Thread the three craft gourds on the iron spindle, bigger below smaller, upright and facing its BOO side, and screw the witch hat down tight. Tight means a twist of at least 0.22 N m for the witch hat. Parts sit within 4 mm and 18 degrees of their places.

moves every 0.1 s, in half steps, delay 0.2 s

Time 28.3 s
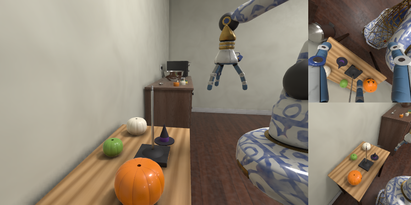C514 R574526427499600501499501400142t500418647i571541647m429541647e634439377

hold
R496502495
R491504489
R479508476
R465514463
R450520447
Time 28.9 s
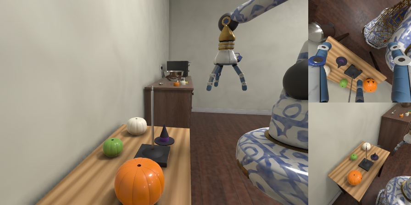C514 R573527425499600501499501400142t500418647i571541647m429541647e634438376

R438524435
R428524426
R420524423
R419526419502500504500
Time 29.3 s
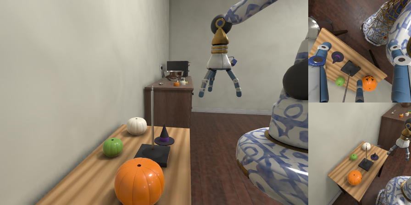C514 R561532412500600501499501400142t500418647i571541647m429541647e627436375

R421528418503502507500
R426530416507504512500
R429534417512508519500
R432538415514508522500
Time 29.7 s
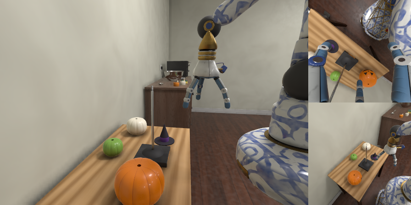C514 R543538394497600504498504400142t500418647i571541647m429541647e611432371

R434540413514506522500
R434540413514506522500
R434540413512506523500
R434542413511506521500
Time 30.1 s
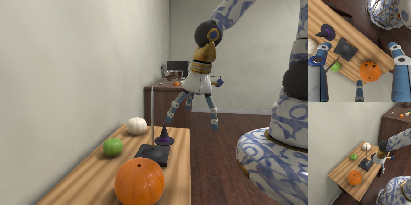C514 R527546376484597516491515402142t500418647i571541647m429541647e599430362

R432542414511506521500
R434542415508506520500e439534389
R438542418508504520500e452544379
R443536431508502518500e467548388
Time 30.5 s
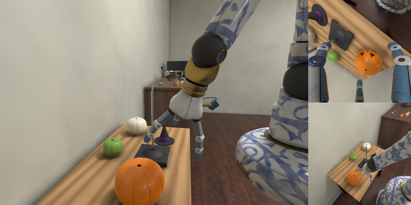C514 R512556357471592526483522404142t500418647i571541647m429541647e582433345

R453530444506502515500e481548406
R466524460505502513500e490540428
R477516477505502511500e496530450
R487508490e500518470
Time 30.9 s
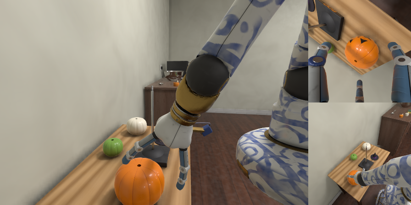C514 R501564343462587533478526406142t500418647i571541647m429541647e574443321

Re501508487
hold
hold
R500502500
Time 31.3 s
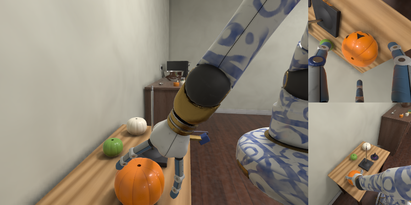C514 R498565341460585534476526406142t500418647i571541647m429541647e573448314

R494508502
R488516507
R479530513
R472542516
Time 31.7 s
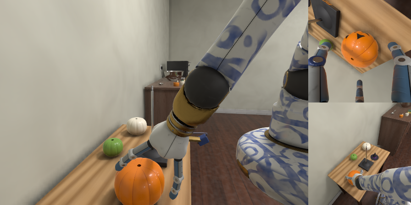C514 R498567341459585534476526406142t500418647i571541647m429541647e572448313

R473548518
R477546518
R485534515
R489520509
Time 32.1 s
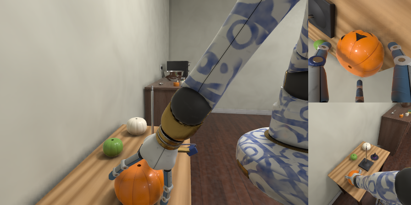C514 R493575344460585534476526406142t500418647i571541647m429541647e564456310

R495510504
hold
hold
Rt500503500i498499500m502499500
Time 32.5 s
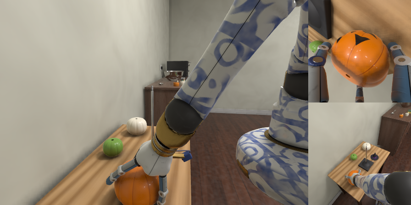C514 R490581347459585534476526406142t500418647i571541647m429541647e559461308

Rt500505500i496498500m504498500
Ri496498500m504498500
Rt500504500i496498500m504498500
Rt500503500i496498500m504498500
Rt500503500i496498500m503498500
Rt500498500i499499500m503498500
Rt500501501i498498501
Rt500508502i490494502m509495502
Rt500514503i482490503m517490503
Rt500515502i480489503m519489503
Rm519489503
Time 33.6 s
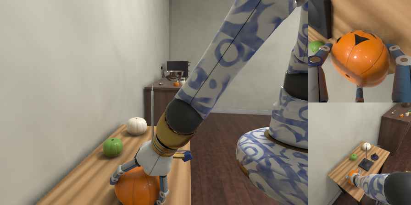C514 R490580347459585534476526406132t500425647i564537647m437536647e559461308

hold
Rt500514503
Rm519490503
R500498500
R500490500
R501478502
R502460504500504500500
R501440508500510500500
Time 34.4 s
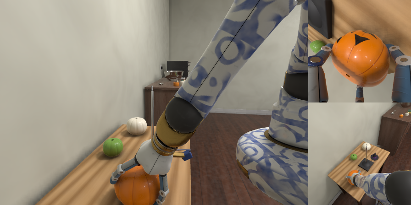C514 R490579347459585534476526406130t500426647i564537647m438536647e560460308

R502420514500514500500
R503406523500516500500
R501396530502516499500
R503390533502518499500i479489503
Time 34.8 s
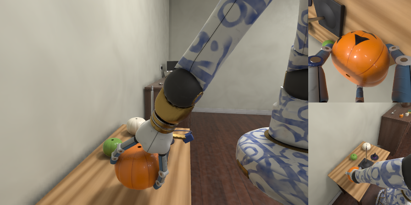C514 R491565349462585537469526408130t500426647i564537647m438536647e564450317

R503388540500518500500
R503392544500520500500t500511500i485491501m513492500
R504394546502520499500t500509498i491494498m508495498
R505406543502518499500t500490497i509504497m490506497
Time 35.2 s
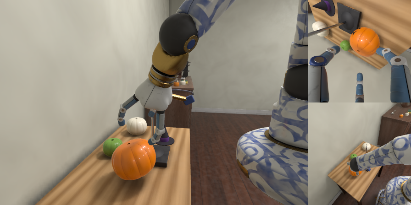C514 R492540358467585541457525413095t500439650i545527650m455527650e575438333

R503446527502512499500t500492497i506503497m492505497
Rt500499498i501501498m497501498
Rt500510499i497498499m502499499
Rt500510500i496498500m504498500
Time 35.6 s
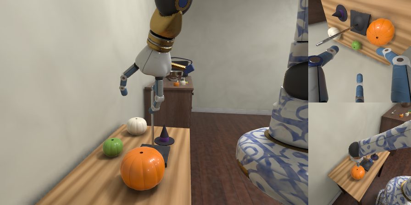C514 R493525365472585544449526418101t500435647i547527647m452528647e582433343

R500500500500500500500t500507500i496497500m504498500
R500500500t500501500i501500500m499500500
Rt500493500i510506500m492504500
Rt500487500i515509500m487507500
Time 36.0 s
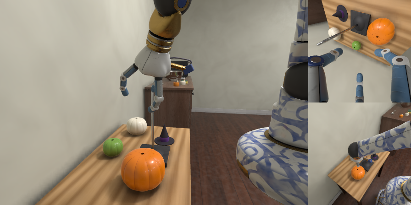C514 R493525365472585545448526418086t500447646i542524647m456526647e582434343

Rt500484500i517510500m484509500
Rt500483500i516510500m484509500
Rt500483500i515509500m485509500
Rt500490500
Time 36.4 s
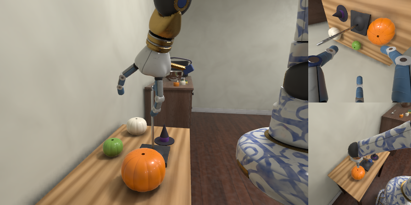C514 R493525365472585545448526418120t500432647i558533647m441534647e582434343

Rt500495500
hold
hold
hold
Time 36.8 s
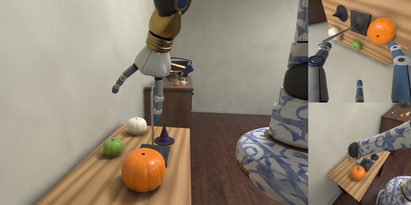C514 R493525365472585545448526418142t500418647i571541647m429541647e582434343

hold
R503506503494500502500
R508516508488502503500
R514528514480504504500
R518540516471506508500
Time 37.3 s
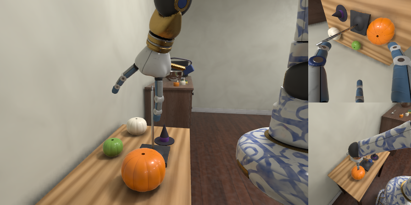C514 R493525365472585543448525418142t500418647i571541647m429541647e582433343

R524552522460508508500
R528560525452510509500
R523562523450510510500
R518562518451510507500
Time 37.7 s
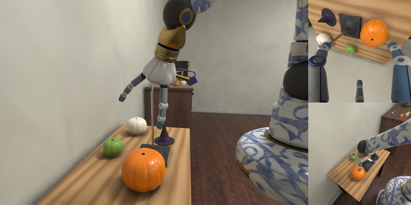C514 R497535368469592526444504417142t500418647i571541647m429541647e584432349

R515564515451510507500
R509568511450510505500
R501568508452510505500
R494558500459508506500
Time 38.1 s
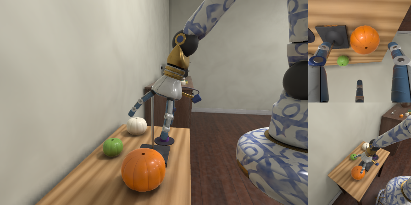C514 R501549372464593495438472427142t500418647i571541647m429541647e578433356

R490544498467506505500
R491528495477502503500
R494514496486500504500
R498506496
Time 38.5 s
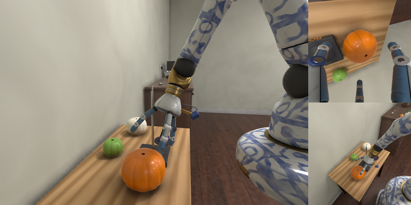C514 R501562372461587471434451443142t500418647i571541647m429541647e564440367

hold
R500500500499500498500
hold
hold
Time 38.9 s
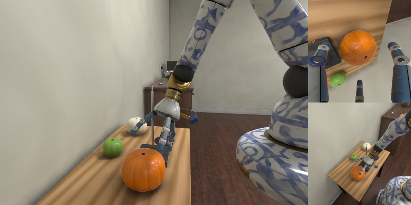C514 R500564371459585465435447446142t500418647i571541647m429541647e561442370

R497508497
R491520493501502502500
R484534487
R480546482
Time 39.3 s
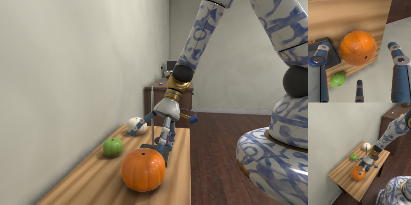C514 R500565371460585465434447446142t500418647i571541647m429541647e560442370

R475550482501500502500e452534500
R477548481
R483536485
R490522491
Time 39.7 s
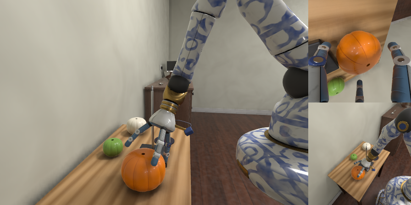C514 R495575368459585466435447446142t500418647i571541647m429541647e551448371

R496510495
hold
hold
Rt500503500i498499500m502498500
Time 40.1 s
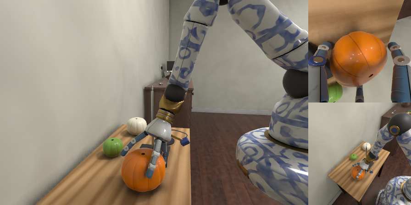C514 R493580365459584466435446446142t500418647i571541647m429541647e546453371

Rt500505500i496497500m504497500
hold
Rt500504499i497498499m503499499
Rt500503499i497498499m503499499
Rt500503500i496498500m503498500
Rt500504500i496498500m504498500
Rt500502501i496498501m504498501
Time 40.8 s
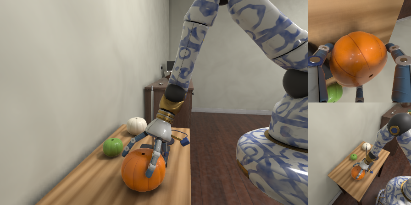C514 R492580365459584466435446446134t500425646i565537646m435538647e546453371

Rt500507503i489494503m511494503
Rt500513503i482490503m518490503
Rt500515503i480488503m520488503
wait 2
R500488500m519489503
R500474500500502500500
R500454500500510500500
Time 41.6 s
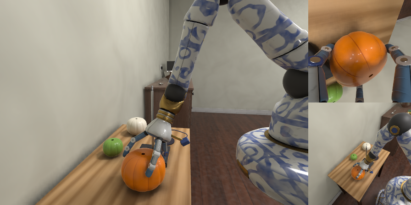C514 R493580365459585466435447446130t500427647i563536647m437536647e547452371

R499436498500522500500
R499416498500534500500
R501404497500544500500
R502400499500550500500
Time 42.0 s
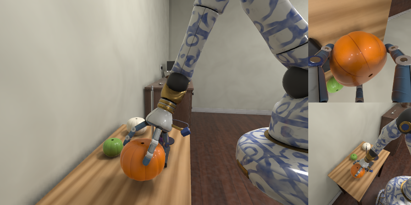C514 R492569365455585472429447455130t500426647i563535647m437536647e554446368

R500404500499550498500
R499420503499542498500
R500434504502536499500
R500442504502532499500
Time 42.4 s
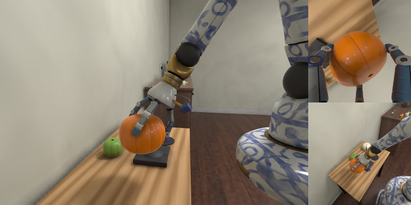C514 R492550366448585487418447480130t500426647i563535647m437536647e575434360

R500446504500532500500
R500448506502532499500
R499448509502534499500
R500450511502534499500
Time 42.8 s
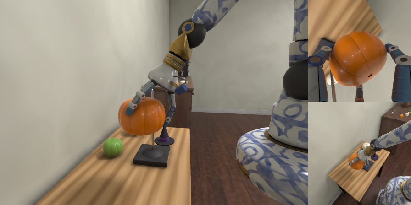C514 R492535367447585502415447504130t500426647i563535647m437536647e588431356

R499444513502540499500
R501430517503552501500
R501422523503560501500
R501426528503564501500
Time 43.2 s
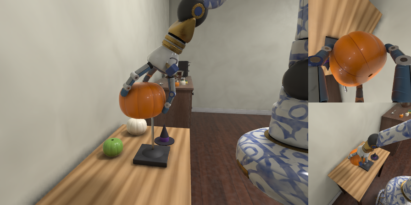C514 R493523369450585517420447529129t500426647i563535647m437536647e595430358

R502436532504564498500
R503444533504564498500
R503452538502564499500
R503460544502566499500
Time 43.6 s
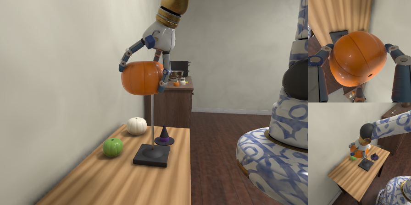C514 R494508376464585539442447562129t500426647i563535647m437535647e595430358

R504472550502564499500e445512462
R503484555502562499500
R503492553502554499500
R502504551502544499500
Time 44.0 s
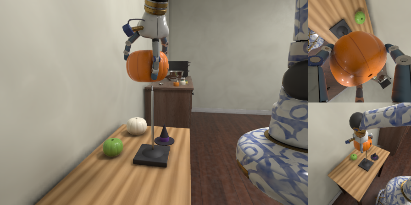C514 R496500387486585551478447582129t500426647i563535647m437535647e586432352

R502508540502532499500
R503508527502522499500
R502506516503512501500
hold
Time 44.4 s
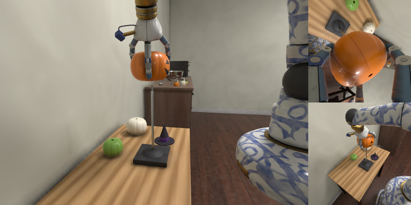C514 R497501397503585553504447585129t500426647i563535647m437535647e574435347

R501498502t500513502i481488503m519491503
hold
hold
hold
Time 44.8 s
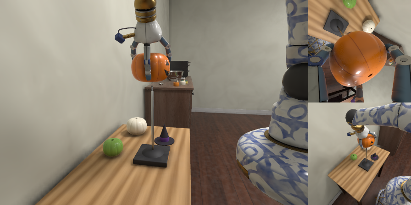C514 R497502399505584553507446584129t500426647i563535647m438535647e572436346

R504504498
R508512499502500499500
R508520499
R504524498
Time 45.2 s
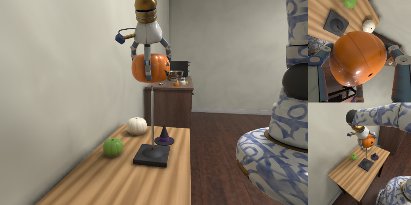C514 R497503399504584554507446584129t500425647i563534647m438535648e572436346

R500524500
R500526500
R500534500m517491502
R499546498
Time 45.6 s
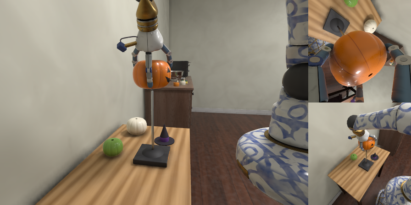C514 R498509399505584554507446584129t500425647i564534647m438535648e572436346

R499564498
R500580500
R500588500
R499592498
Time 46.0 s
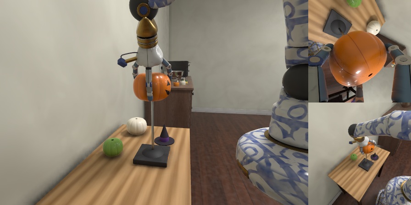C514 R498522399505584554507446584129t500425647i563534647m438535648e568438344

R499592498501500502500
R500592500
R502592499
R499592498
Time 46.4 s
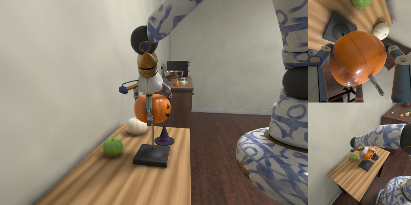C514 R498543399505584555508445583129t500425647i563535647m437535647e559444340

R499582498
R500568500
R500552500
R499540498
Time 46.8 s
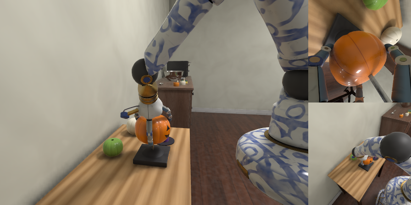C514 R498563398505584555508445583129t500425647i563535647m437535647e548453336

R499526498
R500516500
R500508500
hold
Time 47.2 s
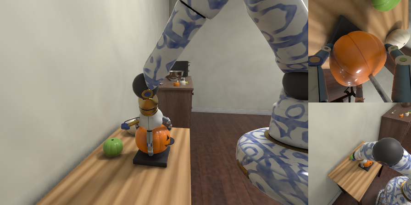C514 R497571398505584554507445583129t500425647i562535647m437535647e542459334

hold
Rt501510502i486490503m514493503
Rt500503501i495497501m505497501
Rt500499500i501500500m499500500
Rt500499500i501500500m499501500
Rt500498500i501501500m499501500
Rt500498500i502501500m499501500
Rt500495500i505503501m495503501
Rt500495500i505503500m494504500
Ri504503500m496503500
hold
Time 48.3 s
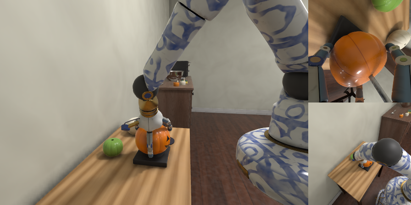C514 R497572398505584554507445583139t500422647i567538647m433538647e542460334

hold
hold
R500492496
R499480487
R498468479
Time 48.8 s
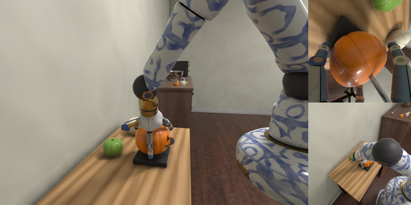C514 R497571398505584554507445583142t500418647i571541647m429541647e542460334

R500458474
R505452474497492499500
R510446476495484498500
R519428479492480497500
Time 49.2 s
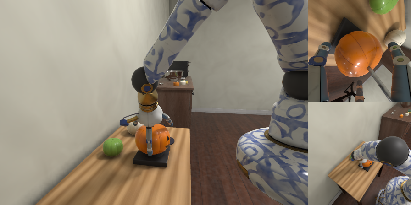C514 R497565394504584554507446584142t500418647i571541647m429541647e547456333

R528410480491476495500t500501500i499499500m502499500
R533396486491472495500i499500500m501500500
R533392497492470497500t500503500i498499500m502499500
R532398515492466497500t500503501i496498501m504498501
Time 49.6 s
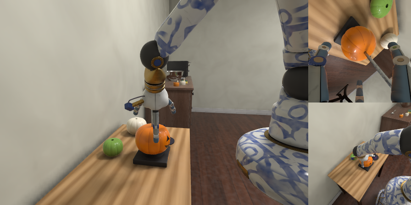C514 R501549389498587550493450586142t500418647i571541647m429541647e562443338

R527408530494464496500t500501500i499500500m501500500
R520428544495466498500t500501500i499500500m501500500
R512448556495466498500t500505501i494496502m506496502
R505470569497466499500t500503499i498498499m502498499
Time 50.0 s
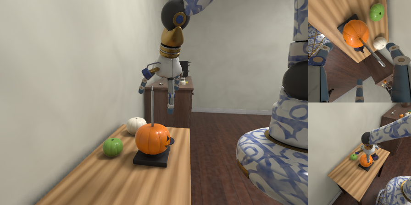C514 R507529390488589544473455585141t500421647i568539648m432539648e587432353

R497490581498466501500t500503499i499499499m502499499
R488512592496464502500t500502499i500500498m500500498
R479530600497462503500t500501500i499500500m501500500
R470544601500466504500t500506502i492495502m508495502
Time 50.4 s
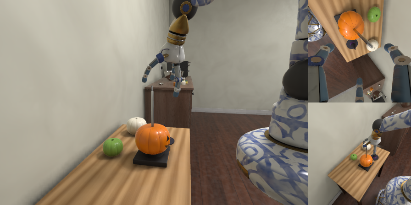C514 R509519406477591535448458575133t500425647i564537648m436537648e595430360

R466558601502468506500t500503500i497498500m502499500
R464570595502472506500t500502500i497498500m503498500
R463576589502474506500t500498499i503502499m498501499
R459582580503474507500t500501500i498499500m502499500
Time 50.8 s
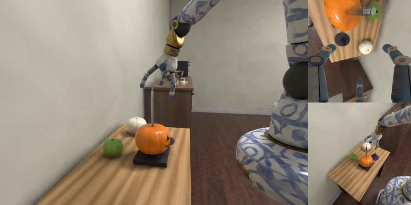C514 R503529428467591527431458559123t500430648i560534648m440534648e576434361

R457584574503476507500t500508501i489494501m510494501
R458586565503478507500t500500499i501500499m499501499
R459584558503480507500t500498499i504502499
R465572545503482507500
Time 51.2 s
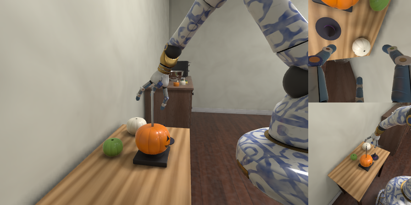C514 R495546446460589522423455544119t500431647i558533648m442533648e560445379

R470558532502486506500
R478540520502490504500
R484524509500494504500
R493512503
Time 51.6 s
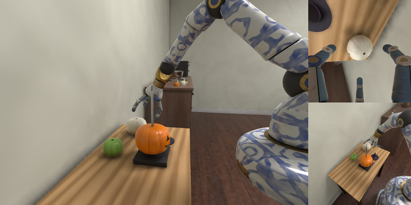C514 R487562457455587518419451533125t500429647i561535647m439535647e554457395

R497504499
hold
hold
hold
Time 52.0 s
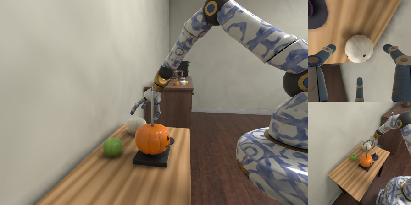C514 R485566459453587517419450530125t500429647i561535647m439535646e554460399

R494508502
R489520505502500499500
R482536508
R473548509
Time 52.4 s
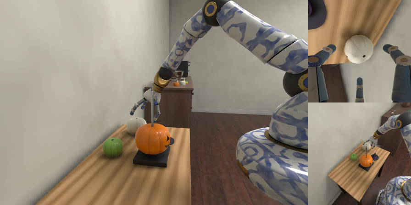C514 R484567459453587517419450530125t500429647i561535647m439535646e553460399

R472552511
R474548511
R482536508
R487524505
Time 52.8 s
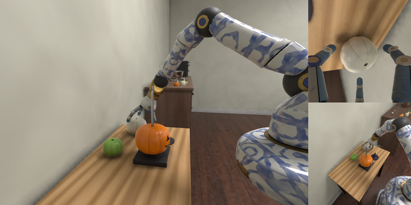C514 R479576461453587517419450530125t500429646i561535647m439535646e548468403

R494512502
hold
hold
Rt500505500i498499500m503498500
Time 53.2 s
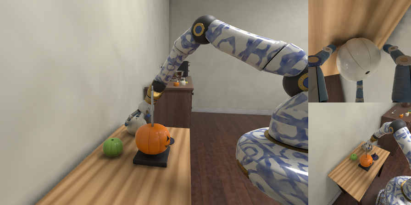C514 R476582462453587517419450530125t500429646i561535647m439535646e546474405

Rt500508500i496498500m505497500
Rt500506500
Ri496498500m505497500
Ri496498500m505497500
Ri496498500m505497500
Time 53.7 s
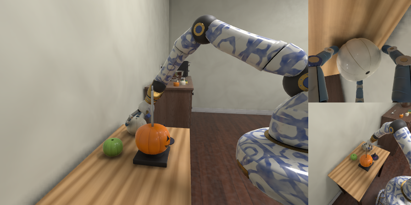C514 R476582462453587518419450530115t500436646i558533647m444533646e546474405

Rt500502500i496498500m505497500
Rt500503500i496498500m505497500
Rt500504500i496498500m500499500
Rt500502500m504497500
Rt500507501i490494501m512493501
Rt500513501i483490500m520489500
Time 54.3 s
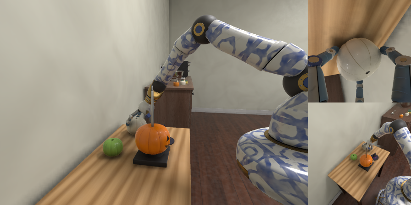C514 R476582462453587518419450530106t500438647i553531647m449530646e546474405

Rt500514501i481489500m520489499
Rt500514500
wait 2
R500488500m519489499
R502476499
R502458495500506500500
R504442488500512500500
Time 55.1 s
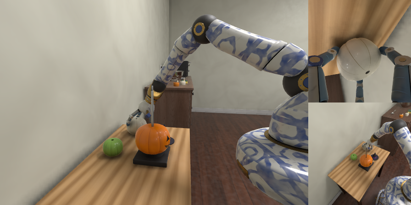C514 R476581462453587518419450530103t500439647i552530647m450529647e546473405

R509426475500516500500
R513410464500518500500
R516396454499520498500
R518388449499524498500
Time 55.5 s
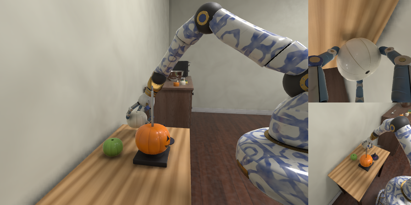C514 R477569459454586521422450536103t500439647i552529647m450529647e547464397

R520386444499526498500
R523388441501526497500
R522392439501528497500
R523394434499530498500e535466401
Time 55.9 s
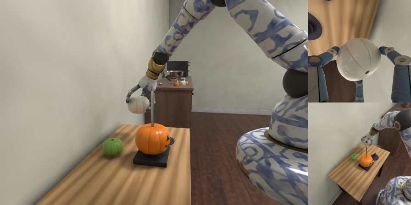C514 R481546448458586528429450549103t500439647i552529647m450529647e552449377

R524398432499532498500i481492499m519489498e539472406
R524402427501534497500e544478413
R528410421501536497500e544484417
R529418414501538497500e542492420
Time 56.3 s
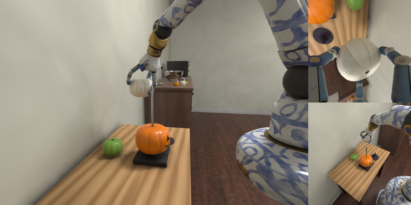C514 R487522434465587536441450564103t500439647i552529647m450529647e561441355

R529436412501540497500e535502423
R528458415501538497500e525510425
R525480420502530499500e519514431
R523498430500522500500e516514439
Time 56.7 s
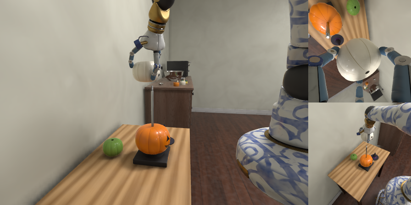C514 R493505415477587544461450578103t500439647i551530647m450529647e571438338

R519508451499514498500
R510510472
R505506487
R502500495500502500500
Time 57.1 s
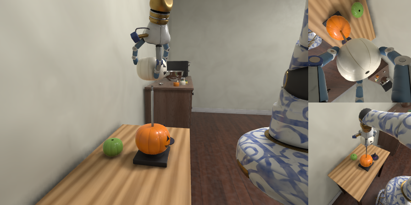C514 R498504401484587547475450583103t500439647i551530647m450529647e575440326

hold
hold
hold
R497506499501500497500
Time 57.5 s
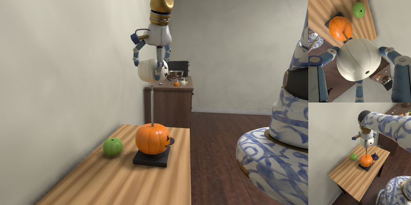C514 R499505399485587548476450583103t500439647i551530647m450529647e576441324

R494514500503500497500
R496518500
R500520500
R500522500i482490499
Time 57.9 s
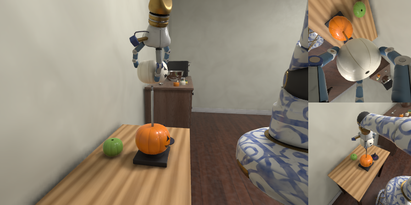C514 R499506399487587548476450583103t500439647i551530647m450529647e574442324

R500526500
R500532500
R502540499
R502558499
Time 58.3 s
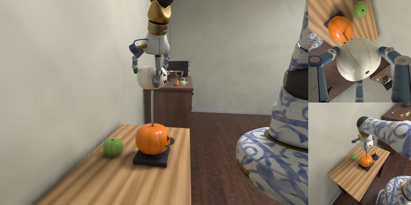C514 R498512399487586549475450583103t500439647i552530647m450529647e572443323

R500572500
R500582500
R500584500501498502500
R500578500
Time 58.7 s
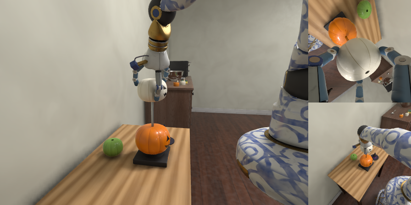C514 R498525399487586549476450583103t500438647i552529647m450529647e568446322

R500566500
R500550500
R500536500i483492500
R500524500
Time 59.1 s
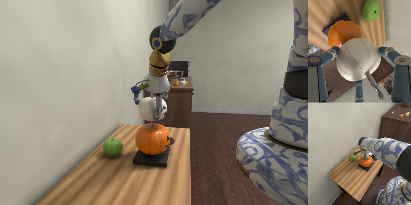C514 R498542399486586549475449583103t500438647i551529647m449528647e561450321

R500516500
R500508500
hold
hold
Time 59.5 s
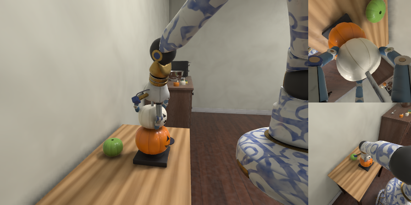C514 R498548399486586549475449583103t500438647i551529647m449528647e558452321

Rt500510500i487493500m515492499
Rt500503500i496497500m505497500
Rt500499500i501500500m499500500
Rt500499500i501501500m499500500
Rt500498500i502501500m499501500
Rt500498500i502501500m499501500
Rt500495500i505503500m495503500
Rt500492500i508504500m491506500
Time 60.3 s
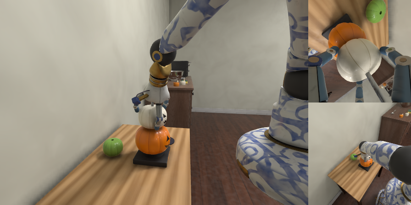C514 R498549399486586549475449583109t500437647i553531647m447530646e558452321

Rm493505500
Rt500497500
hold
hold
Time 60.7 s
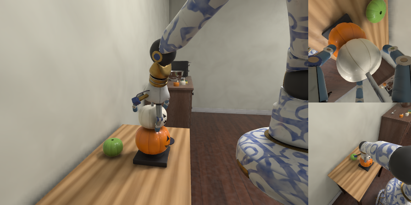C514 R498549399486586549475449583124t500429647i560535647m439535646e558452321

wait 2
R502490495
R504478488
R508458477
R507442471
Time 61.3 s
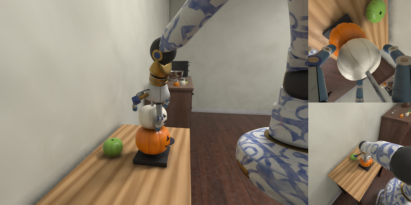C514 R498547398486586549475449583126t500429647i561535647m439535646e558452321

R500428474
R490422480
R477424497
R462432512t500502500i498499500m502499500
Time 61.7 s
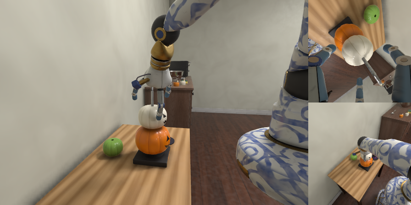C514 R499534393485586548475449583126t500429647i561535647m439536646e567448318

R448452521497502497500t500504501i497498501m505497501
R438472528492502497500t500508501i491495502m510494502
R429498534487502499500t500503500i497498500m503498500
R426522535482504499500i498499500m502499500
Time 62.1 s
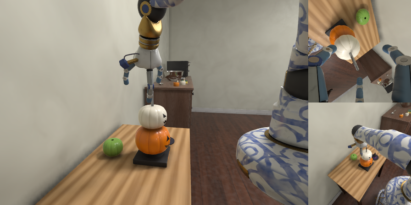C514 R490521395487587547475451584120t500432647i559534647m442534647e566447321

R421550535477504497500t500504500i494496500m507496500
R420574531472504496500t500501500i499499499m503498500e402564573
R425592527471506497500t500503500i499499499
R435604520471506497500t500500499m500500499
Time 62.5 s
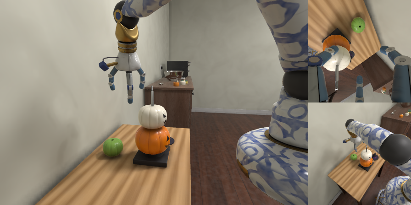C514 R473528402492594534477465591107t500436647i553531648m448530647e548454334

R447608518473506498500t500504500i495497500m506497500
R454608515473506498500t500501500i499500500m499500500
R465594510478504498500t500504500i496498500m502499500
R477576507482504499500t500501500i501501500m497502500
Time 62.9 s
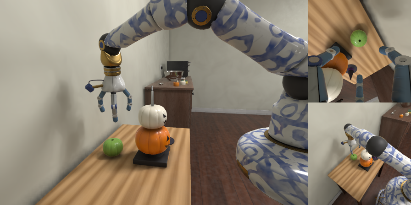C514 R460551406497599514481485597102t500439647i552529647m451528647e530472351

R488552503487502499500
R494534502489502500500
R496516500
hold
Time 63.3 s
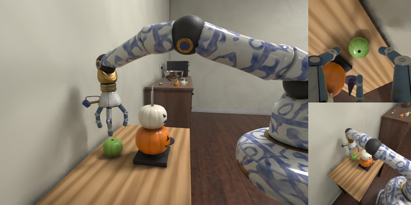C514 R456566407500600502483498599103t500440647i552530647m449530647e523485363

R500500500
hold
hold
hold
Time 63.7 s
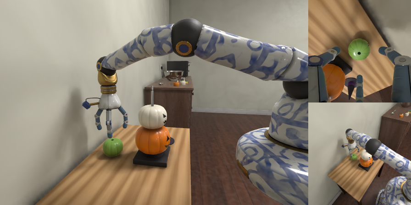C514 R455567407500600500484499599104t500440647i552530647m449530647e523487365

R500510500
R502524499
R502542499
R502554499498498501500
R500560500
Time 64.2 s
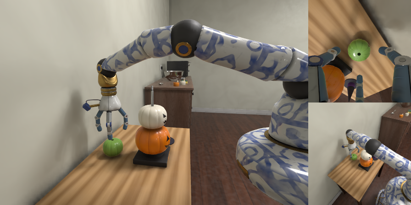C514 R456570407500600500484499599104t500440647i552530647m449530647e523488364

R501556502e490532498
R500544500
R500528500
R500512500
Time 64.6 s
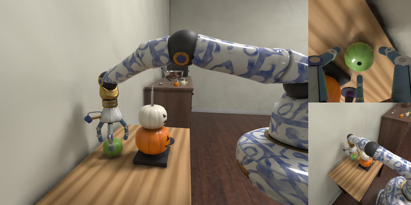C514 R456582407500600499483500599104t500440647i552530647m449530647e521494365

hold
hold
Rt500506500i497498500m503498500
hold
Ri497498500
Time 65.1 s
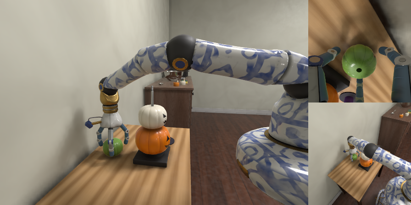C514 R456586407499600500483500599104t500440647i552530647m449530647e520496365

Ri496498500m503498500
Rm503498500
Rt500501500i496498500m503498500
Rt500502500i496498500m504498500
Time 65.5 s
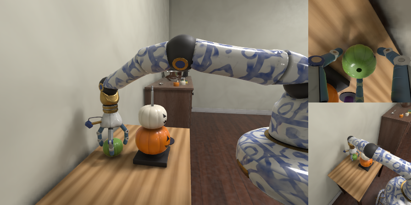C514 R456586407499600500483500599094t500446647i548528647m452528647e520496365

Rt500503500i496498500
Rt500503500i496498500m504498500
Rt500504500i496498500m504498500
Rt500505500i496497500m504498500
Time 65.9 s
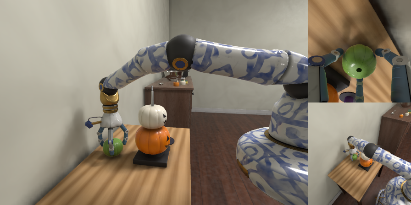C514 R456586407499600500483500599087t500448647i544526647m456526647e520496365

Rt500505500i496497500m504497500
Rt500501500i500499500m504497500
Rt500502499i497498499m503498499
Rt500508499i490494498m509495498
Rt500514498i483491497m515491497
Rt500515498i482490496m517490496
Rm517490496
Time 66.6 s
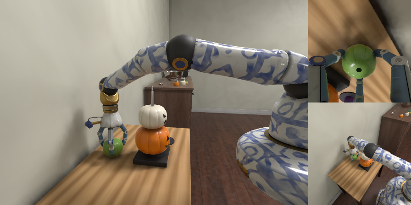C514 R456586407499600500483500599078t500452646i540523647m460523647e520496365

hold
Ri483489496
hold
R500494500
R500484500
R502470499500490500500
R502458499500472500500
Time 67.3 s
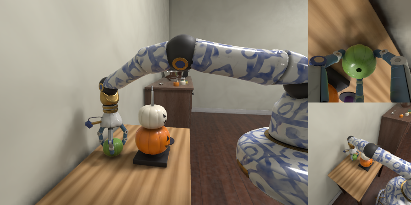C514 R456586407499600500483500599076t500453647i539523647m461523646e520496365

R502446499500454500500
R504436500500436500500
R508428499500424500500
R510424498500418500500
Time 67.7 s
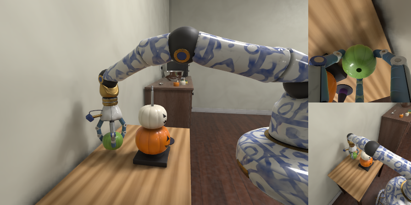C514 R456579407499600500468500595076t500453647i539523647m461523646e522490365

R510422498502416499500
R513422499501416497500
R514420496499418498500e522460502
R516420496500418500500
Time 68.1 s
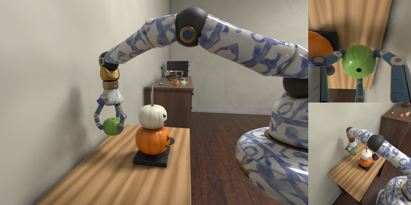C514 R458561407499600501416499555076t500453647i539523647m461523646e526478365

R520420496500418500500
R523420497499418498500
R526422496499416498500
R529426497500416500500
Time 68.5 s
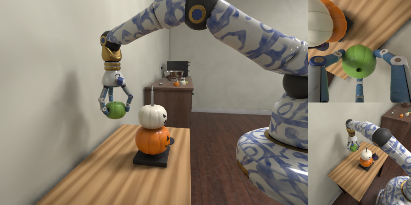C514 R461545406499600501400499502076t500453647i539523647m461523646e532468366

R534428494500416500500
R537430495499418498500
R543436493499418498500
R547442493500416500500
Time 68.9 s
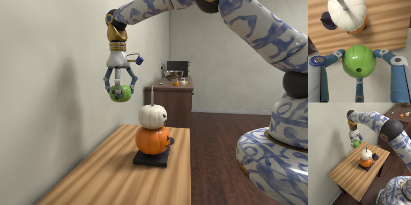C514 R468526405498600501424499435076t500453647i539523647m461523646e541457367

R553448493500416500500e552456494
R560456493499416498500
R563466491501416497500
R566476492500420500500
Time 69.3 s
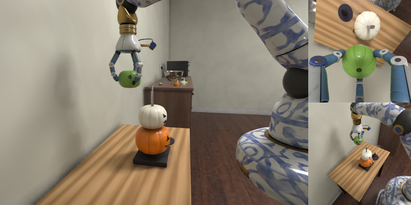C514 R478513404498600500479500402076t500453647i539523647m461523646e552447367

R562488492500430500500
R554498495499442498500
R542504496499456498500
R526506496499472498500
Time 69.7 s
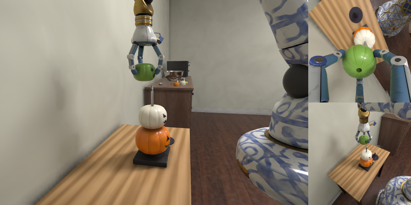C514 R491508402498600500532501405076t500453647i539523647m461523646e567438366

R514504498502486499500
hold
R502500499
hold
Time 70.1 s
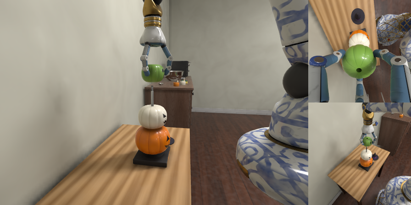C514 R499509401499600500558501419076t500453647i539523647m461523646e573436365

hold
hold
R495506498
R491512495502500499500
R492520497
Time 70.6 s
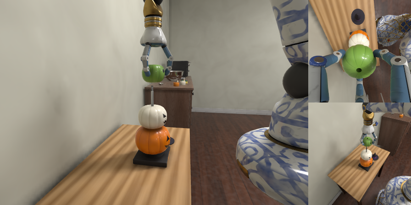C514 R499509401499600501559501419076t500453647i539523647m461523646e573436365

R497524499
R500528500
R500532500
R502546499
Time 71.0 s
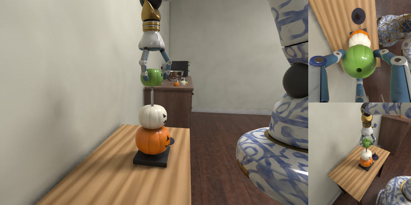C514 R498514400499600502559502419076t500453647i539523647m461523646e571436365

R500558500501502502500
R500554500501504502500
R502544499
R502534499
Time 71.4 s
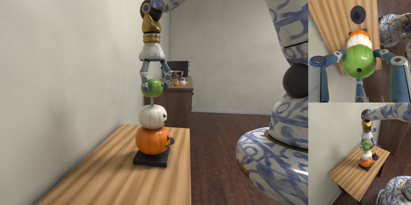C514 R498524400499600502558502419076t500453647i539523646m461523646e569437366

R500522500
R500510500
hold
hold
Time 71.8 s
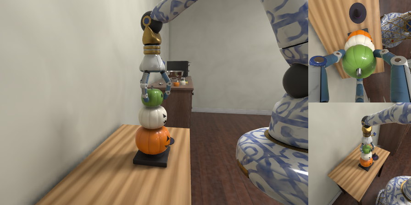C514 R498532400499600502557502418076t500453647i539523646m461523646e566438366

Rt500507499i492494499m509495499
Rt500499500i500500501m500500501
Ri501500500m499500500
Rt500499500i501501500m499501500
Rt500498500i501501500m498501500
Rt500497500i502501500m498501500
Rt500492500i507504500m492504500
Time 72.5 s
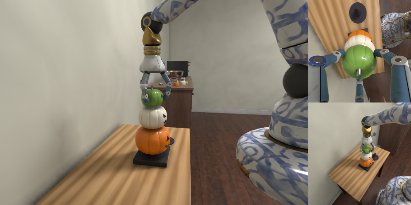C514 R498532400499600502557502418080t500451647i541524647m459524647e566438366

Rt500490500i510506500m490506500
hold
hold
hold
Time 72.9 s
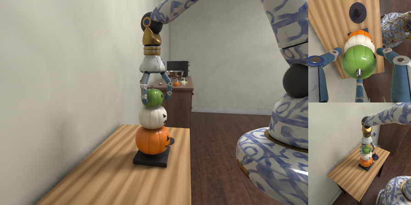C514 R498532400499600502557502418094t500444647i547527647m453527647e566438366

hold
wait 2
R500488500t500502500i499499500m501499500
R500476500
R502462499
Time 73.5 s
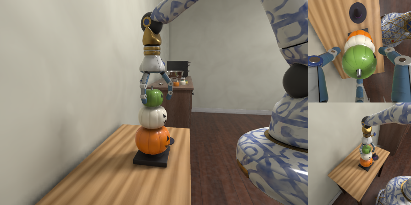C514 R498532400499600502557502418103t500440647i551530647m449530647e566438366

R501452502499504498500
R500450515499512498500
R500456532500520500500
R502466551498526501500
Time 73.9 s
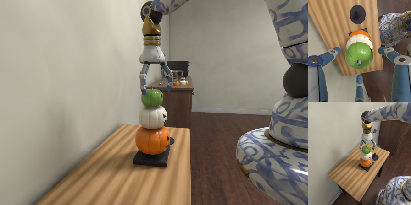C514 R498523401499600502555502417101t500442647i551529647m449529647e569437366

R504476568498530501500t500502500i498499500m502499500
R509498574500534500500t500501500
R515520572500536500500t500505500i493496500m507496500e475516519
R520548570500540500500t500503500i497498500m503498500
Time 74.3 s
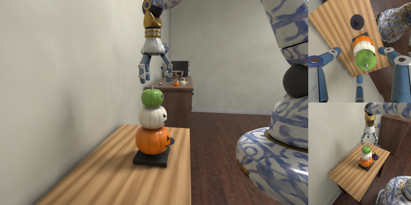C514 R499516413499600501537502407099t500443647i550529647m450529647e568438369

R523574566500544500500t500506500i495497500m505497500
R528594558500546500500t500509500i496498500m504498500
R530606546500544500500i494497500m506497500
R529610533503544501500t500509500i491495500m509495500
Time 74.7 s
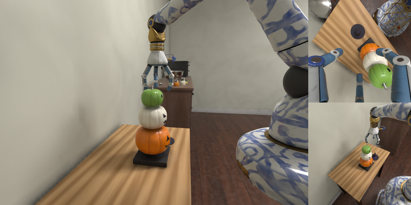C514 R504529428499600500506500400088t500448647i545526647m455526647e562442374

R526608526503542501500t500503499i494497499m506497499
R520594516500534500500t500501500i499499500m501499500
R515574509500526500500t500501500i499500500m501499500
R508550503503514501500t500506500i493496499m507496499e478518505
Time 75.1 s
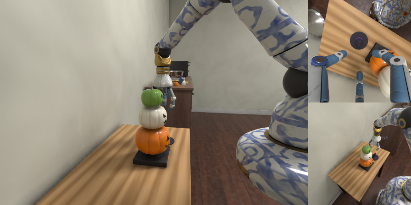C514 R510553436500600500473500404070t500457646i537521646m463522646e555448380

R503532501t500502500i498499500m502499500
R499516498500500500500t500504499i495497499m505497499
Rt500499500i502501500m498501500
hold
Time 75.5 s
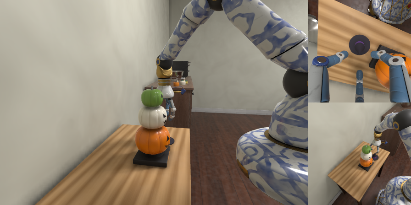C514 R511564436500600501465500406063t500460646i534520646m466520646e550453383

hold
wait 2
R500510500
R501522502
R501540502
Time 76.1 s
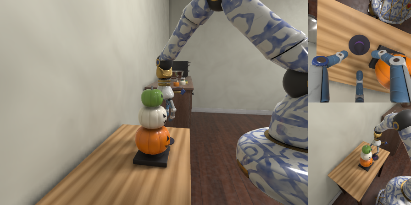C514 R511564436500600500465500406066t500459646i535520646m465520646e550453383

R501554502502500499500
R499564503
R500566500
R500562500501500502500
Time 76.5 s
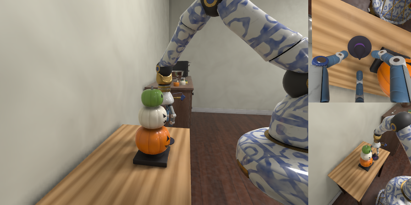C514 R511572437500600501465501406066t500459646i535521646m465520646e547457385

R500556500
R500542500
R500526500
R500512500
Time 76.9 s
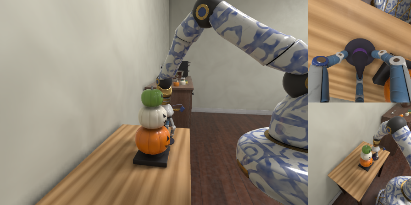C514 R511586437500600501465501406066t500459646i535521646m465520646e543464390

hold
hold
Rt500502500i498499500m502499500
Rt500504500i496498500m504498500
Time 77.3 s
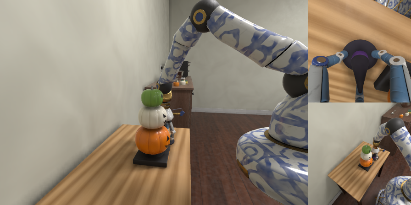C514 R511590437499600501465501406066t500459646i535521646m465520646e542466391

Rt500504500
Rt500504500i496498500m504498500
Rt500504500i496498500m504498500
Rt500504500i497498500
Rt500504500i497498500m503498500
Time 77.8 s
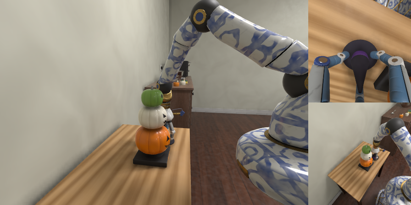C514 R511590437499600501465501406057t500464646i532519646m468518646e542466391

Rt500504500i497498500m503498500
Rt500504500i497498500m503498500
Rt500504500i497498500m503498500
Rt500504500i497498500m503498500
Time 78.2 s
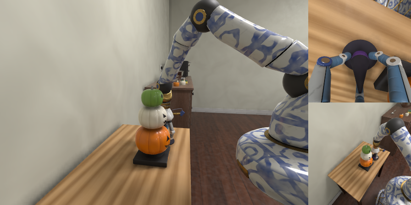C514 R511590437499600501465501406048t500469646i528516646m472516646e542466391

Rt500499500i501500500m503498500
Rt500499500m503498500
Rm503498501
Rm503498500
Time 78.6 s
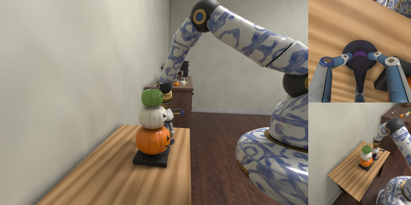C514 R511590437499600501465501406043t500471647i527516646m476514646e542466391

Rm500501500
Rt500505498i494497498m506497497
Rt500510497i487493496m512493495
Rt500513496i483491494m516491493
Rt500512496i484491494m514492493
hold
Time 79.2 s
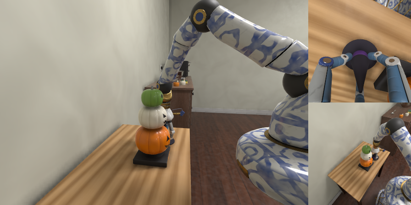C514 R511590437499600501465501406039t500472646i526515646m479512646e542466391

hold
R500488500
R500476500
R502458499500492500500e510476483
R499438498500482500500
R497416497500470500500
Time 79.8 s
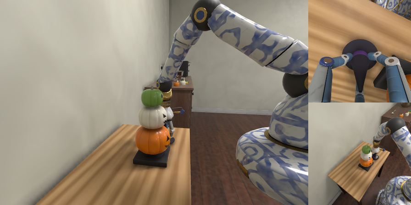C514 R511588437499600501465501406038t500473646i526515646m480512645e543465390

R497398497500462500500
R496388495499462498500
R494382492499464498500
R492382486499466498500
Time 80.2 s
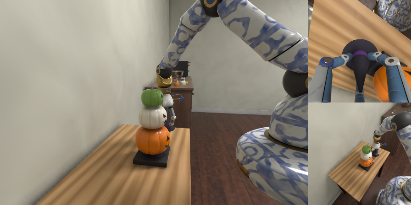C514 R511570436499600502485501401038t500473646i526515646m480512645e550455386

R490382480499468498500e539464469
R487384475499468498500e537470469
R484386468499466498500e536472472
R483388459499466498500e532476474
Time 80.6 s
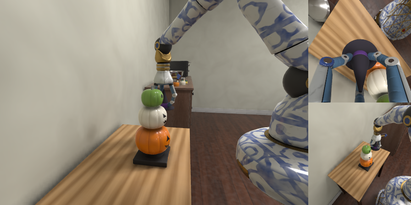C514 R509543433499600502511502401038t500473646i526515646m480512645e560445379

R481396449497464499500i485490494m513494495
R479416439497466499500
R477438434499468498500
R475464430499470498500
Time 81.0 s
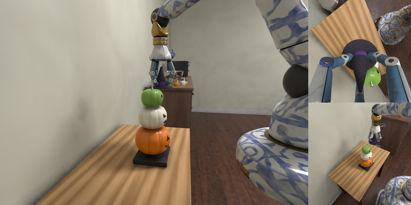C514 R506519424499600502537502407038t500473646i526515646m480512645e568439373

R477486429499472498500
R480506435497474499500
R483520442498478501500
R488522460500484500500
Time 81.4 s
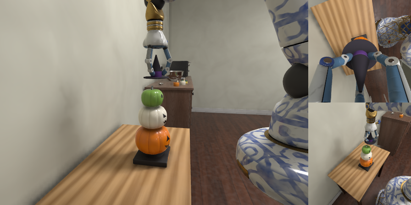C514 R501510409500600502557502418038t500473646i526514646m480512646e571437368

R493516479500490500500
R497510493
hold
R499500498
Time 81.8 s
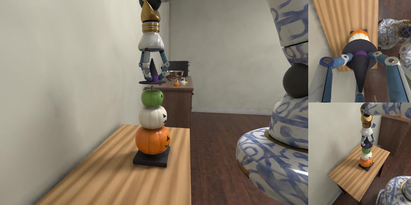C514 R498514400500600502567501426038t500473646i526514646m480512646e571437366

hold
hold
hold
R501500502
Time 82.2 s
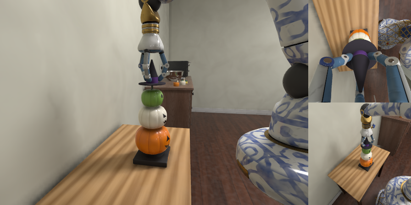C514 R497515400500600501568501426038t500473646i526514646m480512646e571437366

R499502503
R499504503
R501504502
R500506500
R500506500
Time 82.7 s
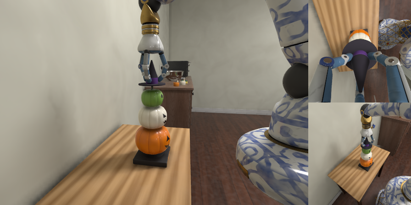C514 R497515400500600501568501426038t500473646i526514646m480512646e570437366

R500506500
R502506499
hold
R500500500
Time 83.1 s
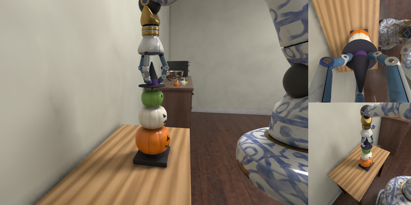C514 R497517400500600501568501426038t500473646i526514646m480512646e570437366

Ri484491493m513493494
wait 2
R500502500
R500506500
R500506500
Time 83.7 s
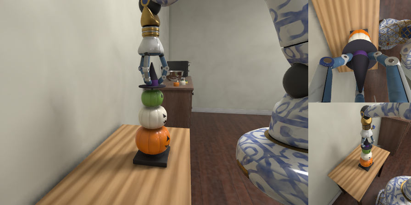C514 R497517400500600501568501426038t500473646i526515646m480512646e570437366

R500504500500506500500
R500502500500548500500
R499500503500592500500
R500500504500610500500
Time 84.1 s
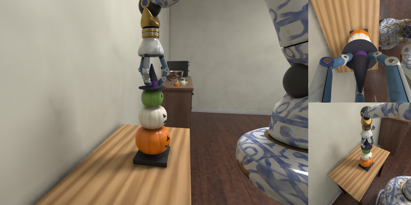C514 R497519400500600501566501425038t500473646i526515646m480512646e570437366

R500500504501612502500
R500500504501614502500
R502500504500614500500
R502500504500614500500e491502484
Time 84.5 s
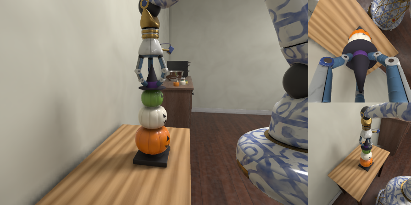C514 R497519401499600501495501400038t500473646i526515646m480512646e569437365

R503500503500614500500
R503500501500612500500
R503500501500612500500
R503500501501614502500
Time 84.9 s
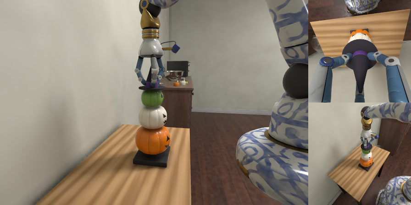C514 R497519401500600501420500440038t500473646i526515646m480512646e567438362

R504500500501614502500
R504498498500612500500
R502498499500612500500e492504480
R501500497500614500500
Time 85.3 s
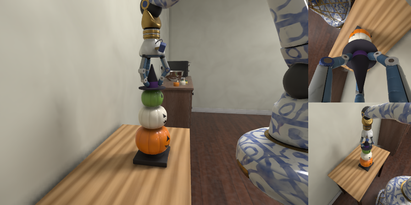C514 R498519402499600501403499523038t500473646i526515646m480512646e566438360

R503500497502614499500
R501498497503614501500
R500498496501612502500
R500498496501612502500
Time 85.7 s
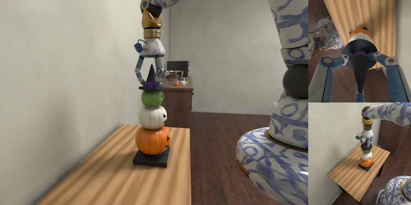C514 R499519401500600501445499584038t500473646i526514646m480512646e564439356

R498498496500614500500e484510472
R498498496500614500500
R497498497500614500500
R497498499501614502500
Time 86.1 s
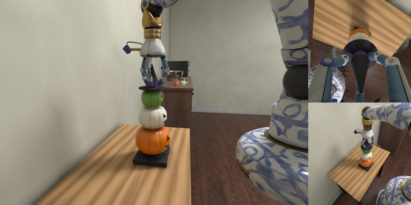C514 R499519400499600501539499592038t500473646i526515646m480512646e562440351

R497498499502612499500
R496498500502612499500
R496498500500606500500e474524469
R498498501501566502500
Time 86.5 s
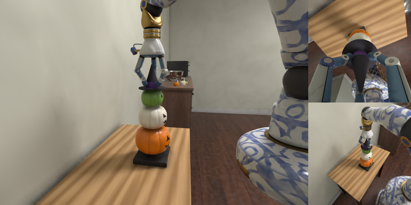C514 R498519400500600501596500530038t500473646i526515646m480512646e558443345

hold
R500498500500502500500
hold
Rt500508497i487493495m509494496
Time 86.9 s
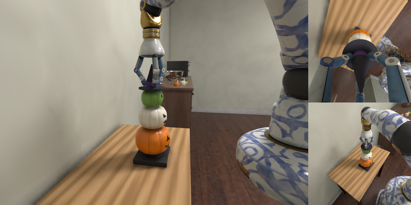C514 R498519400499600501598501479038t500473646i526515646m480513646e555447341

Rt500503499i496497499m503498499
Rt500499500i501500500m499500500
Rt500499500i501500500m499501500
R501498502500490500500t500498500i501501500m499501500
R501498502500450500500t500498500i501501500m498501500
R502500504499408498500t500494500i505502500m494504500
R502500506499388498500t500494500i505503500m491505500
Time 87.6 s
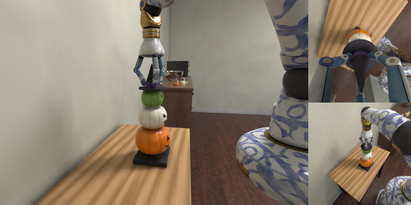C514 R498519400499600501598501482042t500471646i528516646m478514646e555446341

R500500506500384500500i503501500m493503500
R501500502500384500500i499500500
R500500500500384500500i499499500
R500498500500384500500t500499500e515490520
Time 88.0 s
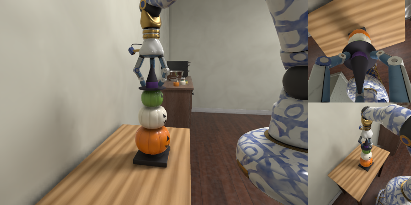C514 R498519401500600501582500557055t500465646i532519646m470518646e559442348

R500498500500382500500
R500500500500382500500
R500500500499384498500
R500500500499384498500
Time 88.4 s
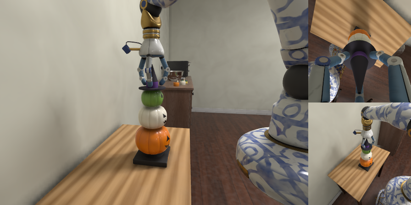C514 R498519401500600502506498600056t500464646i531518646m469518646e563440353

R500500500497384499500
R500498500498384501500
R500498500500384500500
R500500500500384500500
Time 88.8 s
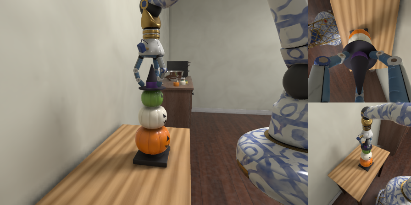C514 R498519401500600501425499567056t500464646i531518646m469518646e565438358

R500500500499384498500
R502500499499384498500
R500500500500384500500e505498507
R500500500500382500500
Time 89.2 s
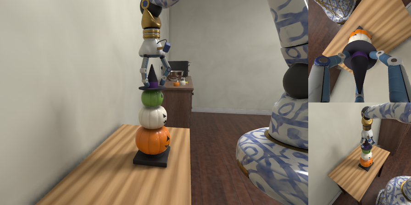C514 R498519401500600501401500483056t500464646i531518646m469518646e567438361

R500500500499382498500
R500498500499384498500
R500498500500384500500t500502500i498499500m502499500
R500500500500384500500t500504500i496498500m504498500
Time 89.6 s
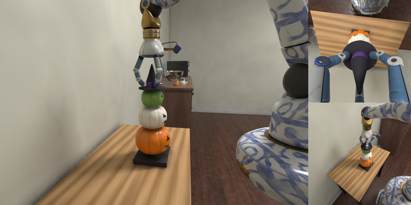C514 R498519401499600501443501418056t500464646i531518646m469518646e568437363

R499500498500392500500
R499500498500434500500t500504500i496498500m504498500
R502498499500478500500t500504500i496498500m504498500
Rt500504500i496498500m504498500
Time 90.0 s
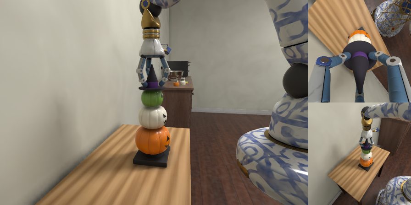C514 R498519401500600501527501404051t500467646i529517646m471517646e570437366

Rt500504500i496498500m504498500
Rt500504500i496498500m501499500
Rt500501500i499499500
Rt500504498i494496497m507496497
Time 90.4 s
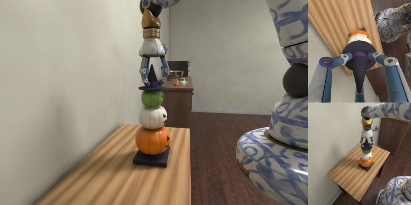C514 R498519401500600501545501411041t500472647i524514647m475515647e570437366

R500500500500508500500t500509497i488493495m513492495
R500500500500550500500t500512495i485492493m516491493
R500500500500594500500t500511496m514491494
R500500500500612500500
R500500500501616502500
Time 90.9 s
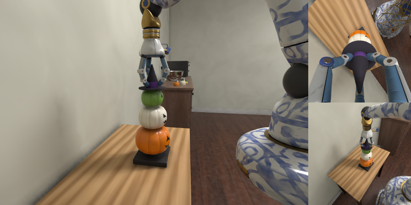C514 R498519401500600501520501402038t500473646i523513646m477514646e570437366

R500500500501618502500e493502483
R501500502500618500500
R501500502500616500500
R501500502500616500500
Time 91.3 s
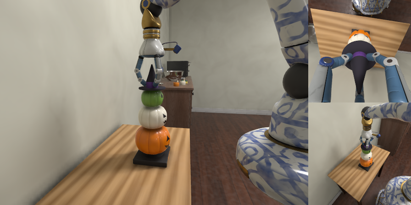C514 R498519400499600501436500423038t500473646i523513646m477514646e569437363

R501500502500618500500
R500500500500618500500
R501500502501616502500
R501500502501616502500
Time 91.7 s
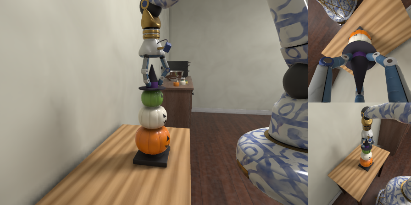C514 R498519401500600501400500502038t500473646i523513646m477514646e567438361

R501500502500616500500e487506479
R501500502500618500500
R500500500502618499500
R501500502500616500500
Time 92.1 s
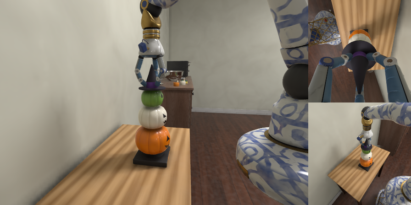C514 R498519401500600501439499579038t500473646i523513646m477514646e565439357

R501500502501616502500
R500500500503616501500
R500500500500616500500e481512471
R500500500500618500500
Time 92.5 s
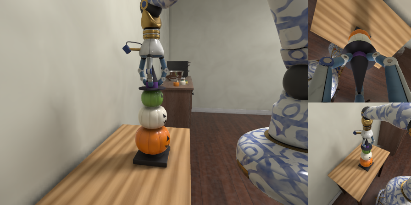C514 R498519401499600501524499597038t500473646i523513646m477513646e563440353

R500500500500618500500
R500500500500616500500
R500500500502616499500
R500498500502608499500
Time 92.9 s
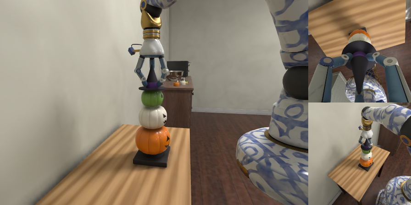C514 R498519401499600501586500551038t500473646i523513646m477513646e559443347

R498498501500566500500
R498500501500522500500
hold
R500498500
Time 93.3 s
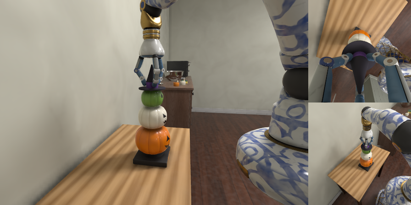C514 R498519401500600501598501479038t500473646i523514646m477514646e555446342

Rt500508497i490494496m511493495
Rt500503499i496498499m504498499
Rt500499500i501500500m499500500
Rt500499500i501501500m499501500
R500500500500490500500t500498500i501501500m499501500
R500500500500450500500t500498500i502501500m498501500
R501500502500408500500t500494500i505502500m495503500
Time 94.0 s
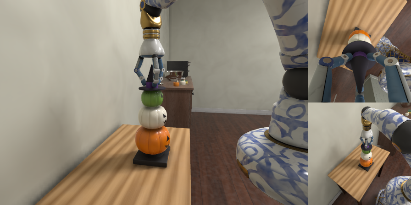C514 R498519401500600501598501479042t500471646i524515646m475515646e554446342

R501500502500388500500i505502500
R500500500500384500500t500496500i504502500m496502500e519486525
R500498500500384500500i503501500
R500498500500384500500t500499500
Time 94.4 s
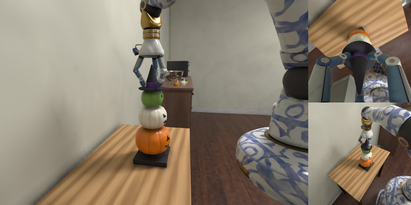C514 R498519401500600501593500538051t500466646i528516646m471517646e558443347

R502500499500384500500
R500500500499382498500
R500500500499382498500
R500500500500384500500
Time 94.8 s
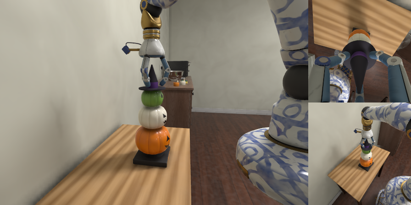C514 R498519401499600501528499596055t500465646i531517646m469518647e562440352

R502498499500384500500
R500498500499384498500
R498500501499384498500
R500500500498384501500
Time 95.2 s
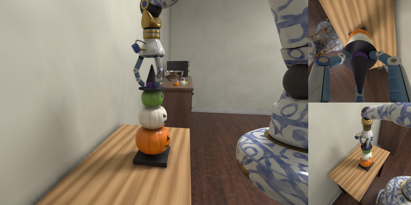C514 R498519401499600502442498582055t500465646i531517646m469518647e565438357

R502500499498384501500e506496508
R500500500499384498500
R499500498501382497500
R500500500500382500500
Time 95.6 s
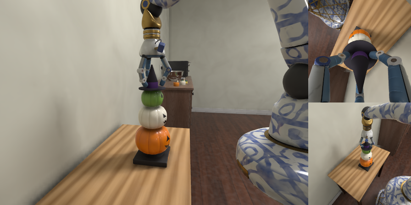C514 R498519401499600501401499517055t500465646i531517646m469518647e567438360

R500500500500384500500
R500500500499384498500
R500498500499384498500
R500498500500384500500t500502500i498499500m502499500
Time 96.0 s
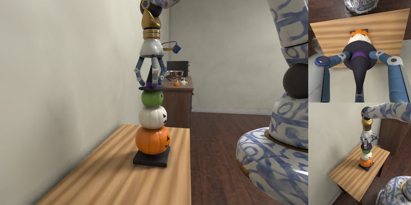C514 R498519401499600501434501425055t500465646i531517646m469518647e568437363

R500500500500384500500t500504500i496498500m504498500
R500500500500392500500
R500500500500434500500t500504500i496498500m504497500
R502500499500478500500t500504500i496498500m504497500
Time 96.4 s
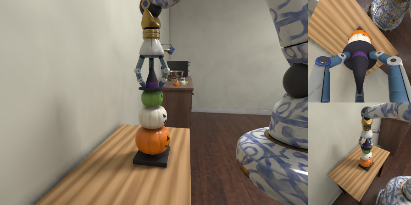C514 R498519401500600501517501401052t500466646i530517646m471517647e569437365

R500500500500496500500i496498500m504497500
Rt500504500i496498500m504498500
Ri496498500m501500500
Rt500499501i499500500m501499500
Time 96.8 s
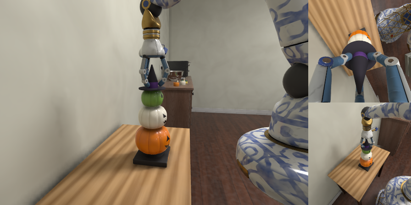C514 R498519401499600501545502411042t500471646i525514646m475514647e570437366

Rt500503499i494496498m507496497
R500500500500508500500t500508497i489493495m513492495
R500500500500550500500i489494495m512493495
R500500500500594500500
R500498500500614500500i489495496
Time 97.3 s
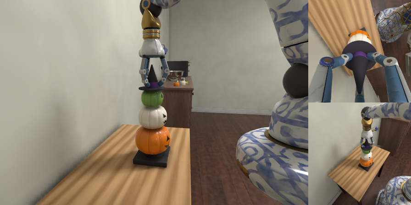C514 R498519401499600501543501410039t500473646i524513646m477514646e570437366

R500498500501618502500t500509497i487494495m512492495e493502483
R501498502501618502500t500510496i486494494m514491494
R501498502500616500500i485493494
R500498500500616500500t500510496m514490493
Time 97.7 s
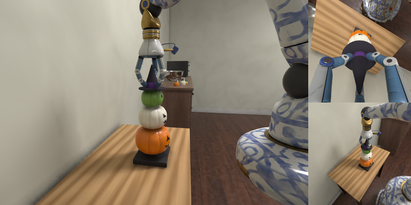C514 R498519401499600501465501406038t500473646i524513646m477514646e569437364

R500498500500616500500
R500498500500618500500
R501498502501618502500
R501498502501616502500
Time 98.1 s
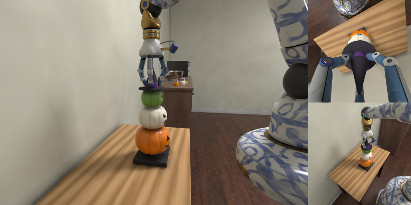C514 R498519401500600501405500469037t500473646i523513646m477513646e567438361

R500498500500616500500e490504480
R500498500500618500500
R500498500502618499500
R501498502500616500500
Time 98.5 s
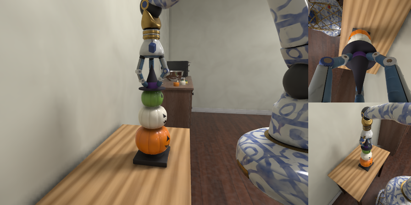C514 R498519401500600501416499555037t500473646i523513646m477513646e565438358

R500498500501616502500
R502498499503616501500
R500498500502616499500e485510474
R500498500500618500500
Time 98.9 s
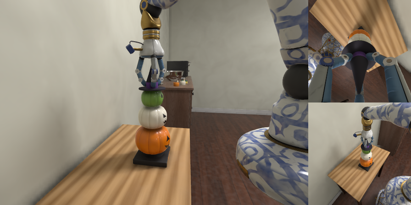C514 R498519401499600501491499600037t500473646i523512646m477513646e563439354

R500498500501618502500
R500498500501616502500
R500498500500616500500e476520469
R500498500500616500500
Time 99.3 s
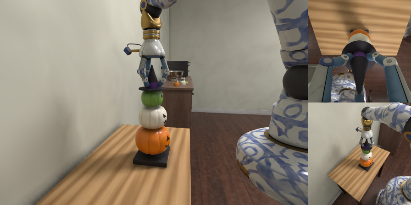C514 R498519401499600501573500569037t500473646i523513646m477513646e560442349

R498498501500608500500
R500498500500568500500
hold
hold
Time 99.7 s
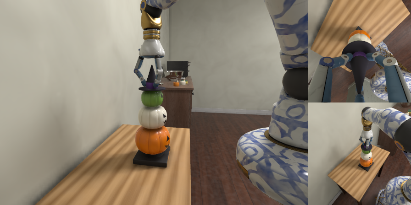C514 R498519401499600501599501489037t500473646i523513646m477513646e555446343

hold
Rt500505498i493497497m507495497
Rt500499500i500499500m501500500
Ri501500500m499500500
R500498500500490500500t500498500i501501500m499501500
R500500500500450500500t500498500i501501500m498501500
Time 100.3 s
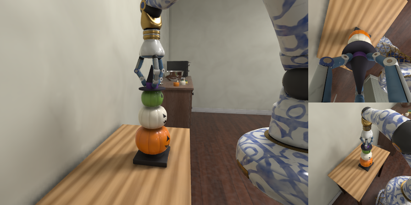C514 R498519401499600501598501479039t500472646i523513646m476513646e555446342

R500500500500408500500t500497500i502501500m498501500
R501500502500388500500t500494500i507503500m495503500
R500500500499384498500m495503500
R500498500500384500500i504503500
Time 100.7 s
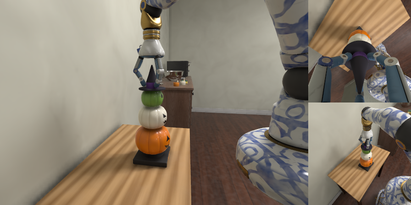C514 R498519401499600501599501516044t500470646i525515647m474515647e557444345

R500498500500384500500t500499501
R500500500500384500500t500499501
R500500500500384500500
R500500500500382500500e509494516
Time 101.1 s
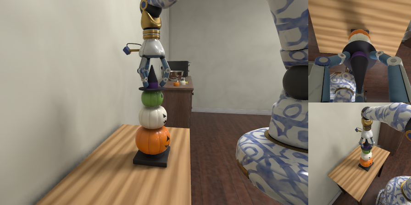C514 R498519401500600501549499587055t500465646i531518647m469517647e562441351

R500498500499382498500
R500500500499384498500
R500500500500384500500
R500498500500384500500
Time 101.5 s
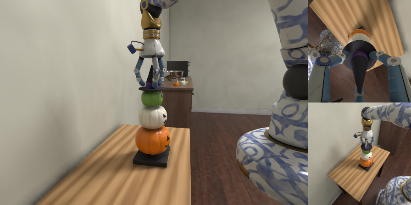C514 R498519401500600501461499592056t500464647i531518647m469517647e564439355

R500500500499384498500
R500500500499384498500
R500498500499384498500
R502498499499384498500
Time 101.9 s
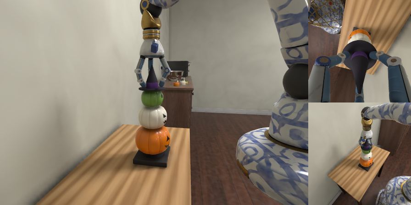C514 R498519401500600501404499528056t500464647i531518647m469517647e566438359

R500500500498384501500
R500500500498384501500
R500500500500382500500
R500500500502382499500
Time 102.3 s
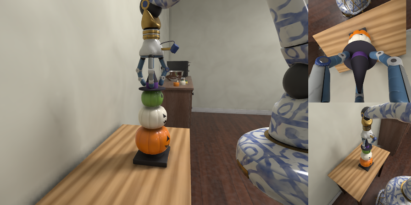C514 R498519401499600501418500442056t500464647i531518647m469517647e568437363

R500500500499384498500t500503500i498498500m503499500
R499500498499384498500t500506500i496497500m505498500e500500504
R500500500500392500500i496497500
R502498499500434500500t500506500i496497500m505497500
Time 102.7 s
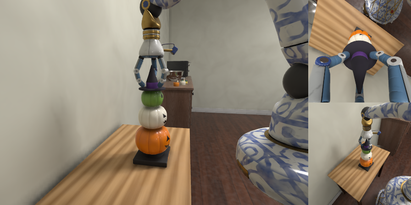C514 R498519401500600501495501400055t500465647i531518647m469517647e569437366

R501498502500478500500t500506500i496497500m505497500
Rt500506500i496498500m505497500
R500500500500500500500t500501500i495498500m501500500
Rt500504498i496498498m504497498
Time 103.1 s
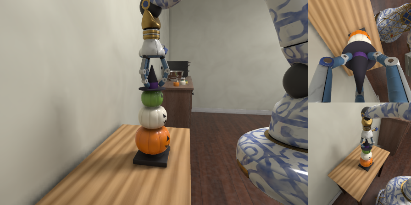C514 R498519401500600501545501411042t500472647i526514647m475515647e570437366

Rt500509496i491495496m510494495
Rt500512495i487492494m515491493
R500500500500508500500t500510497i490494496m512493496
R500500500500550500500t500509497
R500498500501594502500m511493496
R500500500501614502500i489494495m511492495
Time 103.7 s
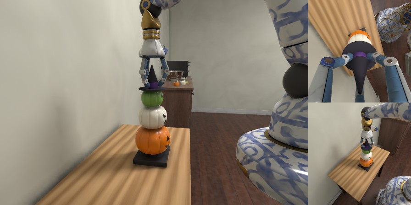C514 R498519401500600501544501410038t500474646i524513646m476514646e569437366

R500500500500616500500t500511496i486494495m512491495
R500500500500616500500t500512496i485493494m514490494
R500500500500618500500t500513495i484493494m514489493
R500500500500618500500
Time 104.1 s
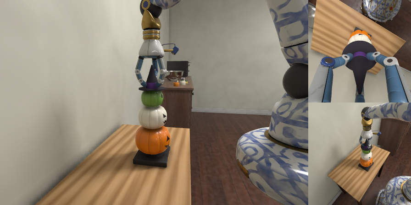C514 R498519401499600501476501403038t500474646i524513646m477515646e569437364

R500500500501616502500
R500498500501616502500e492502482
R500498500500618500500
R500500500500618500500
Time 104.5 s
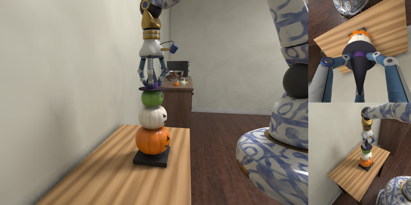C514 R498519401499600501405500469038t500474646i524513646m477514646e568437362

R500500500501616502500
R498498501500616500500
R498498501500616500500
R501500502503616501500
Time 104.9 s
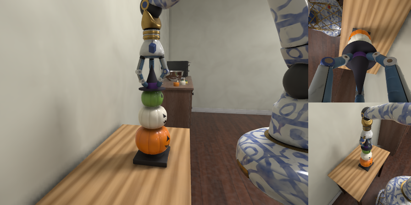C514 R498519401499600501416499555038t500474646i524513646m477514646e566438358

R501500502503618501500e488506477
R501498502500618500500
R501498502500616500500
R501500502500616500500
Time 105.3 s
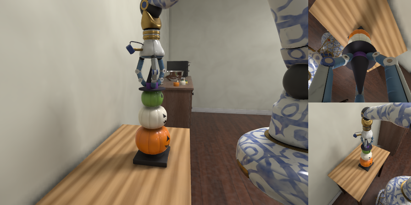C514 R498520401499600501491499600038t500474646i524513646m477514646e563439354

R500500500500616500500
R500498500502618499500e480516467
R501498502502618499500
R500500500500616500500
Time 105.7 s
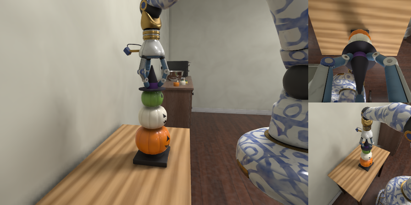C514 R498520401499600500564500577038t500474646i524513646m477514646e560441350

R501500502501608502500
R500498500502566499500
R500498500500522500500
R500498500500504500500m514489493
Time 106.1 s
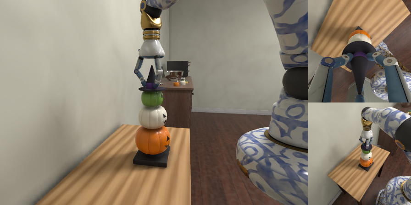C514 R498520401499600501599501489038t500474646i523513646m476514646e555445343

hold
hold
hold
hold
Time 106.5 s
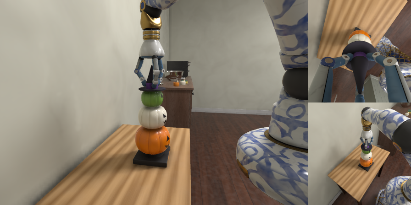C514 R498520401500600501598501479038t500474646i523513646m476514646e555446342

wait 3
Rt500506498i492496497m507494497
R500496500500498500500t500499500i499500500m501500500
Ri501500500m499500500
R500498500500492500500t500499500i501501500m499501500
R500498500500450500500t500498500i502501500m499501500
R502500499500408500500t500497500m498501500
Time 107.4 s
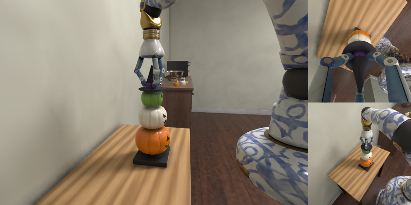C514 R498519401500600501598501481042t500472647i525514647m475515647e555446342

R502500499499388498500t500492500i506503500m494504500
R500498500499384498500t500494500i505503500m495503500e517486525
R500498500500384500500
R500500500500384500500
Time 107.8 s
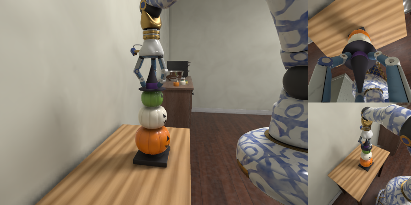C514 R498519401500600501593500538048t500468647i527516647m472516647e558443347

R500500500500384500500
R500500500499382498500
R502498499499382498500
R500498500498384501500
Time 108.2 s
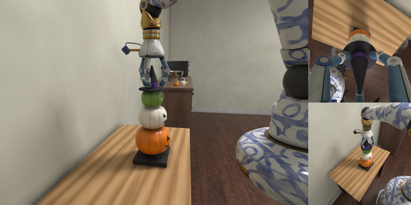C514 R498519401499600502517498599056t500464647i531518647m469518647e562440352

R500500500498384501500
R500500500499384498500
R500500500499384498500
R500500500500384500500e504500509
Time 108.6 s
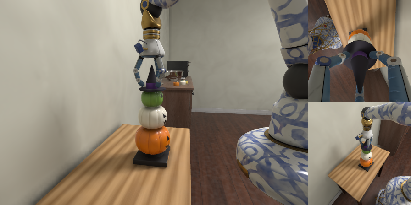C514 R498519401499600501442498582056t500464647i531518647m469518647e565438357

R501500502500384500500
R500500500499384498500
R500498500499384498500
R500498500500382500500
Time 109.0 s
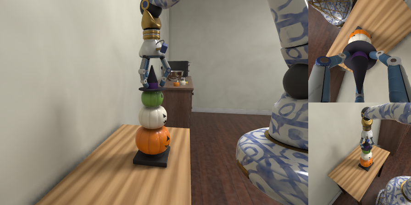C514 R498519401499600501400499495056t500464647i531518647m469518647e567438360

R500500500500384500500
R500500500499384498500
R500500500499384498500
R500500500500384500500t500503500i497498500m503498500
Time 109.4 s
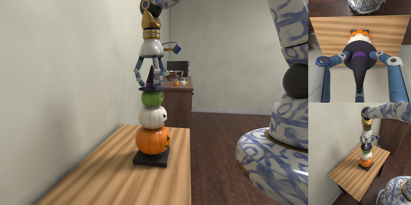C514 R498519401500600501442501418056t500464647i531518647m469518647e568437363

R500498500500384500500t500506500i495497500m505497500
R500498500500392500500
R500500500500432500500t500506500i495497500m505497500
Rt500506500i495497500m505497500
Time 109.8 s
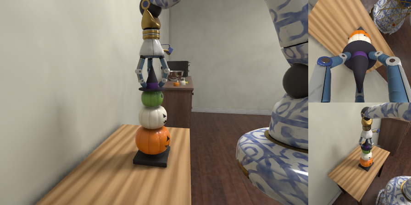C514 R498519401500600501517501401051t500467647i529517647m471517647e569437366

Rt500506500i495497500m505497500
R502500499500500500500t500502499i498499499m502499499
Rt500506498i493496497m507496497
R500500500t500511495i487493494m513492494
Rt500514495i484491493m516491493
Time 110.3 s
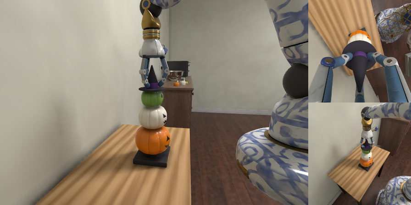C514 R498519401499600501545502411041t500472648i525514647m475514648e570437367

R500500500500508500500
R500498500500550500500t500513495m515491493
R500498500500596500500
R500498500501614502500
R500498500501616502500e493500483
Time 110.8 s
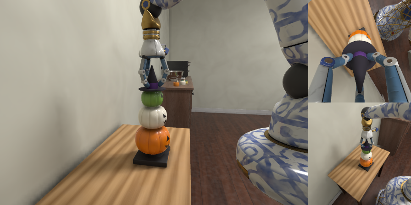C514 R498519401500600501530501405038t500473647i524514646m477514646e570437366

R500498500500616500500
R500498500500618500500
R500498500501618502500
R500498500501616502500
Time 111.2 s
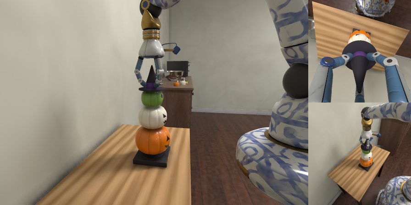C514 R498519401500600501446501416038t500473647i524514646m477514646e568437363

R500500500500616500500
R500498500500618500500
R500498500501618502500
R500498500501616502500e492504480
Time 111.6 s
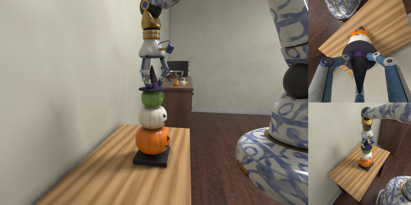C514 R498520401500600501400500491038t500473647i524514646m477514646e567438361

R500498500500616500500
R500498500500616500500
R500498500503616501500
R500498500503618501500
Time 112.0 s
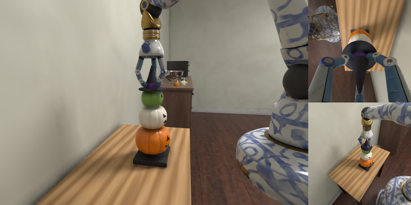C514 R498520401500600501431499572038t500473647i523514646m476514646e565439357

R500498500500618500500
R500498500500616500500
R500498500500616500500e484510472
R500498500501618502500
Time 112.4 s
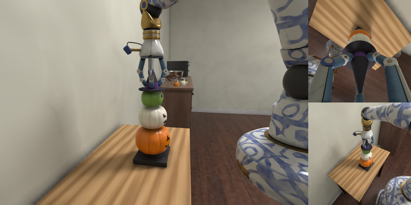C514 R498520401500600501514499599038t500473646i524514646m477514646e563440353

R500498500502618499500
R500498500500616500500m514489493
R500500500500616500500
R500498500500610500500i482496493m512485493
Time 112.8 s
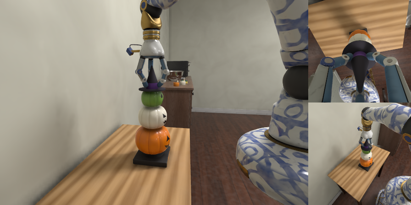C514 R498520400499600501580500560039t500473646i524513646m477515646e559442348

R500498500500568500500i481498494m510484494
R501498502500524500500i479501493m509483494
Rm508482494
Ri478502493m508481494
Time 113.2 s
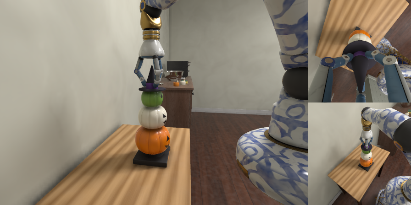C514 R498520400499600501598501481038t500474646i527508646m480518646e555445343

hold
Ri479503493m508480493
Rt500506498i491499497m506493497
Rt500501500i501499500m501500500
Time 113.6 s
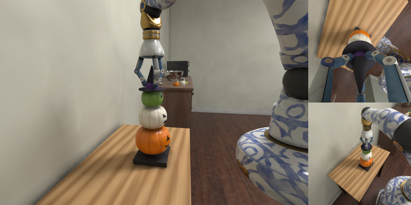C514 R498520401499600501598501480037t500474646i525509646m479517646e555446343

Rt500499500i502499500m500501500
Rt500499500i502500500m499500500
R500500500t500498500i501501500m498500500
Rt500498500i502501500m497500500
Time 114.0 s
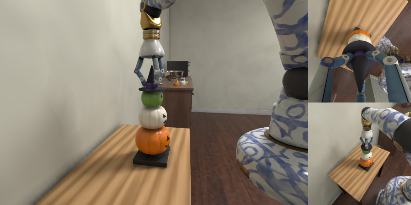C514 R498519401499600501598501480040t500473647i527510647m478519647e555446343

Rt500491500i506506500m491502500
Rt500492500i505507500m492501500
Ri503506500m494500500
Ri501504500m497499500
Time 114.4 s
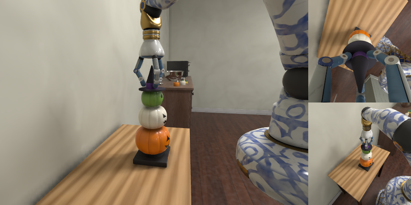C514 R498520401499600501598501479051t500467647i531513647m473519647e555446343

Ri500502500
hold
R500494500t500495500i504503500m495502500
R500486500t500489500i509506500m490505500
R502474499t500487500i511507500m489506500
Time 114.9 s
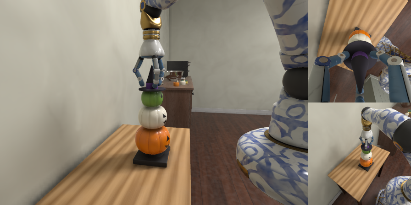C514 R498520401499600501598501479058t500463647i532518647m468519647e555446343

R502458499t500491500
R502440499
R502424499
R510418498e513492505
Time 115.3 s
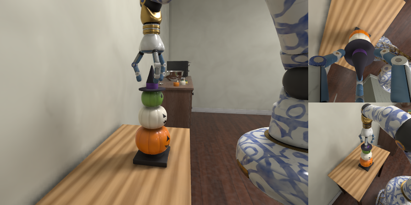C514 R498514401499600501598501479081t500451647i542524647m458524647e557444343

R517420495
R526434489
R532452489
R532468489
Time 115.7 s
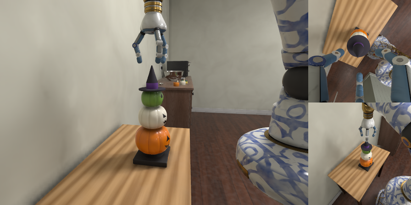C514 R500496400499600501598501479084t500450647i544525647m457525647e561442344

R525482492
R515492494
R506498498
hold
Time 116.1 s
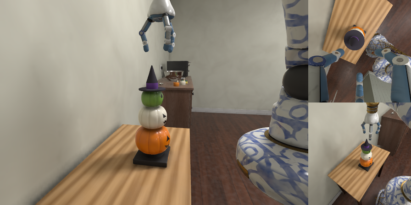C514 R507489397499600501598501479085t500450647i544525647m457525647e568438344

hold
hold
hold
hold
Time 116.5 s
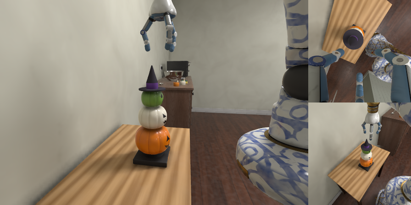C514 R507488397499600501598501479085t500450647i544525647m457525647e569438344

hold
hold
hold
hold
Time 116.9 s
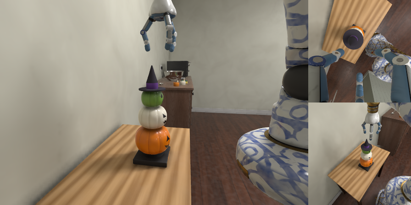C514 R507488397499600501598501479085t500450647i544525647m457525647e569438344

hold
hold
hold
hold
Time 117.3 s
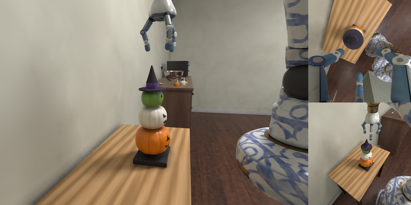C514 R507488397499600501598501479085t500450647i544525647m457525647e569438344

done
